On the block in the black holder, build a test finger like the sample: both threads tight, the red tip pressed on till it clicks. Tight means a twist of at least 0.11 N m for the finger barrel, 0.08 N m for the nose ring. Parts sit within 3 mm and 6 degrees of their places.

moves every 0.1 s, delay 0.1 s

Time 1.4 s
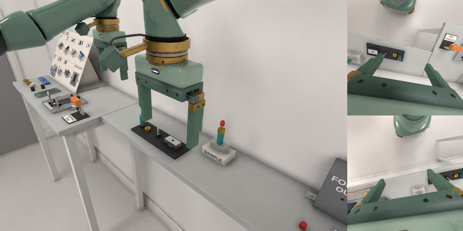C529 R498553332500600499430501572110e522479267 L454554413501600499430501572110e405516364

hold
B501500503
B505501510
L500500500 B509502519
B514503529
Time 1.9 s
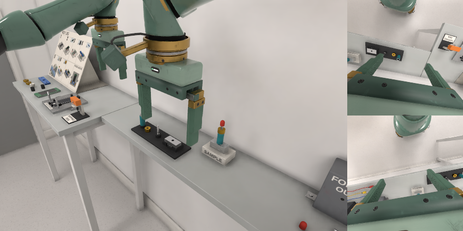C529 R498553335500600499429500570110e523479269 L453553414501600500429501571110e405516364

B518505538
B521506546
B523506551
B526506556
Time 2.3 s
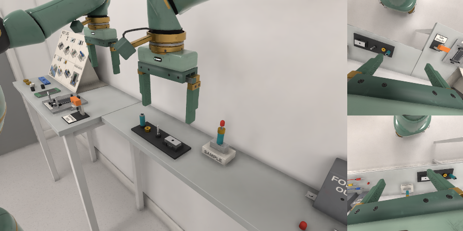C529 R497553353500600499421500561110e528479289 L442554427501600499421501562110e401516371

B527507558
B527508559
R499499500 B527507558
B525506554
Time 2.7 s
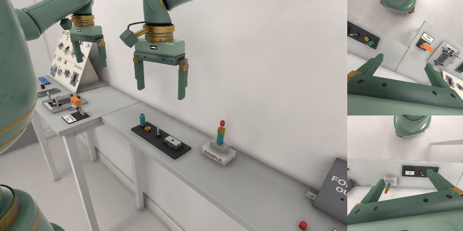C529 R491553379500600499412500547110e534479320 L425554443501600500412501547110e394516380

B523506549
B520505543
B516504535
B512503526
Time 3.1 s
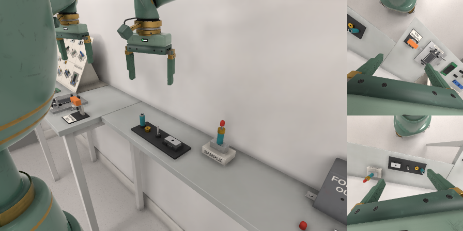C529 R484553399500600499406501534110e534479348 L409554453501600500406501534110e387516386

B508502516
hold
hold
hold
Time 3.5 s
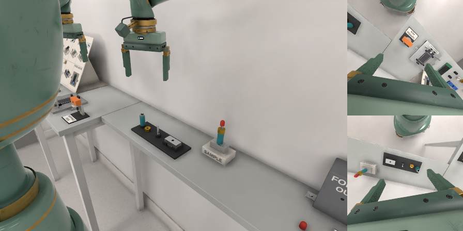C529 R481553405500600499405501530110e533479358 L405554455501600500405501531110e384516388

hold
hold
R500501500 L500501500
R500506499e501496506 L500506499e500506500
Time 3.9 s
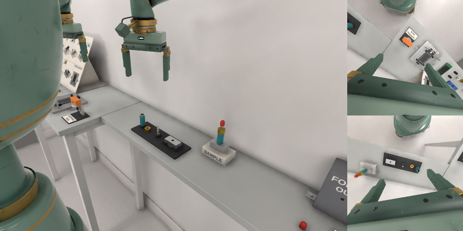C529 R481553404500600499405501530110e533479358 L405554455501600500405501531110e384516388

R500514499e501496510 L500514499e501515500
R499519500e500501511 L499520500e501521500
R500520500e500504510 L500521501e501522500
R500516500e500502509 L500516500e502519500
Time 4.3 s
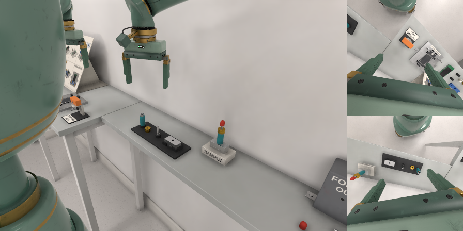C529 R481560404500600499405501530110e533478361 L405560455501600500405501531110e384521388

R500508500e499496507 L500508499e502511500
Re499493505 L500501499
hold
hold
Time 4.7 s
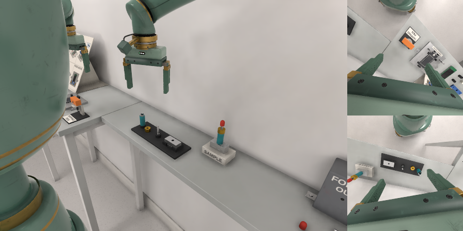C529 R481563404500600499405501531110e533477364 L405563455501600500405501531110e385527388

hold
R497509507500497500460
R493519515500494500460
R489528523500493500460
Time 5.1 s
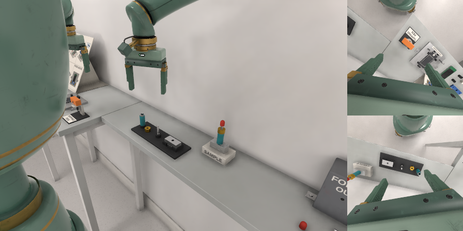C529 R480565406500600499404501528081e532478365 L405563455501600500405501531110e385526388

R487532527501492500469
R486534529501492500500
R487533528501493500500
R488529525502493500500
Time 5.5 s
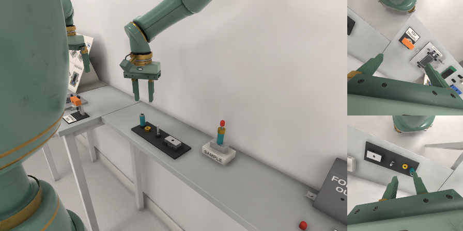C529 R475579418500600499401500517038e521486373 L405564455501600500405501531110e385526388

R491523519502493500500
R495513511501495500500
hold
hold
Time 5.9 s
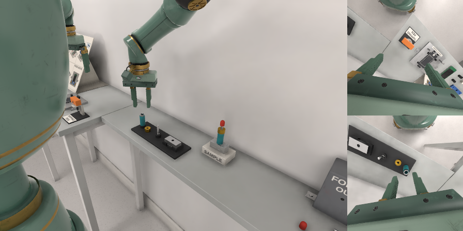C529 R472588425500600499400500509038e511493378 L405564455501600500405501531110e385527388

hold
R499511500
R498523500
R498530500
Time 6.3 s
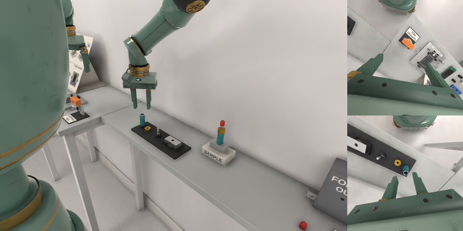C529 R472591425500600500400500509038e510494378 L405564455501600500405501531110e385526388

R499529501
R500523500
R500515499501500500500
R500508499
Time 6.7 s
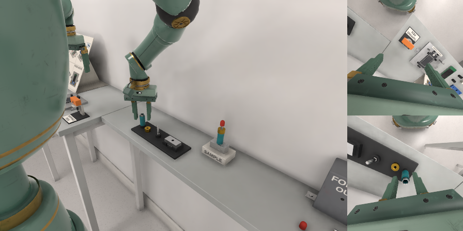C529 R472602425500600499400500509038e503502377 L405564455501600500405501531110e385526388

R500502500
hold
R500499500500500500462
hold
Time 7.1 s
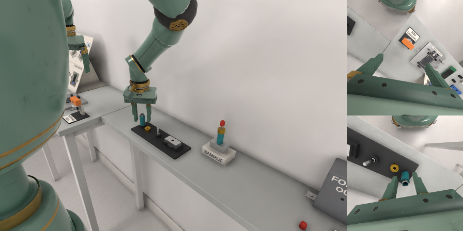C529 R472603425500600500400500509038e502503376 L405564455501600500405501531110e385526388

hold
hold
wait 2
R500487499
R501474498500499500500
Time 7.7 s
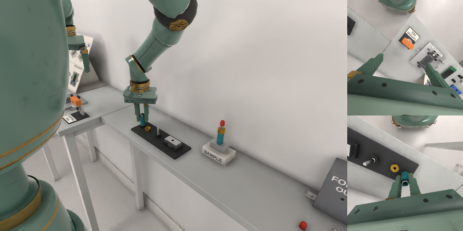C529 R472603425500600500400500509019e502503376 L405564455501600500405501531110e385526388

R506465491500498500500
R512464482500498500500e537476493
R521474472499498500500
R527488465499498500500
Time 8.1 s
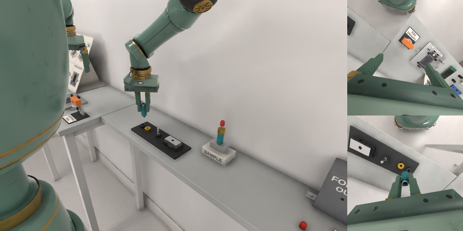C529 R475589420500600501400500506019e513494375 L405564455501600500405501531110e385527388

R530499462499498500500 L500499500
R532505463
R534510467499498500500
R536513472
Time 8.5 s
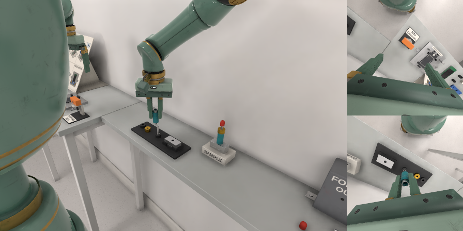C529 R488589404500600500400500504019e528490365 L405564455501600500405501531110e385527388

R533513479500498500500
R527512486
R515507493
hold
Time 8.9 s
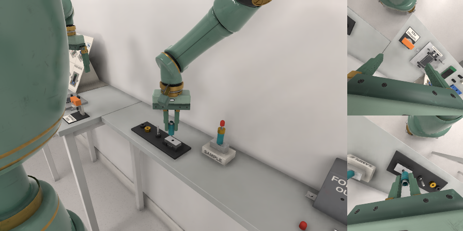C529 R500594396500600500400500501019e535490355 L405563455501600500405501531110e385527388

R500500500
hold
hold
R500503500
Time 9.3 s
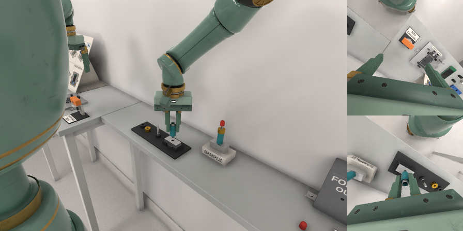C529 R501595396500600500400500501019e535490355 L405564455501600500405501531110e385527388

R500507500
R499508500
R499506500
R500504500
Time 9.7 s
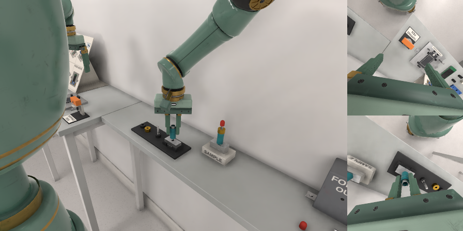C529 R500597396500600500400500501019e534492355 L405564455501600500405501531110e385527388

R500504500
R500504500
R500503500
R500502500
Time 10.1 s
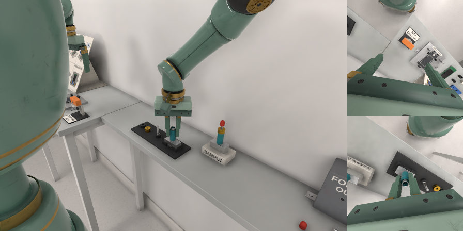C529 R501599396500600500400500501019e533493355 L405563455501600500405501531110e385527388

hold
hold
R500502500500507500500
R500502500500517500500
R500502500500534500500
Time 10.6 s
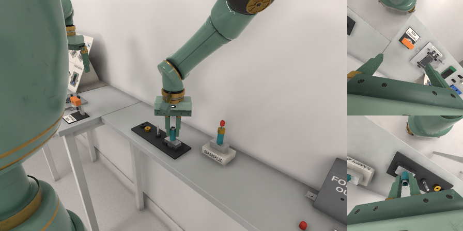C529 R501599396500600500400500505019e533493355 L405563455501600500405501531110e385527388

R500502499500549501500
R500502499500556501500
R500502499500557501500
R500502499500557501500
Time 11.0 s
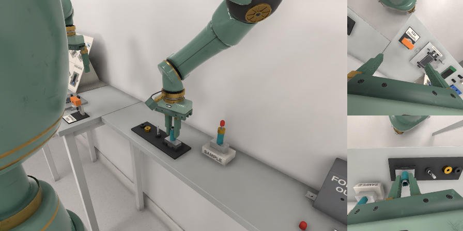C529 R501599396500600500423500563019e534497352 L405564455501600500405501531110e385527388

R500501499500557501500
R500501500501557501500
R500501500501557501500
R500501500501557501500
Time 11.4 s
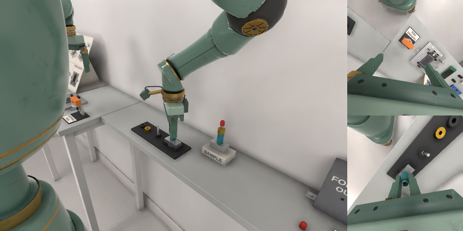C529 R501599396501600500495500600019e533502347 L405564455501600500405501531110e385527388

R500501500501557501500
R500501500501557501500
R500501500501557501500
R500501500501557501500
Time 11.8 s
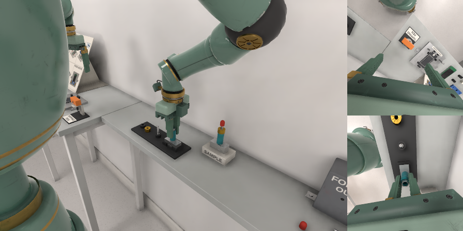C529 R501599396500600500570500571019e532506343 L405563455501600500405501531110e385527388

R500501500501557501500
R500501500500557501500
R500501500500558501500
R500501500500558500500e494510492
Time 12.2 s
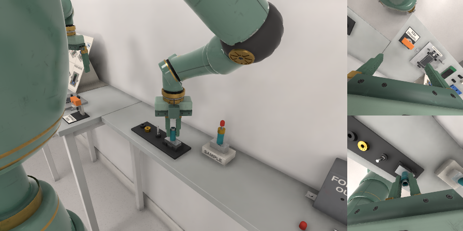C529 R501599396500600500600500496019e530511339 L405563455501600500405501531110e385527388

R500501500501557500500e497504496
R500501500501557500500e499501499
R500501500500553501515e499502498
R500501500500534500511
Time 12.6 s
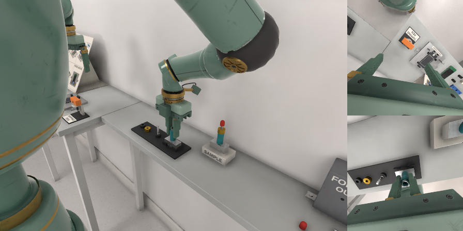C529 R500599396500600500563500423019e529513337 L405563455501600500405501531110e385526388

R500501500500513500500
hold
R500499499501496500500
R500499500501476500500
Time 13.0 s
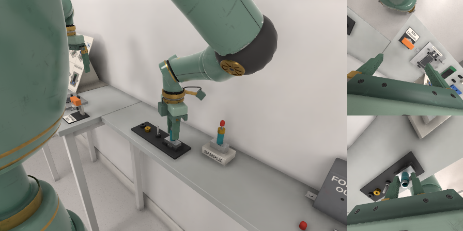C529 R501600396500600500537500407030e528514336 L405564455501600500405501531110e385526388

R500500500500455499500
R500500500500446499500
R500499500500444499500
R500499500500443500500
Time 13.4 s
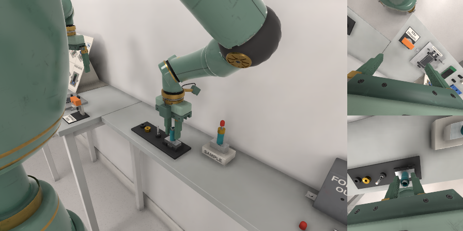C529 R501600396500600500579500439030e530511339 L405564455501600500405501531110e385526388

R500499499500443500500
R500499499500444499500
R499499500500444499500
R499500500500444500500
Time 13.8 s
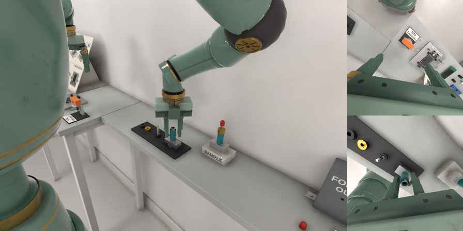C529 R501599396500600500600500508030e532506343 L405564455501600500405501531110e385526388

R500500500500443500500
R500499500500443499500
R499499500500443499500
R499500499500444500500
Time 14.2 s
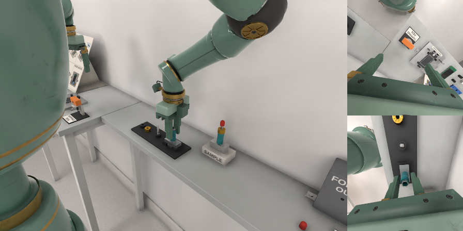C529 R501599396500600500552499586030e533501347 L405564455501600500405501531110e385526388

R500500500500444500500
R500499500500444499500
R500499500500444499500
R500499499500444499500
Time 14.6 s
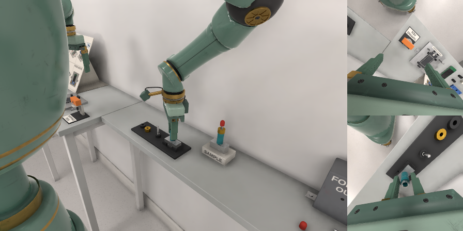C529 R501599396500600501471499596030e533497352 L405564455501600500405501531110e385526388

R500499500500444499500
R500500500499444499500
R500500500499443499500
R499499500500444500500
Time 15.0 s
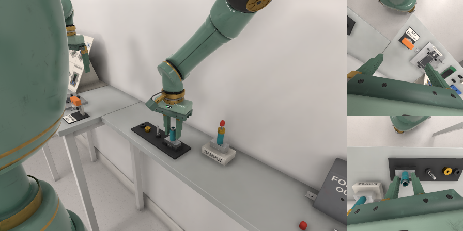C529 R501600396500600500410500543030e533492357 L405563455501600500405501531110e385526388

R500499500500447500500
R500499499500467499500
R500499499500488499500
hold
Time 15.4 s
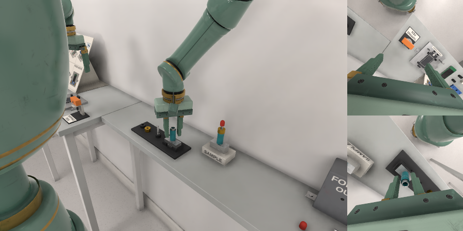C529 R501599396500600500403500475030e531488361 L405564455501600500405501531110e385526388

R500500500500500500470
hold
hold
hold
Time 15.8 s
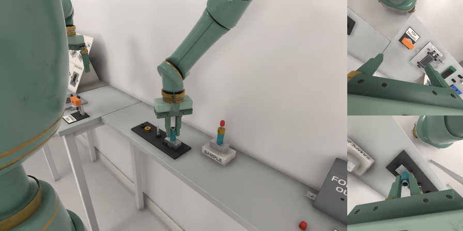C529 R501599396500600500404500473019e531488362 L405564455501600500405501531110e385526388

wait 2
R500500500500523501500
R500500500500547501500
R500500500500556501500
R500500500500557501500
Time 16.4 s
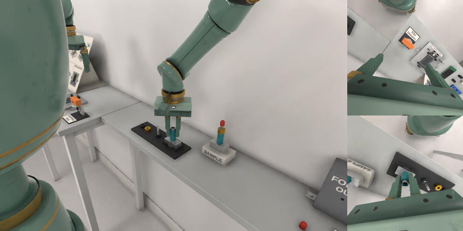C529 R501599396500600500400500506019e532490359 L405564455501600500405501531110e385526388

R500500500500557501500
R499500500500557501500
R499500500501556501500
R500500500501556501500
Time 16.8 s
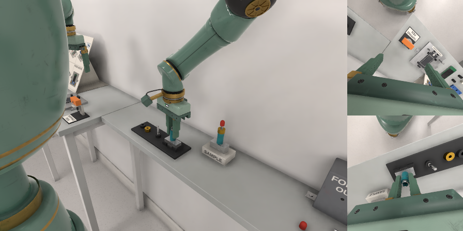C529 R501599396500600499446501584019e533495355 L405563455501600500405501531110e385526388

R500500500501556501500
R500501500500556501500
R500501500500557501500
R500501500501557501500
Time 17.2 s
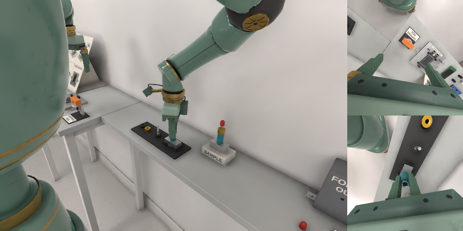C529 R501599396500600499526501596019e533499350 L405563455501600500405501531110e385526388

R500501500501556501500
R500501500501556501500
R500501500500556500500
R500501500500556500500
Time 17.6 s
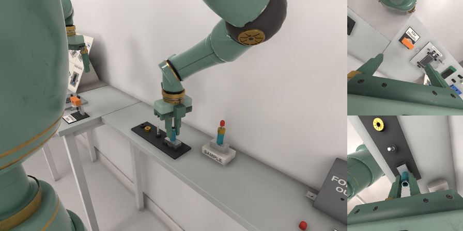C529 R501599396500600500589500545019e533504345 L405563455501600500405501531110e385526388

R500501500501556500500
R500501500501557500500
R500501500501556501500
R500501500500556501500
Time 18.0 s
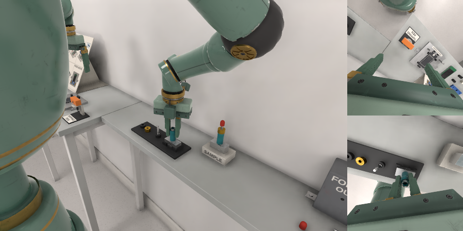C529 R500599396500600500593500464019e531509340 L405563455501600500405501531110e385526388

R500501500500556500500
R500501500500556500500e495508493
R500501500501556500500e498504496
R500501500500557500500e499501499
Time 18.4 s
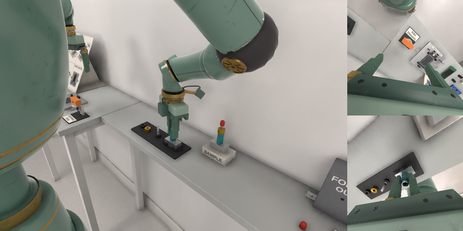C529 R501599396500600500536500407019e528514337 L405563455501600500405501531110e385526388

R500501500500557501500e500501500
R500501500500556501500e501499501
R500501500500556500500e499501499
R500501500500553500515
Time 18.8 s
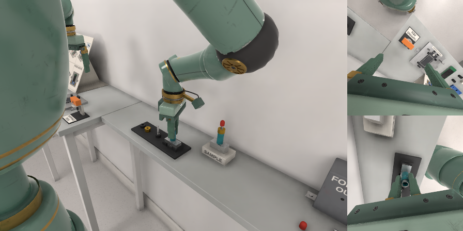C529 R501600396500600500455500411019e528514337 L405564455501600500405501531110e385527388

R500500500500534500511
R499500499
hold
R500500500501500500500
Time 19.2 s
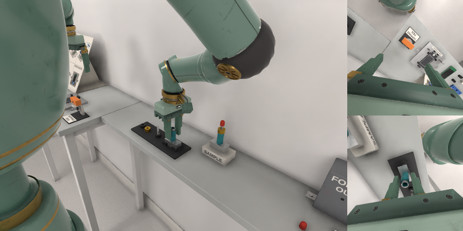C529 R501600396500600500423500436030e527516335 L405564455501600500405501531110e385526388

hold
hold
hold
R499499500500476500500
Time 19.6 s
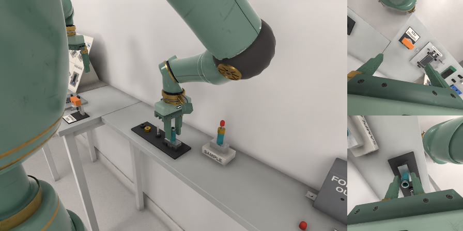C529 R501600396500600500423500436030e527516335 L405564455501600500405501531110e385526388

R499499500500453499500
R500499500500444499500
R500500500500444499500
R500500500500444500500
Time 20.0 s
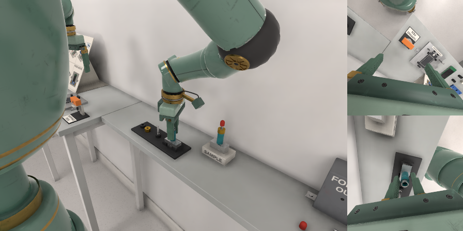C529 R501600396500600500477500403030e529512338 L405564455501600500405501531110e385526388

R500499500500444500500
R500499499500443499500
R500499499500443499500e505486512
R500499500500444500500
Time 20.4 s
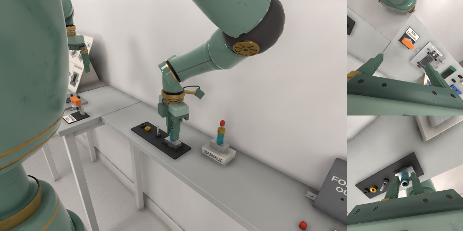C529 R500600396500600500557500418030e531508342 L405564455501600500405501531110e385526388

R500499500500444500500
R499500500500443499500
R499500500500444499500
R500499500500444500500
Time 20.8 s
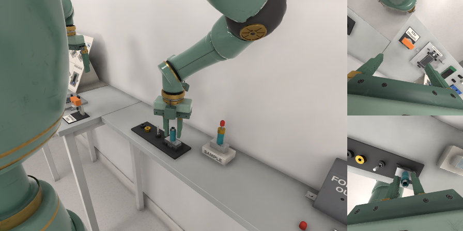C529 R500600396500600500599500488030e533503346 L405564455501600500405501531110e385526388

R500499499500444500500
R500500499500444499500
R500500500500443499500
R500499500500444500500e499487514
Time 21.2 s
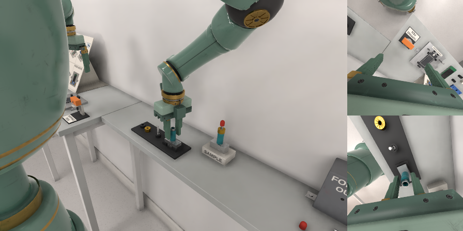C529 R501600396500600500576500565030e533498351 L405564455501600500405501531110e385526388

R499499500500444500500
R499499500500444499500
R500499500500444499500
R500500500500443500500
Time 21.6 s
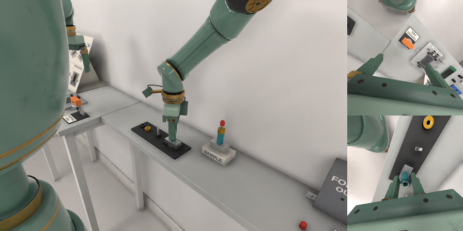C529 R500600396500600500503500600030e533493356 L405564455501600500405501531110e385527388

R500500499500443500500
R500499499500443499500e497494507
R499499500500444499500e499499502
R500500499500444499500e500502499
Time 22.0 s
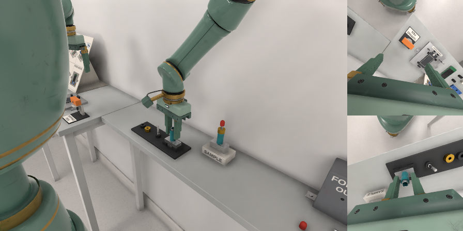C529 R501600396500600500427500569030e532489360 L405563455501600500405501531110e385526388

R500500499500444499500e499499502
R500499500500444499500
R499499500500447499500
R500499501500466500500
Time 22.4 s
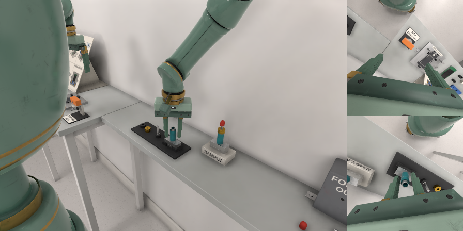C529 R501600396500600500400500503030e531488362 L405563455501600500405501531110e385526388

R500500500
hold
R500500499500500500470
R500499500
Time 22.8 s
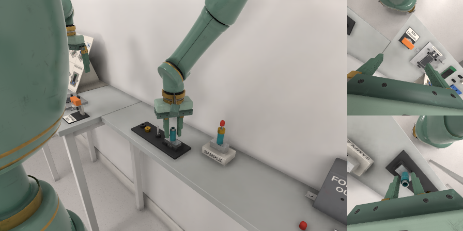C529 R501600396499600500404500473026e530486364 L405564455501600500405501531110e385526388

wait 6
R499499500
hold
hold
R499499500500523500500
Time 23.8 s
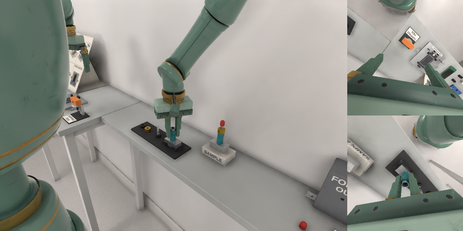C529 R501600396500600500404500473019e530486364 L405564455501600500405501531110e385526388

R499499500500547500500
R499499500500556501500
R500499500501556501500
R500499500501557501500
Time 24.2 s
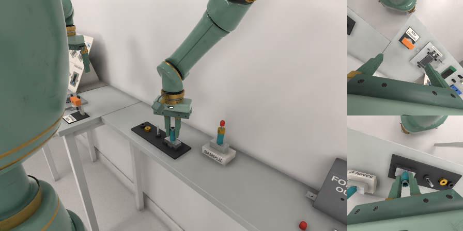C529 R500600396500600500407501536019e531489361 L405564455501600500405501531110e385526388

R499499500501557501500
R499500500500556501500
R499500500500556501500
R499500500501556501500
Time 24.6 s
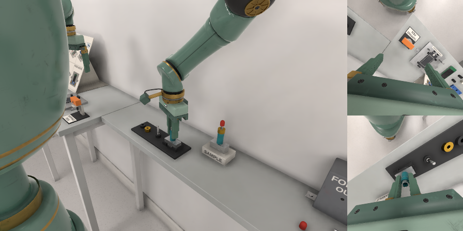C529 R500600396500600499465501594019e533494355 L405563455501600500405501531110e385526388

R500499500501556501500
R499499500501556501500
R499500500501557501500
R499500500501557501500
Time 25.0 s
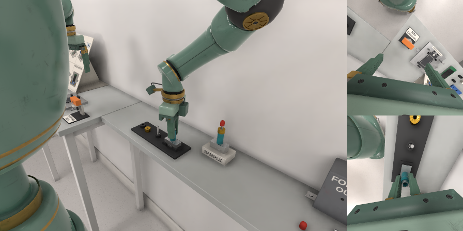C529 R501600396501600500546500589019e533499350 L405563455501600500405501531110e385526388

R499500500500556501500
R499499500500556501500
R499499500501556501500
R499500500501556501500
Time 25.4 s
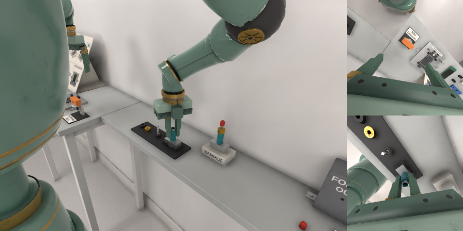C529 R501600396500600499597500525019e532504345 L405564455501600500405501531110e385526388

R499500500500556501500
R499500500500557501500
R499500500500557500500
R499500500500556500500
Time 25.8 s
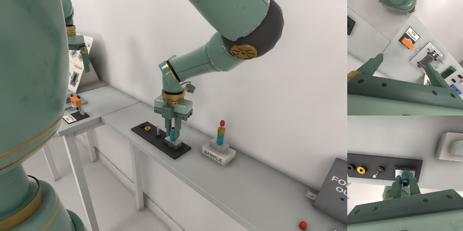C529 R500600396500600500584500445019e531509341 L405564455501600500405501531110e385526388

R500500500501556501500
R500500500501557501500
R500499500500557501500e497505496
R500499500500556500500e500499501
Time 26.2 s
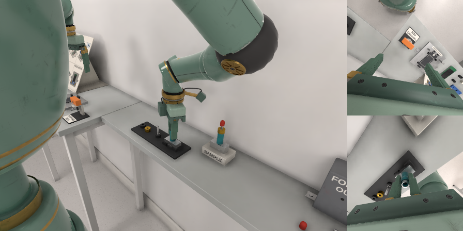C529 R500600396500600500515500401019e528514336 L405563455501600500405501531110e385526388

R500499500500556500500e501497503
R500500500500556501500
R500500500500553501514
R500499500500533500511
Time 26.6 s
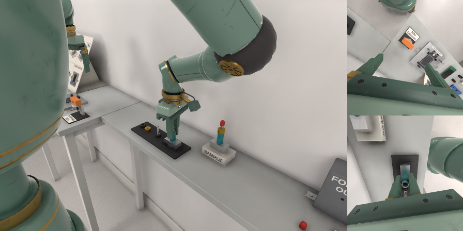C529 R500600396499600500438500422019e528514336 L405564455501600500405501531110e385526388

R500499500500513500500
hold
hold
hold
R499500499500476499500e506493506
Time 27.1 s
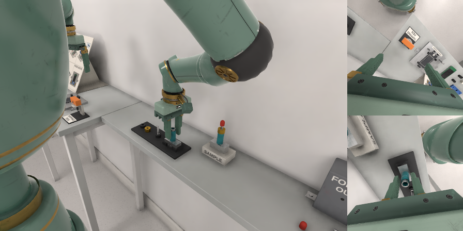C529 R501600396500600500423500436030e526516334 L405564455501600500405501531110e385526388

R499500499500453499500
R501499500500444499500
R500499500500444500500
R500499500500443500500
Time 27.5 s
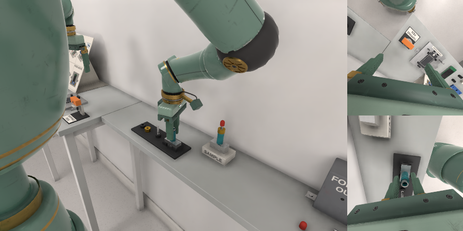C529 R500600396500600500457500410030e529513338 L405564455501600500405501531110e385527388

R500500500500444499500
R500500500500444499500
R500499500500443500500
R500499500500443500500
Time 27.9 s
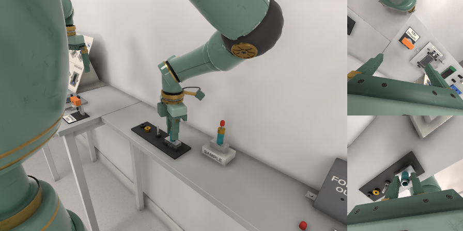C529 R500600396500600500548500412030e531508342 L405564455501600500405501531110e385527388

R500499500500444500500
R500499500500444499500
R500499500500444499500e502486512
R499500500500443500500
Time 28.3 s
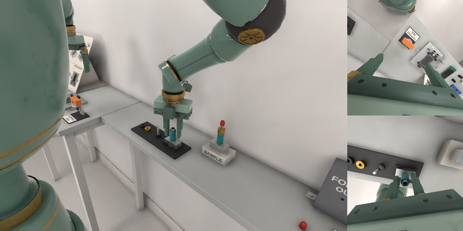C529 R501600396500600500597500477030e533503346 L405564455501600500405501531110e385527388

R500500500500444500500
R500499499500444500500
R500499500500443500500
R499499500500443499500
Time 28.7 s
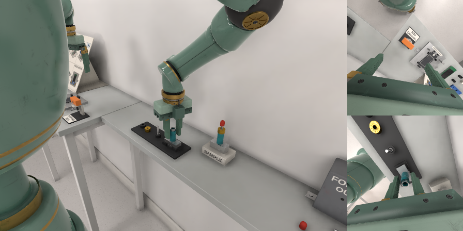C529 R500600396500600500582500557030e533498351 L405564455501600500405501531110e385526388

R499499500501444499500
R500499500500444500500
R500500499500444500500
R500500500500444499500e496487515
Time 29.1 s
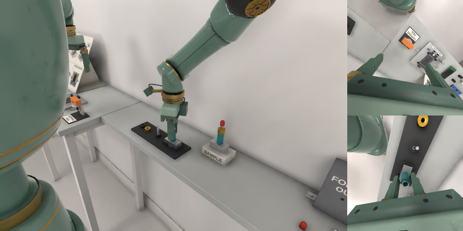C529 R500600396500600500513500599030e533494355 L405564455501600500405501531110e385526388

R499499500500443499500
R500499500500444499500e497492509
R500499499500444499500e499499501
R500500499500443499500e500500500
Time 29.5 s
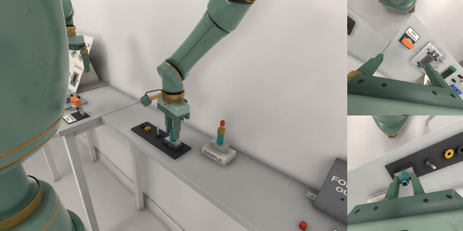C529 R500600396500600501435500576030e532489361 L405564455501600500405501531110e385527388

R500500499500443499500e499500501
R500500500500444499500
R500499500500448499500
R500499500500467500500
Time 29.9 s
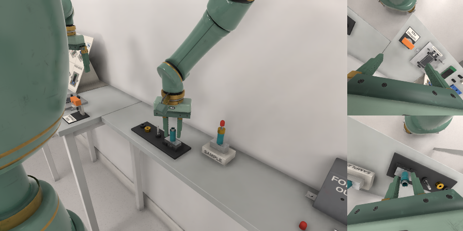C529 R500600396500600501401500513030e531489361 L405563455501600500405501531110e385526388

R500500499499488500500
R500500500
R500499500500500500470
hold
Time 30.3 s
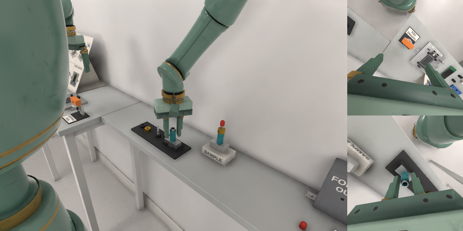C529 R500600396500600500404500473030e530487364 L405564455501600500405501531110e385526388

hold
hold
R500500499500504500500
R500500499500523500500
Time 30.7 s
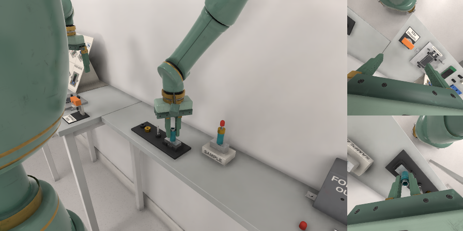C529 R500600396500600500404500473019e530487363 L405564455501600500405501531110e385526388

R500500500500544500500
R500500500500555501500
R499500500500556501500
R499500499500557501500
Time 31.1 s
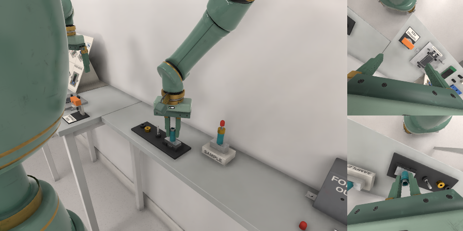C529 R501600396500600500404500526019e532490360 L405564455501600500405501531110e385526388

R499500499500557501500
R499500500500557501500
R499500500500556501500
R499500500500556502500
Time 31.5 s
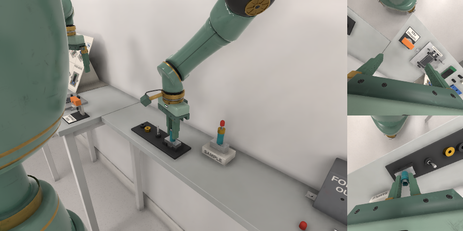C529 R501600396501600500456500590019e533495355 L405564455501600500405501531110e385526388

R499500500501556502500
R499500500501556501500
R499500500500556501500
R499500501500556501500
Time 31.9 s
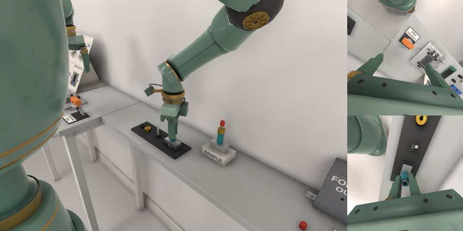C529 R501600396501600500536500593019e533499350 L405563455501600500405501531110e385526388

R499500501501557501500
R499500500501557501500
R499500500501556501500
R499500501501554501500
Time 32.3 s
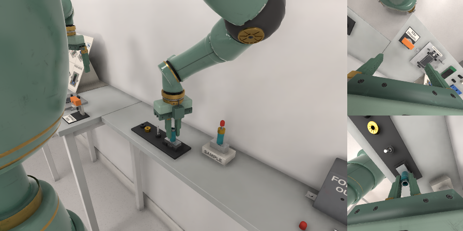C529 R501600396500600499594500535019e532504345 L405563455501600500405501531110e385526388

R499500501501550501500
R500500501500532500500
R500500499500512500500
R499500499
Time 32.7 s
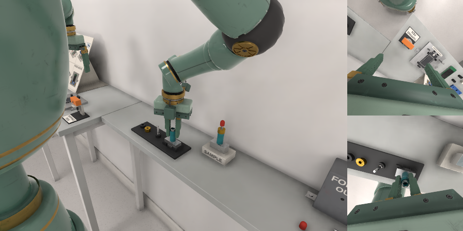C529 R501600396500600500595500470019e531508341 L405564455501600500405501531110e385526388

R499500499500501500500
hold
hold
R499500499500500501516
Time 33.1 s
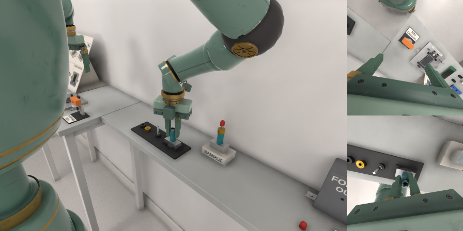C529 R501600396500600500595500468019e531508341 L405564455501600500405501531110e385526388

hold
hold
hold
R500498500500499500500
R500491500500494499500
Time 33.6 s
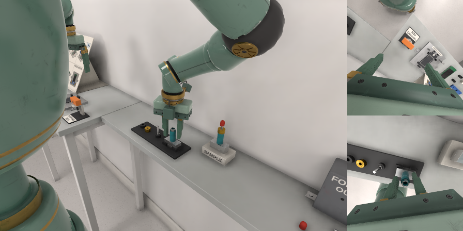C529 R500600396500600500595501468035e531508341 L405564455501600500405501531110e385526388

R500483500500488499500
R499474501500484500500
R496471503499484500500
R487481511499484500500
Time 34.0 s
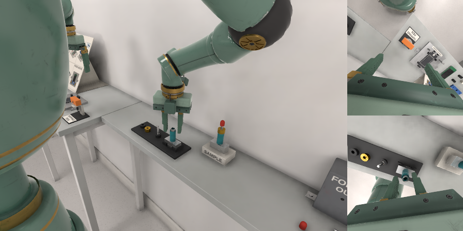C529 R500593396500600501598500483035e534504341 L405564455501600500405501531110e385526388

R480495518500484500500
R476505521500484500500
R477510521500484500500
R481511518500484500500
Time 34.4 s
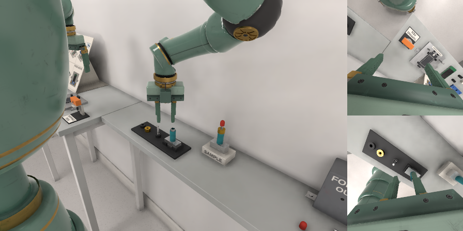C529 R493590403500600500600500506035e531503349 L405564455501600500405501531110e385526388

R486508514500485500500
R492504507501491500500
R496501502
hold
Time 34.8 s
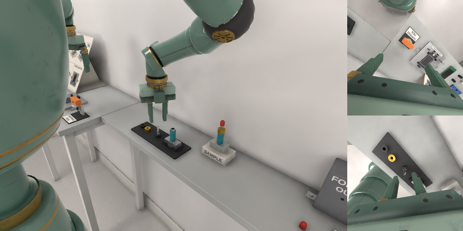C529 R487593409500600500597500526035e524505356 L405564455501600500405501531110e385526388

R500500499500500500500
hold
R500501499
R501507500
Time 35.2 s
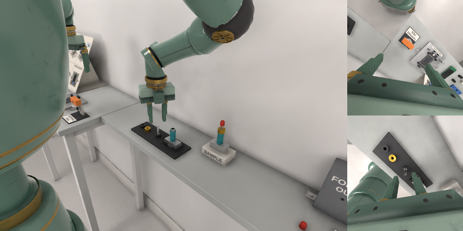C529 R487594409500600500596500527035e524505356 L405564455501600500405501531110e385526388

R501514499
R500517499
R499516500
R500513500
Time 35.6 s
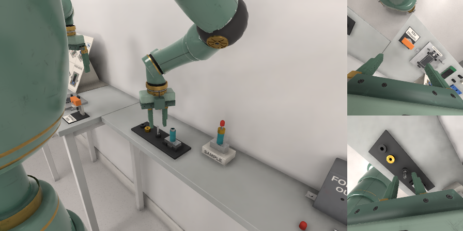C529 R487600409500600500596500526035e522508356 L405564455501600500405501531110e385526388

R500509500
hold
hold
hold
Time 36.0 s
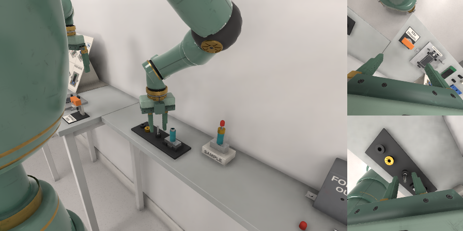C529 R487603409500600500596500526035e520510356 L405564455501600500405501531110e385526388

R500500499500500500465
hold
hold
hold
hold
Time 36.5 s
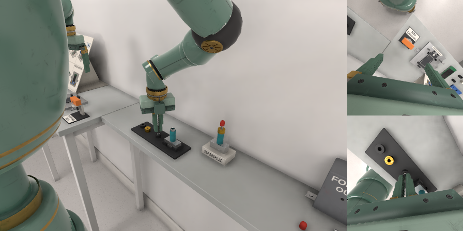C529 R487603409500600500596500526006e520510356 L405564455501600500405501531110e385526388

hold
R500486500500492500500
R500472499500484499500
R502461497500480499500
R507457493499480500500
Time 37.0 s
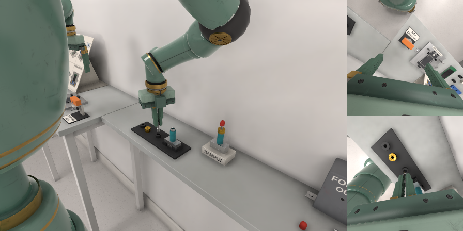C529 R488595409501600501591499541006e523506357 L405564455501600500405501531110e385526388

R518466483499480500500
R528480474499480500500
R529490472499480500500
R525495477499482500500
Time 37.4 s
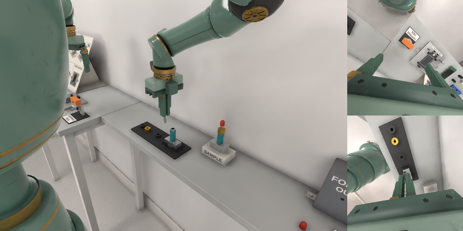C529 R496583401500600500576499566006e534496351 L405564455501600500405501531110e385526388

R514498487500489500500
R505499495500496500500
R500499499
hold
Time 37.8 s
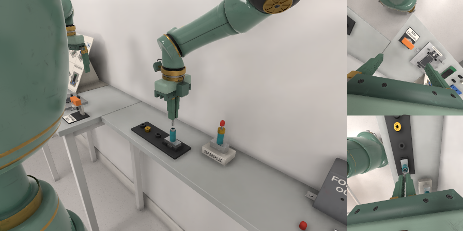C529 R501582396500600500566500575006e539492345 L405564455501600500405501531110e385526388

R499500500
R500503500
R500506500
R500507500
R500507500
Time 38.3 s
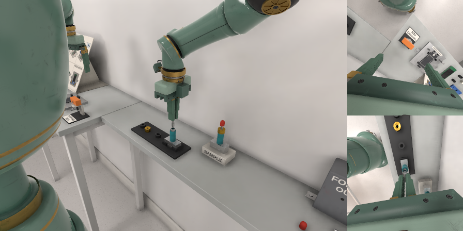C529 R501584396500600500566500575006e539493345 L405564455501600500405501531110e385526388

R500508499
R500509499
R500510500
R499510500
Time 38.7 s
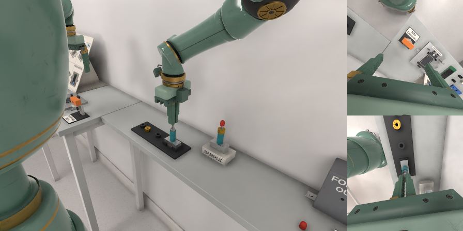C529 R501587396500600500566500575006e538495346 L405564455501600500405501531110e385526388

R499509500
R500506500
hold
hold
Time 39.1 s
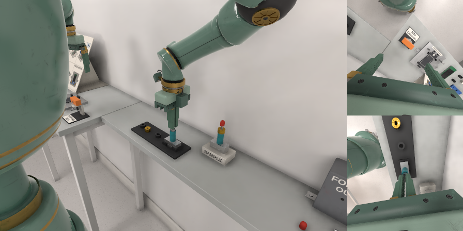C529 R501591396500600500566500575006e536497346 L405564455501600500405501531110e385526388

R500501500500500500517
hold
R500500499
R500499499
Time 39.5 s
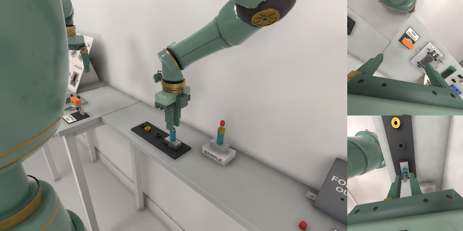C529 R501592396500600500566500575023e536497346 L405564455501600500405501531110e385526388

R499499501500500500513
R491498508
R482498516
R473506524
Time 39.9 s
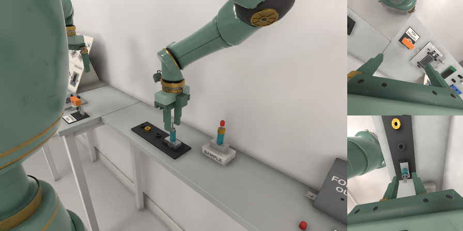C529 R499591397500600500566500575036e535497348 L405563455501600500405501531110e385526388

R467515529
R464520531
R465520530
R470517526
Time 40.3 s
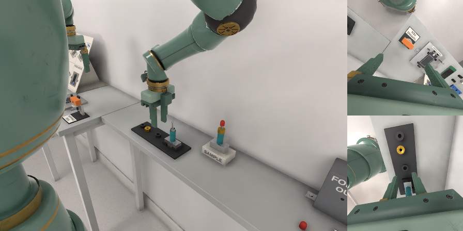C529 R487597409500600499566501575036e523503360 L405564455501600500405501531110e385526388

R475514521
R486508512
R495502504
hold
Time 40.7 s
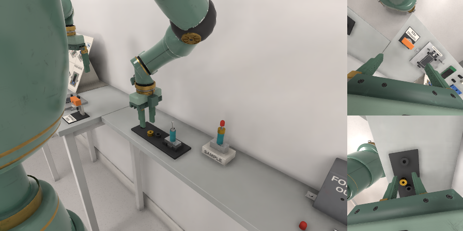C529 R477603418500600499566501575036e510508367 L405564455501600500405501531110e385526388

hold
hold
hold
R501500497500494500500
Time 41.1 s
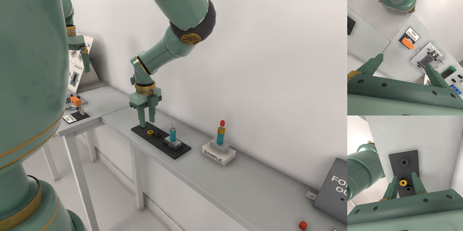C529 R477603418500600500566500575036e510508367 L405564455501600500405501531110e385526388

R503500494500488500500
R504500492500485500500
R505500491500485500500
R504500491500485500500
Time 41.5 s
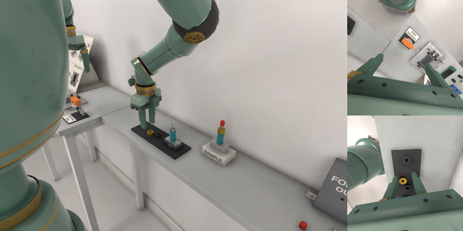C529 R478603416500600500554500584036e512507367 L405564455501600500405501531110e385526388

R504500491500485500500
R504500491500485500500
R504500493500486500500
R502500496500491500500
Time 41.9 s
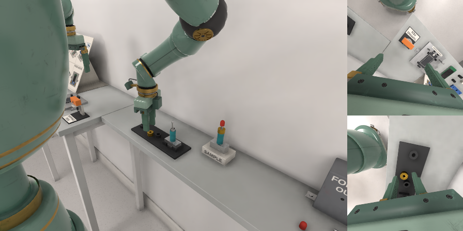C529 R480603413500600500534500594036e515506365 L405564455501600500405501531110e385526388

hold
hold
hold
R500508499
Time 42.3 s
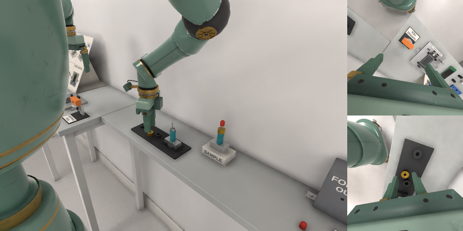C529 R480603412500600500527500596036e516505365 L405564455501600500405501531110e385526388

R500516499
R500516499
R500511500
R500506500
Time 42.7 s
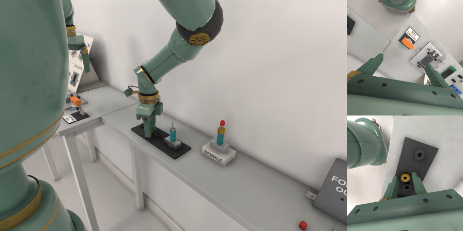C529 R480609411500600500527500596036e513508365 L405564455501600500405501531110e385526388

hold
hold
R500499500500500499464
hold
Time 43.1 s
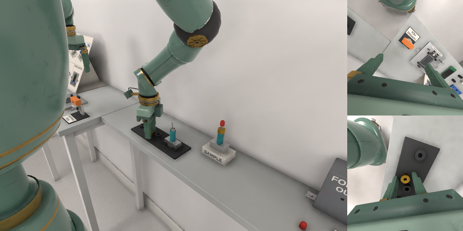C529 R480610411500600500527500596034e512509365 L405564455501600500405501531110e385526388

R499500500500500500500
hold
hold
hold
R501487498500492500500
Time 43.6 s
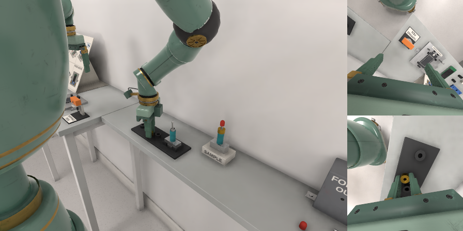C529 R480610412500600500527500596021e512509365 L405564455501600500405501531110e385526388

R504475495500484500500
R509466488500480500500
R514464482499480500500
R518463477499480500500
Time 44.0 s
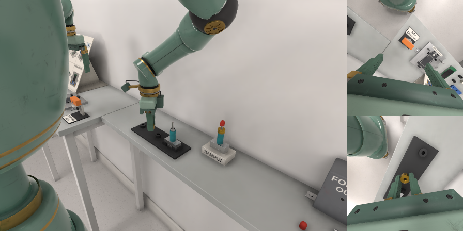C529 R482599408500600501505499600021e519503364 L405564455501600500405501531110e385526388

R521465475499480500500
R525467477499480500500
R528470480499480500500
R529478486499480500500
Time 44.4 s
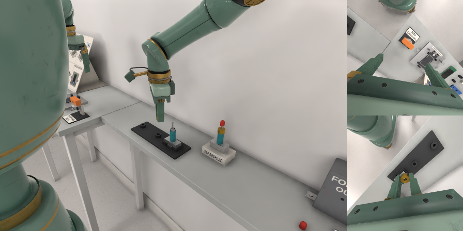C529 R492584399500600501475499597021e533490358 L405564455501600500405501531110e385526388

R527486492499482499500
R517493497500489499500
R506497499500496500500
hold
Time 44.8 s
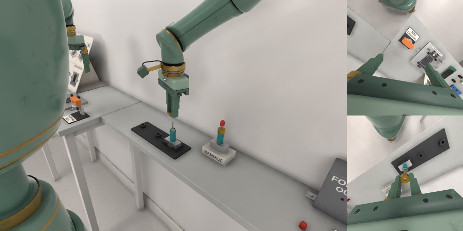C529 R500579395500600500456500590021e540482351 L405564455501600500405501531110e385526388

hold
R500509501
R501518501
R501519501
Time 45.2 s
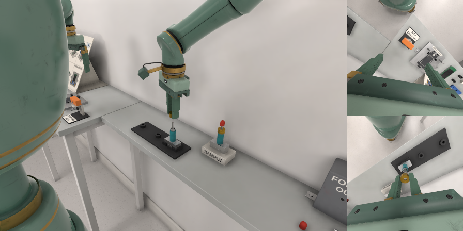C529 R501582396500600500456500590021e540483352 L405563455501600500405501531110e385526388

R500515500
R500512500
R500510499501500500500
R500509499506500505500
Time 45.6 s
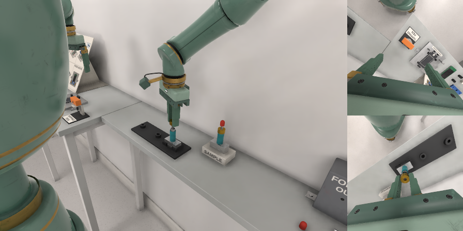C529 R501588396500600500456500590021e537487353 L405564455501600500405501531110e385526388

R501510498510500511500
R502508498509500510500
R502505499506500506500
R498502502502500502500
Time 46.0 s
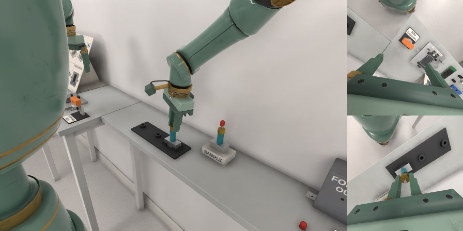C529 R501592395489599511457485589021e540490346 L405563455501600500405501531110e385526388

R496501503497500497500
R497502502492500491500
R499502501489500488500
R500501500493500492500
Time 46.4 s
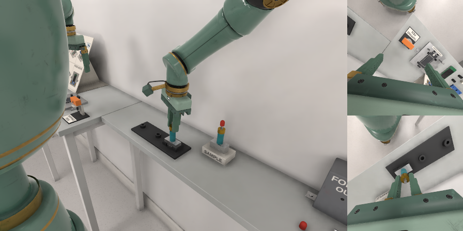C529 R501593396496600504456494590022e538491349 L405563455501600500405501531110e385526388

R500501499
R501502498
hold
R500501499499500500500
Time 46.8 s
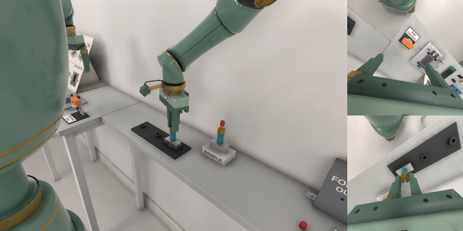C529 R501593396500600501456499590021e536491353 L405563455501600500405501531110e385526388

hold
hold
R500501499500514500500
R500501499499530500500
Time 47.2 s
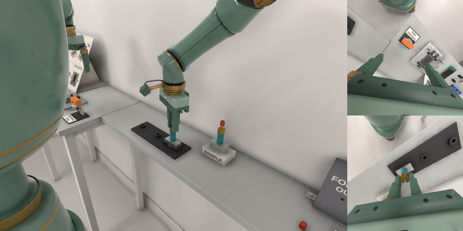C529 R501593396500600500458500591021e536491353 L405564455501600500405501531110e385526388

R500501499499544500500
R500501499500552500500
R500501499500556501500
R500501499500557501500
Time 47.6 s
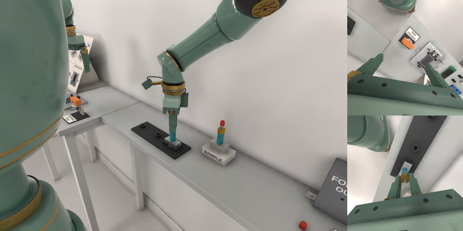C529 R501593396500600500512500599021e536494350 L405564455501600500405501531110e385526388

R500501499500557501500
R500501499500558500500
R500501499500558500500
R500501499500557501500
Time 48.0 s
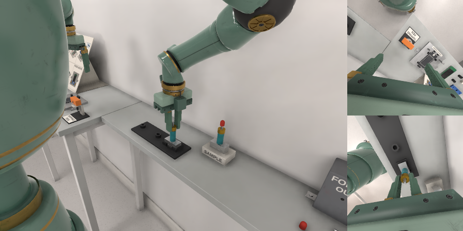C529 R501593396500600500588500548021e535499346 L405563455501600500405501531110e385526388

R500501499500556501500
R500501499500557500500
R500501500500558500500
R500501500500557500500
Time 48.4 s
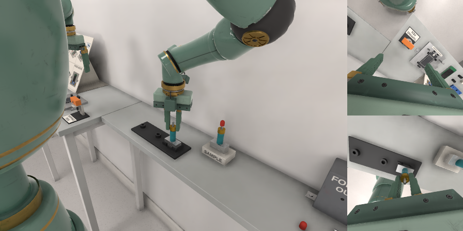C529 R501593396500600500595499468021e534504341 L405563455501600500405501531110e385526388

R500501500501557501500
R501501500501557500500
R501501500500557500500
R501501500500557501500e497507495
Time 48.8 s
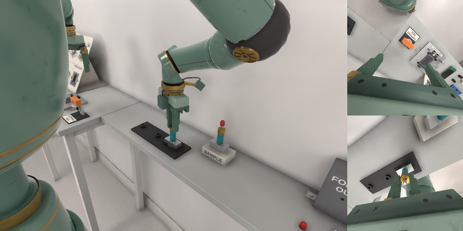C529 R500593396500600500539500408021e532509337 L405563455501600500405501531110e385526388

R501501500501557500500e499503497
R500501500500553500515e500501499
R501501500500534500512
hold
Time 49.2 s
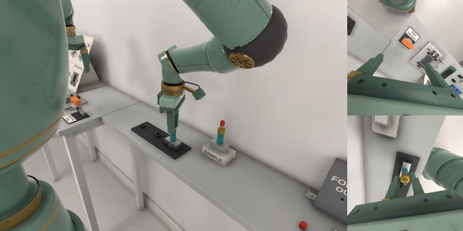C529 R501593396500600500469500405029e531511336 L405563455501600500405501531110e385526388

hold
R499500500500496500500
R499500500500477500500
R500499500500456500500
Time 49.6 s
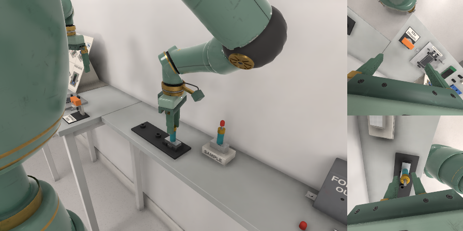C529 R501594396500600499464500407033e531512336 L405563455501600500405501531110e385527388

R500499499500445500500
R500499499500443500500
R500499500500444499500
R500500500500444499500
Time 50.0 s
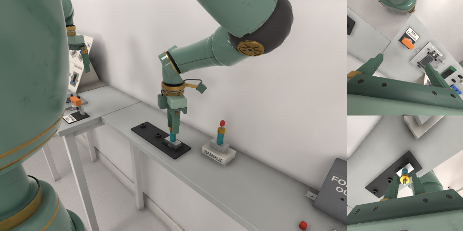C529 R501593396500600500542500409033e533507339 L405563455501600500405501531110e385527388

R500500500500444500500
R500499500500443500500
R500499500500443500500e503486511
R500500499500443500500
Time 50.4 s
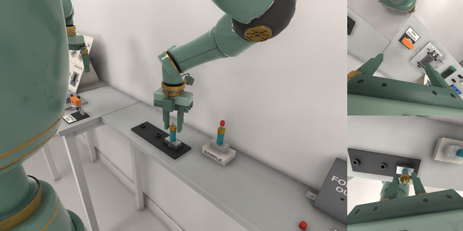C529 R501594396500600500595500470033e535502343 L405564455501600500405501531110e385527388

R500500500500444500500
R499499500500444500500
R499499500500444499500
R500499499500444499500
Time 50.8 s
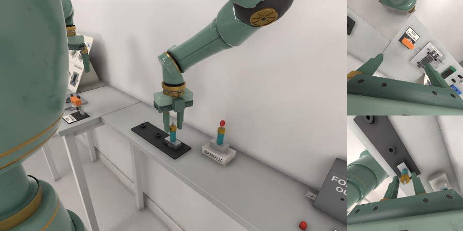C529 R501594396500600500586500551033e536497347 L405564455501600500405501531110e385526388

R500499499500444500500
R500500500500444500500
R500500500500443499500
R500499500500444499500
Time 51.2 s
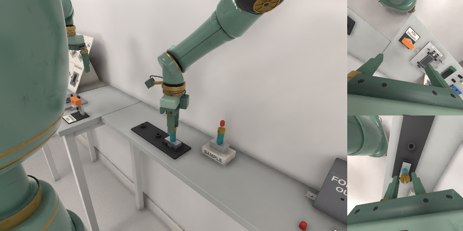C529 R501594396500600500520500598033e536493352 L405564455501600500405501531110e385526388

R499499500499444499500e497486514
R499500500499448500500
R500500500500467500500
R500499499500488500500
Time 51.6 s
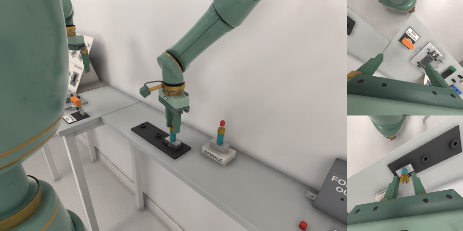C529 R501594396500600500446500584033e535488357 L405564455501600500405501531110e385526388

hold
R500500499500500500467
R500500500
hold
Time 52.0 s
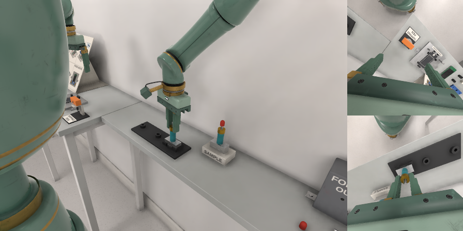C529 R501593396500600500442500581022e535487357 L405563455501600500405501531110e385526388

hold
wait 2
R500500500500523500500
R500500500500547500500
R500500500500556500500
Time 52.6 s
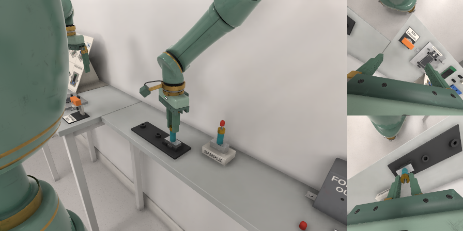C529 R501593396500600500462500592022e535488357 L405564455501600500405501531110e385526388

R500500499500556501500
R500500499500556501500
R500500499500556500500
R500500500500557500500
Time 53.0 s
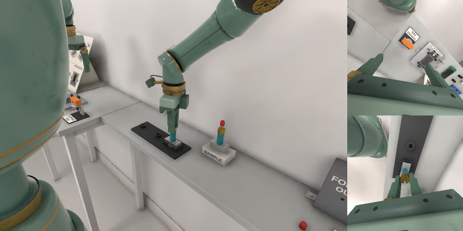C529 R501593396500600499543501590022e536493352 L405564455501600500405501531110e385526388

R500500500501557500500
R500500500501557500500
R500500500500556501500e500508492
R500500500500556501500
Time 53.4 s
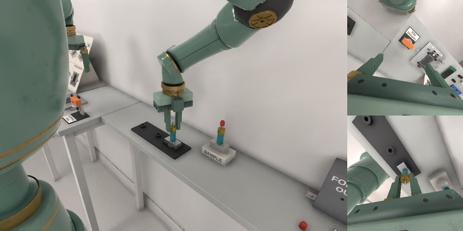C529 R501593396500600500596500528022e535498347 L405564455501600500405501531110e385526388

R500500500500556500500
R500500499501556500500
R500500499501556500500
R500500500500557501500
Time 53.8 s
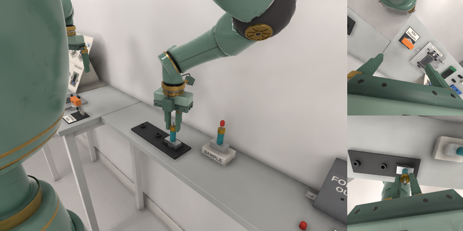C529 R501593396500600500586500448022e535502343 L405564455501600500405501531110e385526388

R500500500500557501500
R500501500500557500500
R500501500500556500500
R500501500500556500500
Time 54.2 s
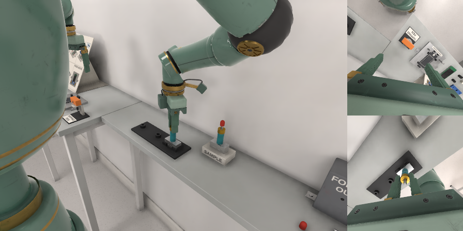C529 R501593396500600500528500404022e533507339 L405563455501600500405501531110e385526388

R500501500501552500515
R500501500501533500511
hold
R499499500500502501500
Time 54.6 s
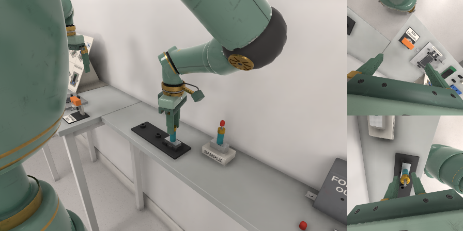C529 R501594396501600500459500409033e530512336 L405564455501600500405501531110e385527388

R499499500500496500500
R500500500500476500500
R500500500500455500500
R500499500500446500500
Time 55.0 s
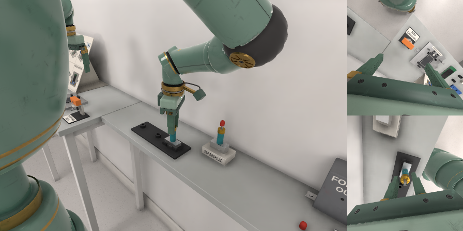C529 R501594396500600500481500402033e531511336 L405563455501600500405501531110e385526388

R500499500500444499500
R500499500500444499500e506485511
R500499500500443500500
R500499500500443500500
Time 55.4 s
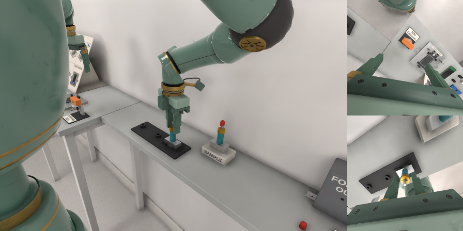C529 R501594396501600500551499414033e533506340 L405563455501600500405501531110e385526388

R499500499500443500500
R499500499500444500500
R500499500500444499500
R500499500500444499500
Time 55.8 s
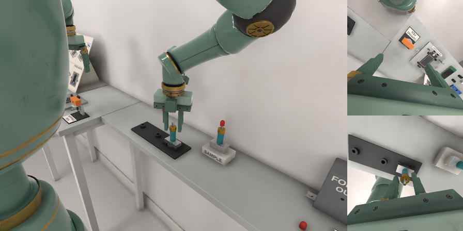C529 R501594396500600500600500491033e535501344 L405564455501600500405501531110e385526388

R499499500500444500500
R500500499500444500500
R500500499500443500500
R500499500500444499500
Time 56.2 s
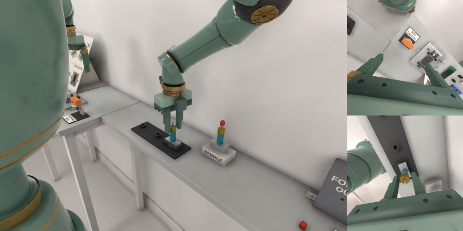C529 R501594396500600500574500568033e536496348 L405564455501600500405501531110e385526388

R500499500500444499500e499486514
R499499500499444499500
R499499500499444500500
R500500500500444500500
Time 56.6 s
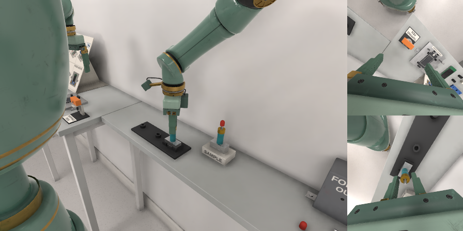C529 R500594396501600500499500600033e535491354 L405564455501600500405501531110e385527388

R501500500500443500500
R500499499500443499500
R499499500500444499500e497492508
R499500500500444499500e498496504
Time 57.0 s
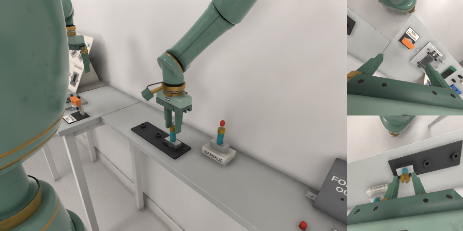C529 R501594396500600500425500566033e534486358 L405563455501600500405501531110e385527388

R500500500500444499500e499498502
R500500499499443499500
R500499499499447499500
R500499500500467500500
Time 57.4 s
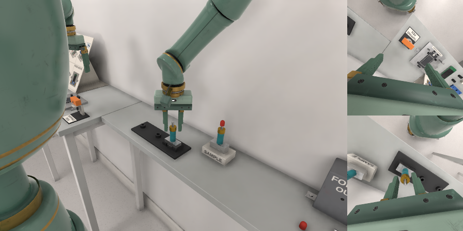C529 R501594396500600500401500489033e533484361 L405563455501600500405501531110e385526388

R499499500500488500500
R500500499
hold
hold
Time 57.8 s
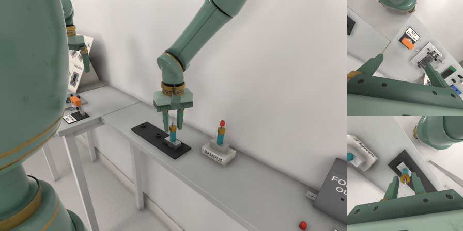C529 R501594396500600500405500470033e533482363 L405564455501600500405501531110e385526388

hold
R500499500500500500467
hold
hold
hold
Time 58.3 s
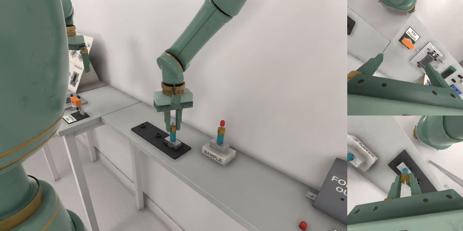C529 R501594396500600500405500470022e533482363 L405564455501600500405501531110e385526388

R500500500500513500500
R500500500500535500500
R500500499500551501500
R500500499500555501500
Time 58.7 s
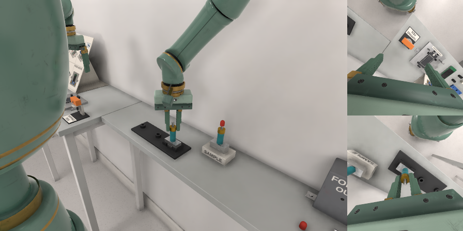C529 R501594396501600499400501503021e533484361 L405564455501600500405501531110e385526388

R500500499500556501500
R500500500500556500500
R500500500500556500500
R500500500501557501500
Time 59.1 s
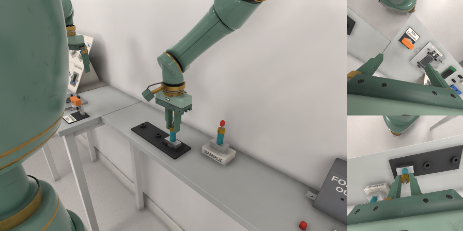C529 R501594396501600499435501576021e535489356 L405564455501600500405501531110e385526388

R500500500501556501500
R500500500501556500500
R500500500500556500500
R500500500501557501500
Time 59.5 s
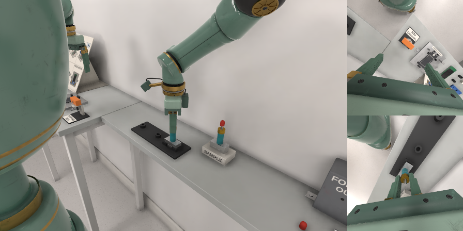C529 R501594396500600499513501599021e536494351 L405563455501600500405501531110e385526388

R500500500501557501500
R500500500501556500500
R500500500500556500500
R500500500500556500500
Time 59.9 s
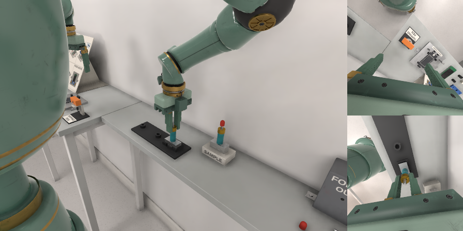C529 R501594396500600500582500557021e535499346 L405563455501600500405501531110e385526388

R500500500500556500500
R500500500501557500500
R500500500501556500500
R500500500500556500500
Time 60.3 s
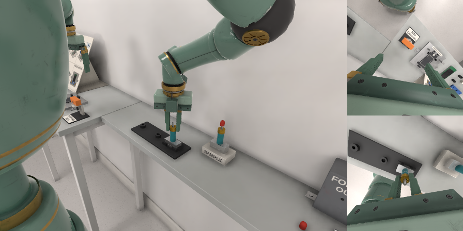C529 R501594396500600500597500477021e534504342 L405564455501600500405501531110e385526388

R500500500500556500500
R500500500500556500500
R500500500501557500500
R500500500501557500500e496509492
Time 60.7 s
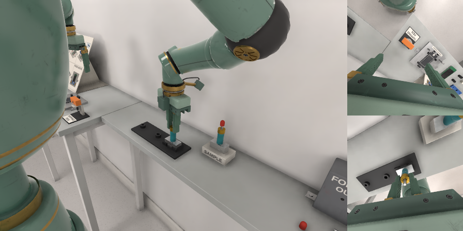C529 R501594396500600499548499412021e532509338 L405564455501600500405501531110e385526388

R500500500501556501500e498504496
R500500500500556501500e499501499
R500500500500557500500e500500500
R500500500500557500500
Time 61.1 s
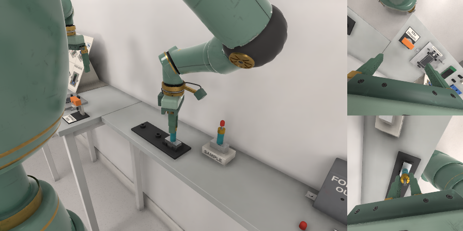C529 R501594396500600499467499405021e531511336 L405563455501600500405501531110e385526388

R500500500501544500515e497505496
R500500500501522500512
hold
hold
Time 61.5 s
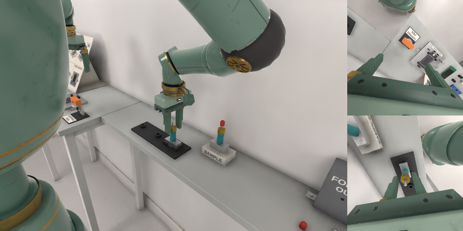C529 R501594396500600500425500434033e530513335 L405563455501600500405501531110e385526388

hold
hold
R500500499500477500500
R500500500500454500500
R500499500500444499500
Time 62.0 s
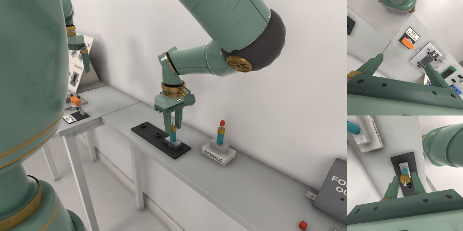C529 R501594396500600500434500425033e530512335 L405564455501600500405501531110e385526388

R500499500500443499500
R500499499500443500500
R500499499500444500500
R500499500500444499500
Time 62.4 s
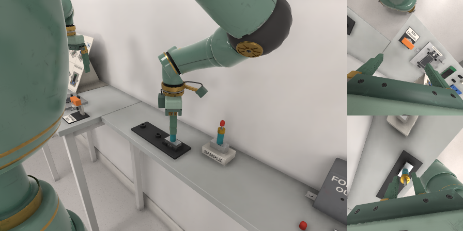C529 R501594396500600500512500401033e533507339 L405564455501600500405501531110e385526388

R500500500500444499500
R499500500500443500500
R500499500500443500500
R500499500500444499500
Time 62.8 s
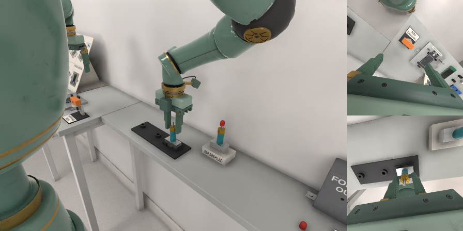C529 R501594396500600500582500442033e535502343 L405564455501600500405501531110e385526388

R500500500500444499500e502487513
R499500500500444500500
R500499500500443500500
R500499500500443499500
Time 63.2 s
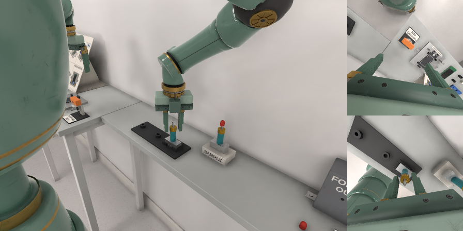C529 R501594396500600500599500511033e536497348 L405564455501600500405501531110e385527388

R500499500500444499500
R499499499500444499500
R500499500500444500500
R500500500499444500500
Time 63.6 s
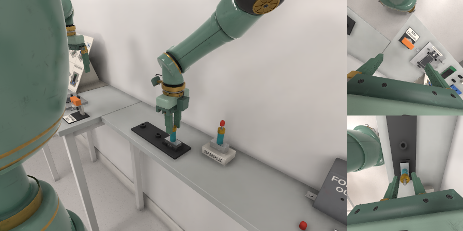C529 R501594396501600500549499587033e536493352 L405563455501600500405501531110e385527388

R500500500499444499500
R500499499500444499500
R499499499500443500500e496486513
R499500499500444500500e496491510
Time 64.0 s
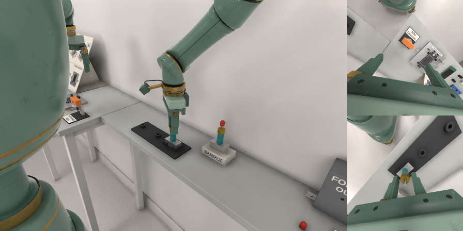C529 R501594396500600500468500595033e535488357 L405564455501600500405501531110e385527388

R500499500500444499500e498498503
R500500500500444499500e499499502
R500500500500444499500e499499502
R500499500500443499500
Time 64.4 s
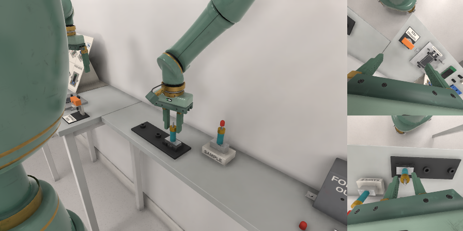C529 R501594396500600500409500540033e534485359 L405564455501600500405501531110e385526388

R500499500500447499500
R500499500500467500500
R500500499499488500500
R500500499
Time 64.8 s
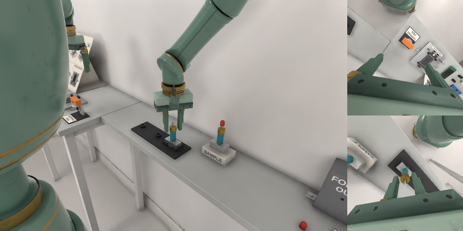C529 R501594396500600500404500472033e533483362 L405564455501600500405501531110e385526388

R500500500500500500467
hold
hold
hold
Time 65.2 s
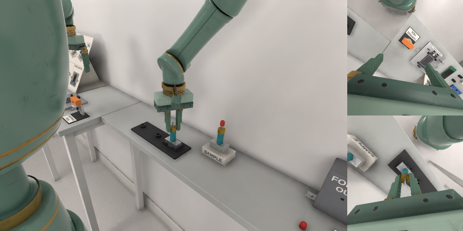C529 R501594396500600500405500470022e533483363 L405564455501600500405501531110e385526388

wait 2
R500499499500524500500
R500499499500547500500
R500500500500556500500
R500500500500556500500
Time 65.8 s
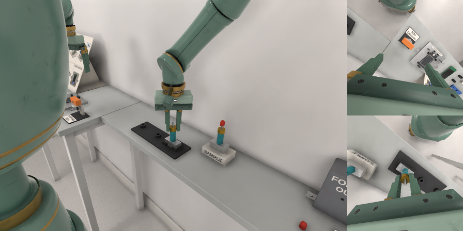C529 R501594396500600500400500503021e534485360 L405564455501600500405501531110e385526388

R500500500500556501500
R500500500501557501500
R500500499501557500500
R500500499501556500500
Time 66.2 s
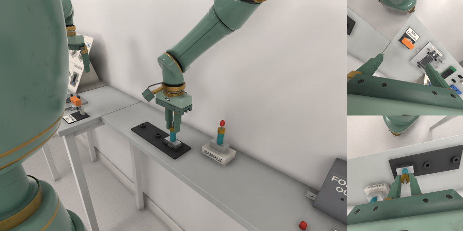C529 R501594396500600499435501576021e535490355 L405564455501600500405501531110e385526388

R500500500500556501500
R500500500500556501500
R500500500501557501500
R500500500501556500500
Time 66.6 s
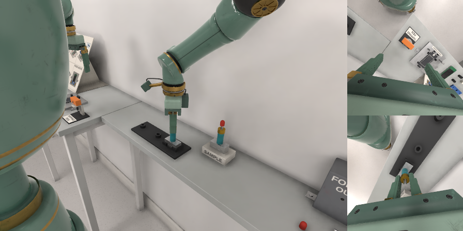C529 R501594396500600499513501599021e535495350 L405564455501600500405501531110e385526388

R500500500500556500500
R500500500500556501500
R500500500501557500500
R500500500501557500500
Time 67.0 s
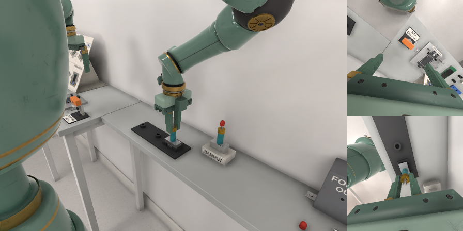C529 R501594396500600499582501557021e535499346 L405564455501600500405501531110e385526388

R500500500501556500500
R500500500500556500500
R500500500500556500500
R500500500500557500500
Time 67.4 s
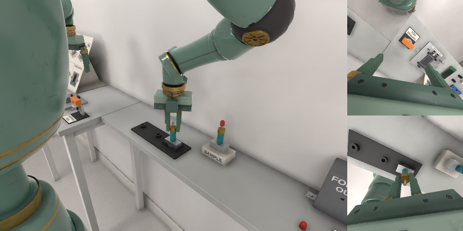C529 R501594396500600499597500477021e534505341 L405564455501600500405501531110e385526388

R500500500501556500500
R500500500501556500500
R500500500500557500500
R500500500500556500500e496506496
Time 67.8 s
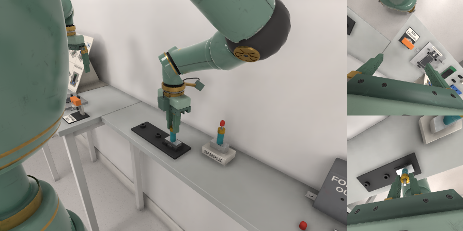C529 R501594396500600500548500412021e532510337 L405563455501600500405501531110e385526388

R500500500500556500500e500501499
R500500500500553501500e500500500
R500500500500534501500
R500500500500513500500
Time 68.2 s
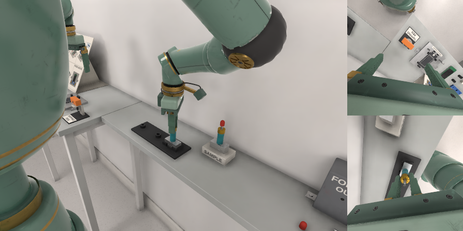C529 R501594396500600500470500405023e531511336 L405564455501600500405501531110e385527388

hold
hold
hold
hold
R500500500501524500500e501499500
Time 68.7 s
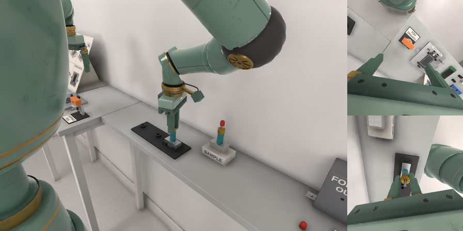C529 R501594396500600499460499409022e530512336 L405564455501600500405501531110e385526388

R500500500501543500500
R500500500500533501500
hold
R500499500500503500500
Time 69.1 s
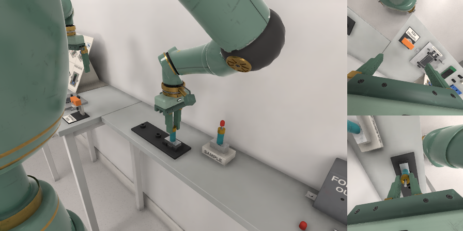C529 R501594396500600500427500431022e530513335 L405563455501600500405501531110e385526388

hold
hold
R500500500501501500514
R500500500500501500512
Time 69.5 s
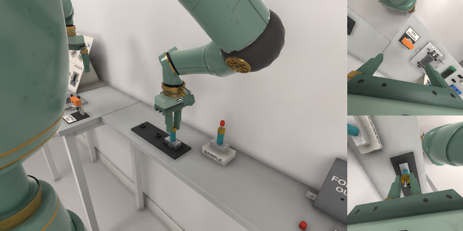C529 R501594396500600500426500433021e530513335 L405563455501600500405501531110e385526388

hold
hold
R500497499
R503485496501501500500
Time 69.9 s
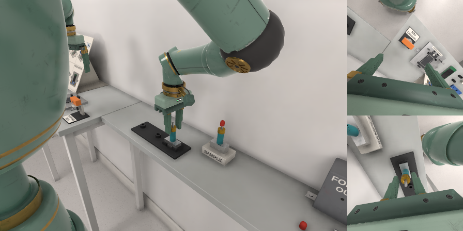C529 R501594396500600499425500433033e530513335 L405564455501600500405501531110e385526388

R508474492501502500500
R520474481500502500500
R532482471499502500500
R539495465500502500500e523476466
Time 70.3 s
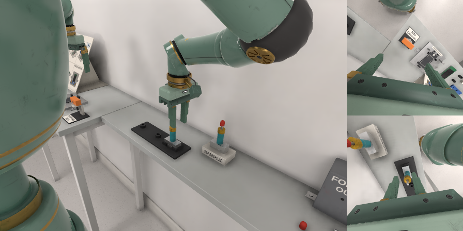C529 R506585390500600500424500435033e535508330 L405564455501600500405501531110e385526388

R540505463500502500500
R541510462499502500500
R540511463500502500500
R540511463500502500500
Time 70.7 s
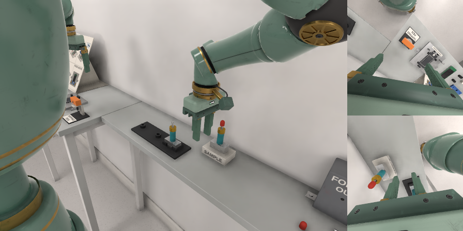C529 R523587374500600500422500437033e543498315 L405563455501600500405501531110e385527388

R540511463500502500500
R541511464500502500500
R541511463500502500500
R540511463500502500500
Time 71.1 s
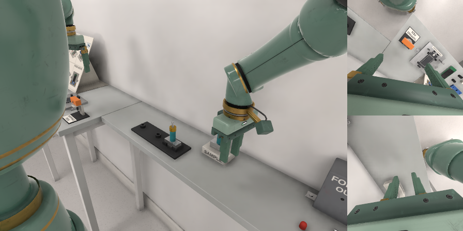C529 R540592358500600500420500440033e545490305 L405563455501600500405501531110e385527388

R540511463500502499500
R540510464500502499500
R540510464500502500500
R540511463500502500500
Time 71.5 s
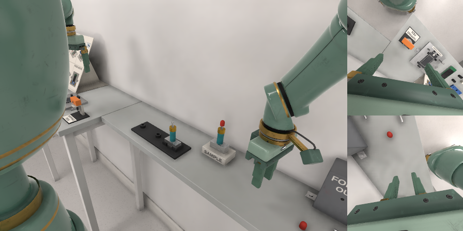C529 R556597341500600500418500442033e546484299 L405563455501600500405501531110e385527388

R540511464500502499500
R535509468500502499500
R528507474500502500500
R516504485
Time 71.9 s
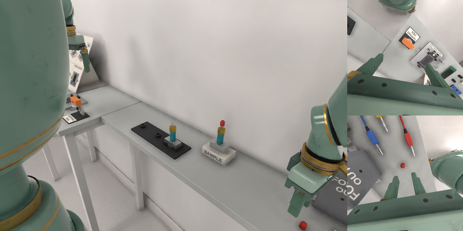C529 R571601327500600500417500445033e546485297 L405563455501600500405501531110e385527388

hold
hold
hold
R498511500
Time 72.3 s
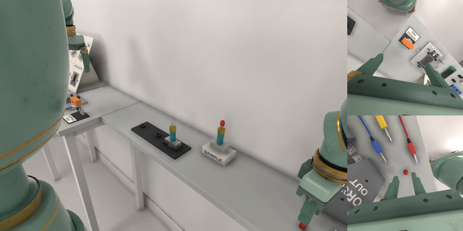C529 R574602324500600500416500445033e545486297 L405564455501600500405501531110e385527388

R498521500
R498522500
R499515500500500499500
R499508499
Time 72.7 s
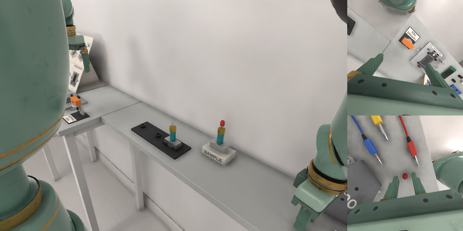C529 R573609324500600500416500445033e543493298 L405563455501600500405501531110e385527388

hold
R500500500
R500500500499500500467
hold
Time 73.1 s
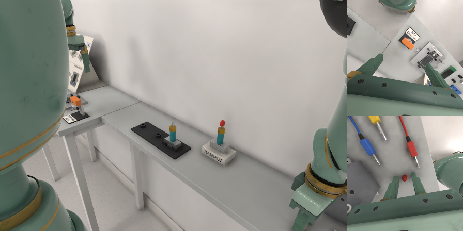C529 R573611324500600500417500445033e542495299 L405563455501600500405501531110e385527388

hold
hold
hold
hold
R493489506501499500500
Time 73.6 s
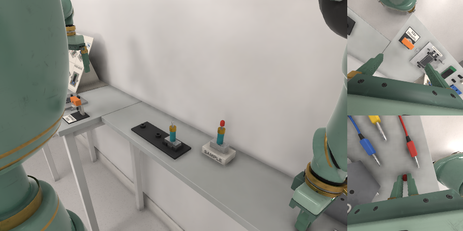C529 R573611324500600499416500445012e542495299 L405563455501600500405501531110e385527388

R484479513501498500500
R472475520500497500500
R463476526500497501500
R459477530500497501500
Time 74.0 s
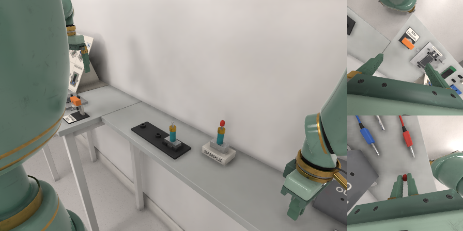C529 R567604329501600500418501443012e545487298 L405563455501600500405501531110e385527388

R458480531500497501500
R458481531500497501500
R458482531500497501500
R458483532500497500500
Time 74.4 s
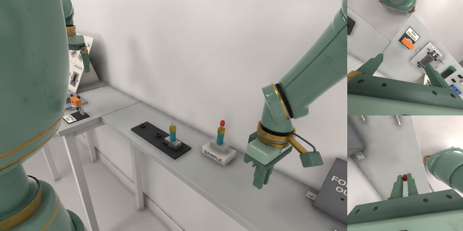C529 R552596341501600500420500440012e547482299 L405564455501600500405501531110e385527388

R459485534500497500500
R460487535500497500500e497516516
R461489536500497501500
R462490538500497500500
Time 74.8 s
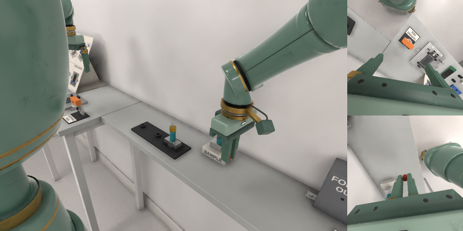C529 R533588358501600500423501436012e546487303 L405563455501600500405501531110e385526388

R462492538499497500500
R462494540500497500500
R463495540500497500500
R464495540500497500500
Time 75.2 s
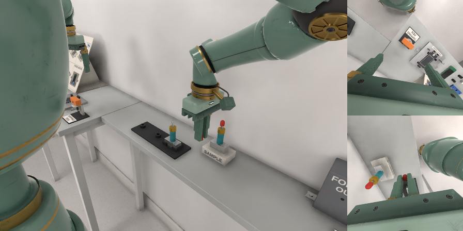C529 R520585373500600499426500433012e543498315 L405564455501600500405501531110e385526388

R464495539500497500500
R468495535500497500500
R475496528500497500500
R486497515
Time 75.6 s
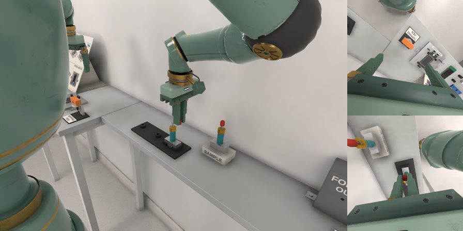C529 R504583392500600499429500429012e536507331 L405564455501600500405501531110e385526388

R495499504501499500500
hold
hold
R500499500
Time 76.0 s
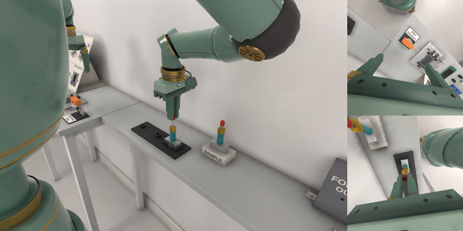C529 R501583396501600500431500428012e534508335 L405563455501600500405501531110e385526388

hold
R499501500
R499504500
R499506501501500499500
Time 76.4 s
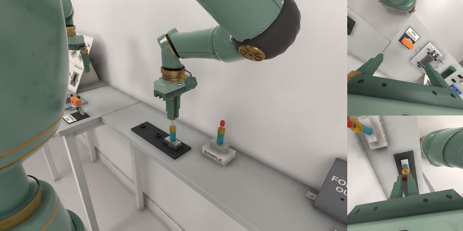C529 R501583396501600500431500428012e534508335 L405564455501600500405501531110e385526388

R499506500
R499505500
R500505499
R500507499
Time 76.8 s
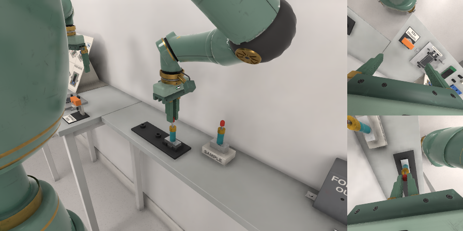C529 R500585396501600501431502428012e533509335 L405563455501600500405501531110e385526388

R500509499
R500510499
R500509499
R500509499
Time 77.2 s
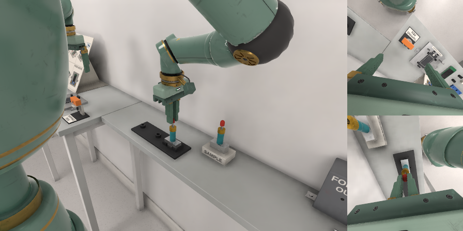C529 R500586396501600501431502428012e532510335 L405563455501600500405501531110e385526388

hold
hold
R500504499503500504500
R500500499508500509500
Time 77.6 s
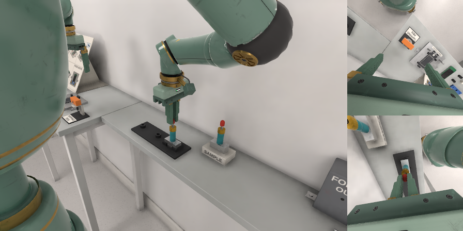C529 R500587396502600501431502428012e532510335 L405563455501600500405501531110e385526388

R500499499510500511500
R500499500510500511500e509496477
R500499500510500511500
R501498499510500510500
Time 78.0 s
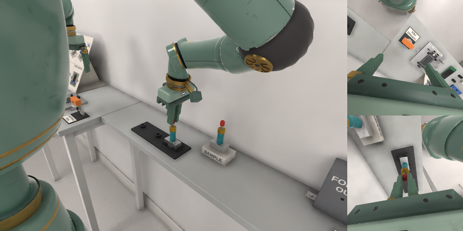C529 R500587396488598514430502428012e535509326 L405563455501600500405501531110e385527388

R501498499506500507500
hold
hold
hold
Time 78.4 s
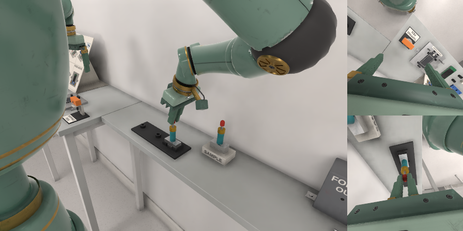C529 R500586396479595523430501428012e536509320 L405563455501600500405501531110e385527388

hold
R499501499
R499502499
R499503500
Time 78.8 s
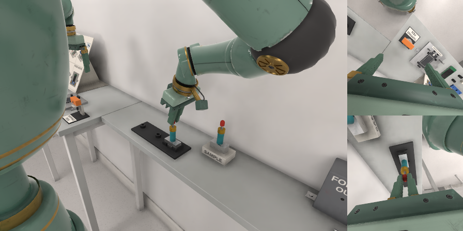C529 R500587396479595523430501428012e536509320 L405563455501600500405501531110e385527388

R500503500
R500505499
R500506499
hold
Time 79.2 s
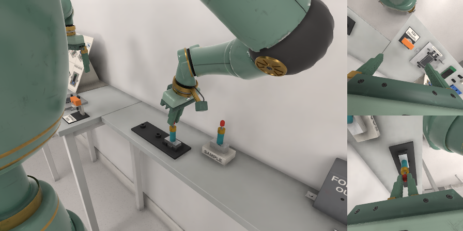C529 R500587396479595523430502428012e536509320 L405563455501600500405501531110e385527388

hold
R499499499
R499494499
R500491500
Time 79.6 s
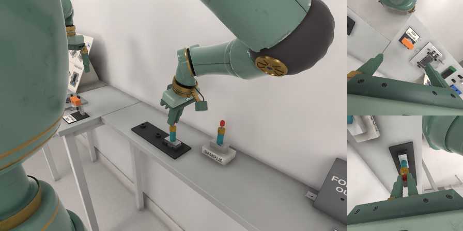C529 R500587396479595523430501428012e536509320 L405564455501600500405501531110e385527388

R500491500
hold
hold
R500499500
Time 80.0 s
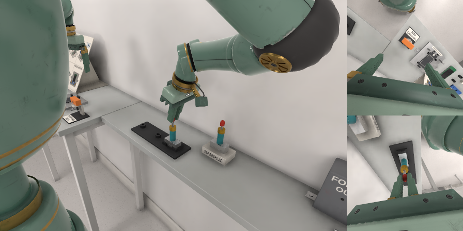C529 R500584396479595523430501428012e537508320 L405563455501600500405501531110e385527388

hold
hold
R500503499
R500506499
R499507500
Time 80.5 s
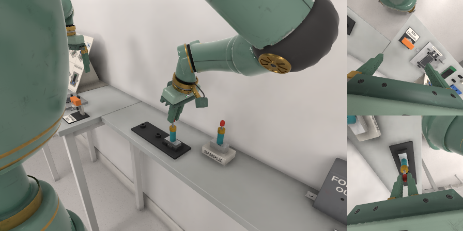C529 R500585396479595523430501428012e537508320 L405563455501600500405501531110e385527388

R500506500500500500515
R500503499501500500514
hold
hold
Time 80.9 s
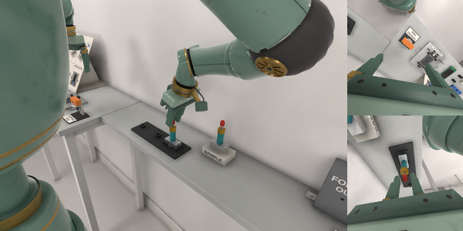C529 R500587396478595523430502428027e536509320 L405564455501600500405501531110e385527388

R500498500500500500540
R500488500499500500540
R499476500500500500540
R496465496500500500540
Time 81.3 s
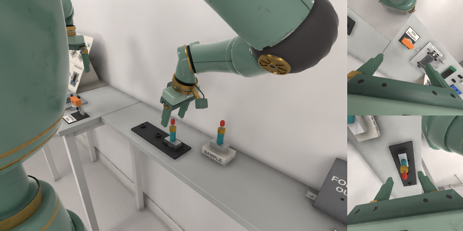C529 R500584396479595523430502428068e536508320 L405564455501600500405501531110e385527388

R490461490500500500536
R481471479
R473485471
R472494470
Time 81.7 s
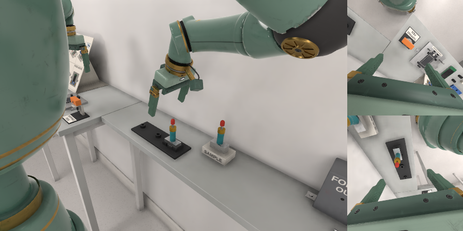C529 R494570390479595524430502429110e540502317 L405564455501600500405501531110e385527388

R476498475
R486500485e500499497
hold
hold
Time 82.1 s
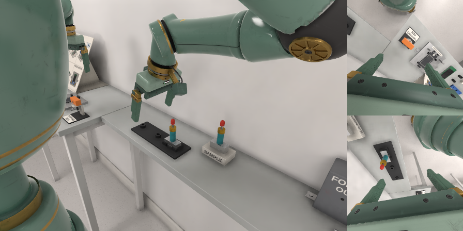C529 R486569382479595524430502429110e540502313 L405563455501600500405501531110e385526388

hold
hold
hold
hold
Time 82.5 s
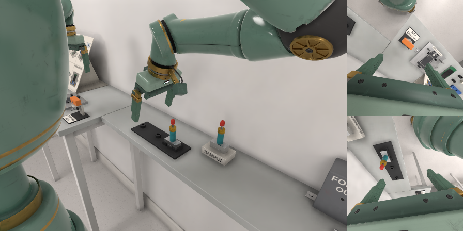C529 R486570382479595523430502428110e540502313 L405564455501600500405501531110e385526388

hold
hold
hold
hold
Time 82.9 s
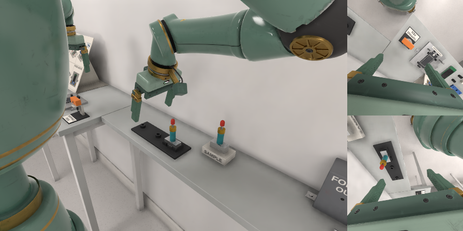C529 R486570382479595523430502428110e540502313 L405564455501600500405501531110e385526388

done
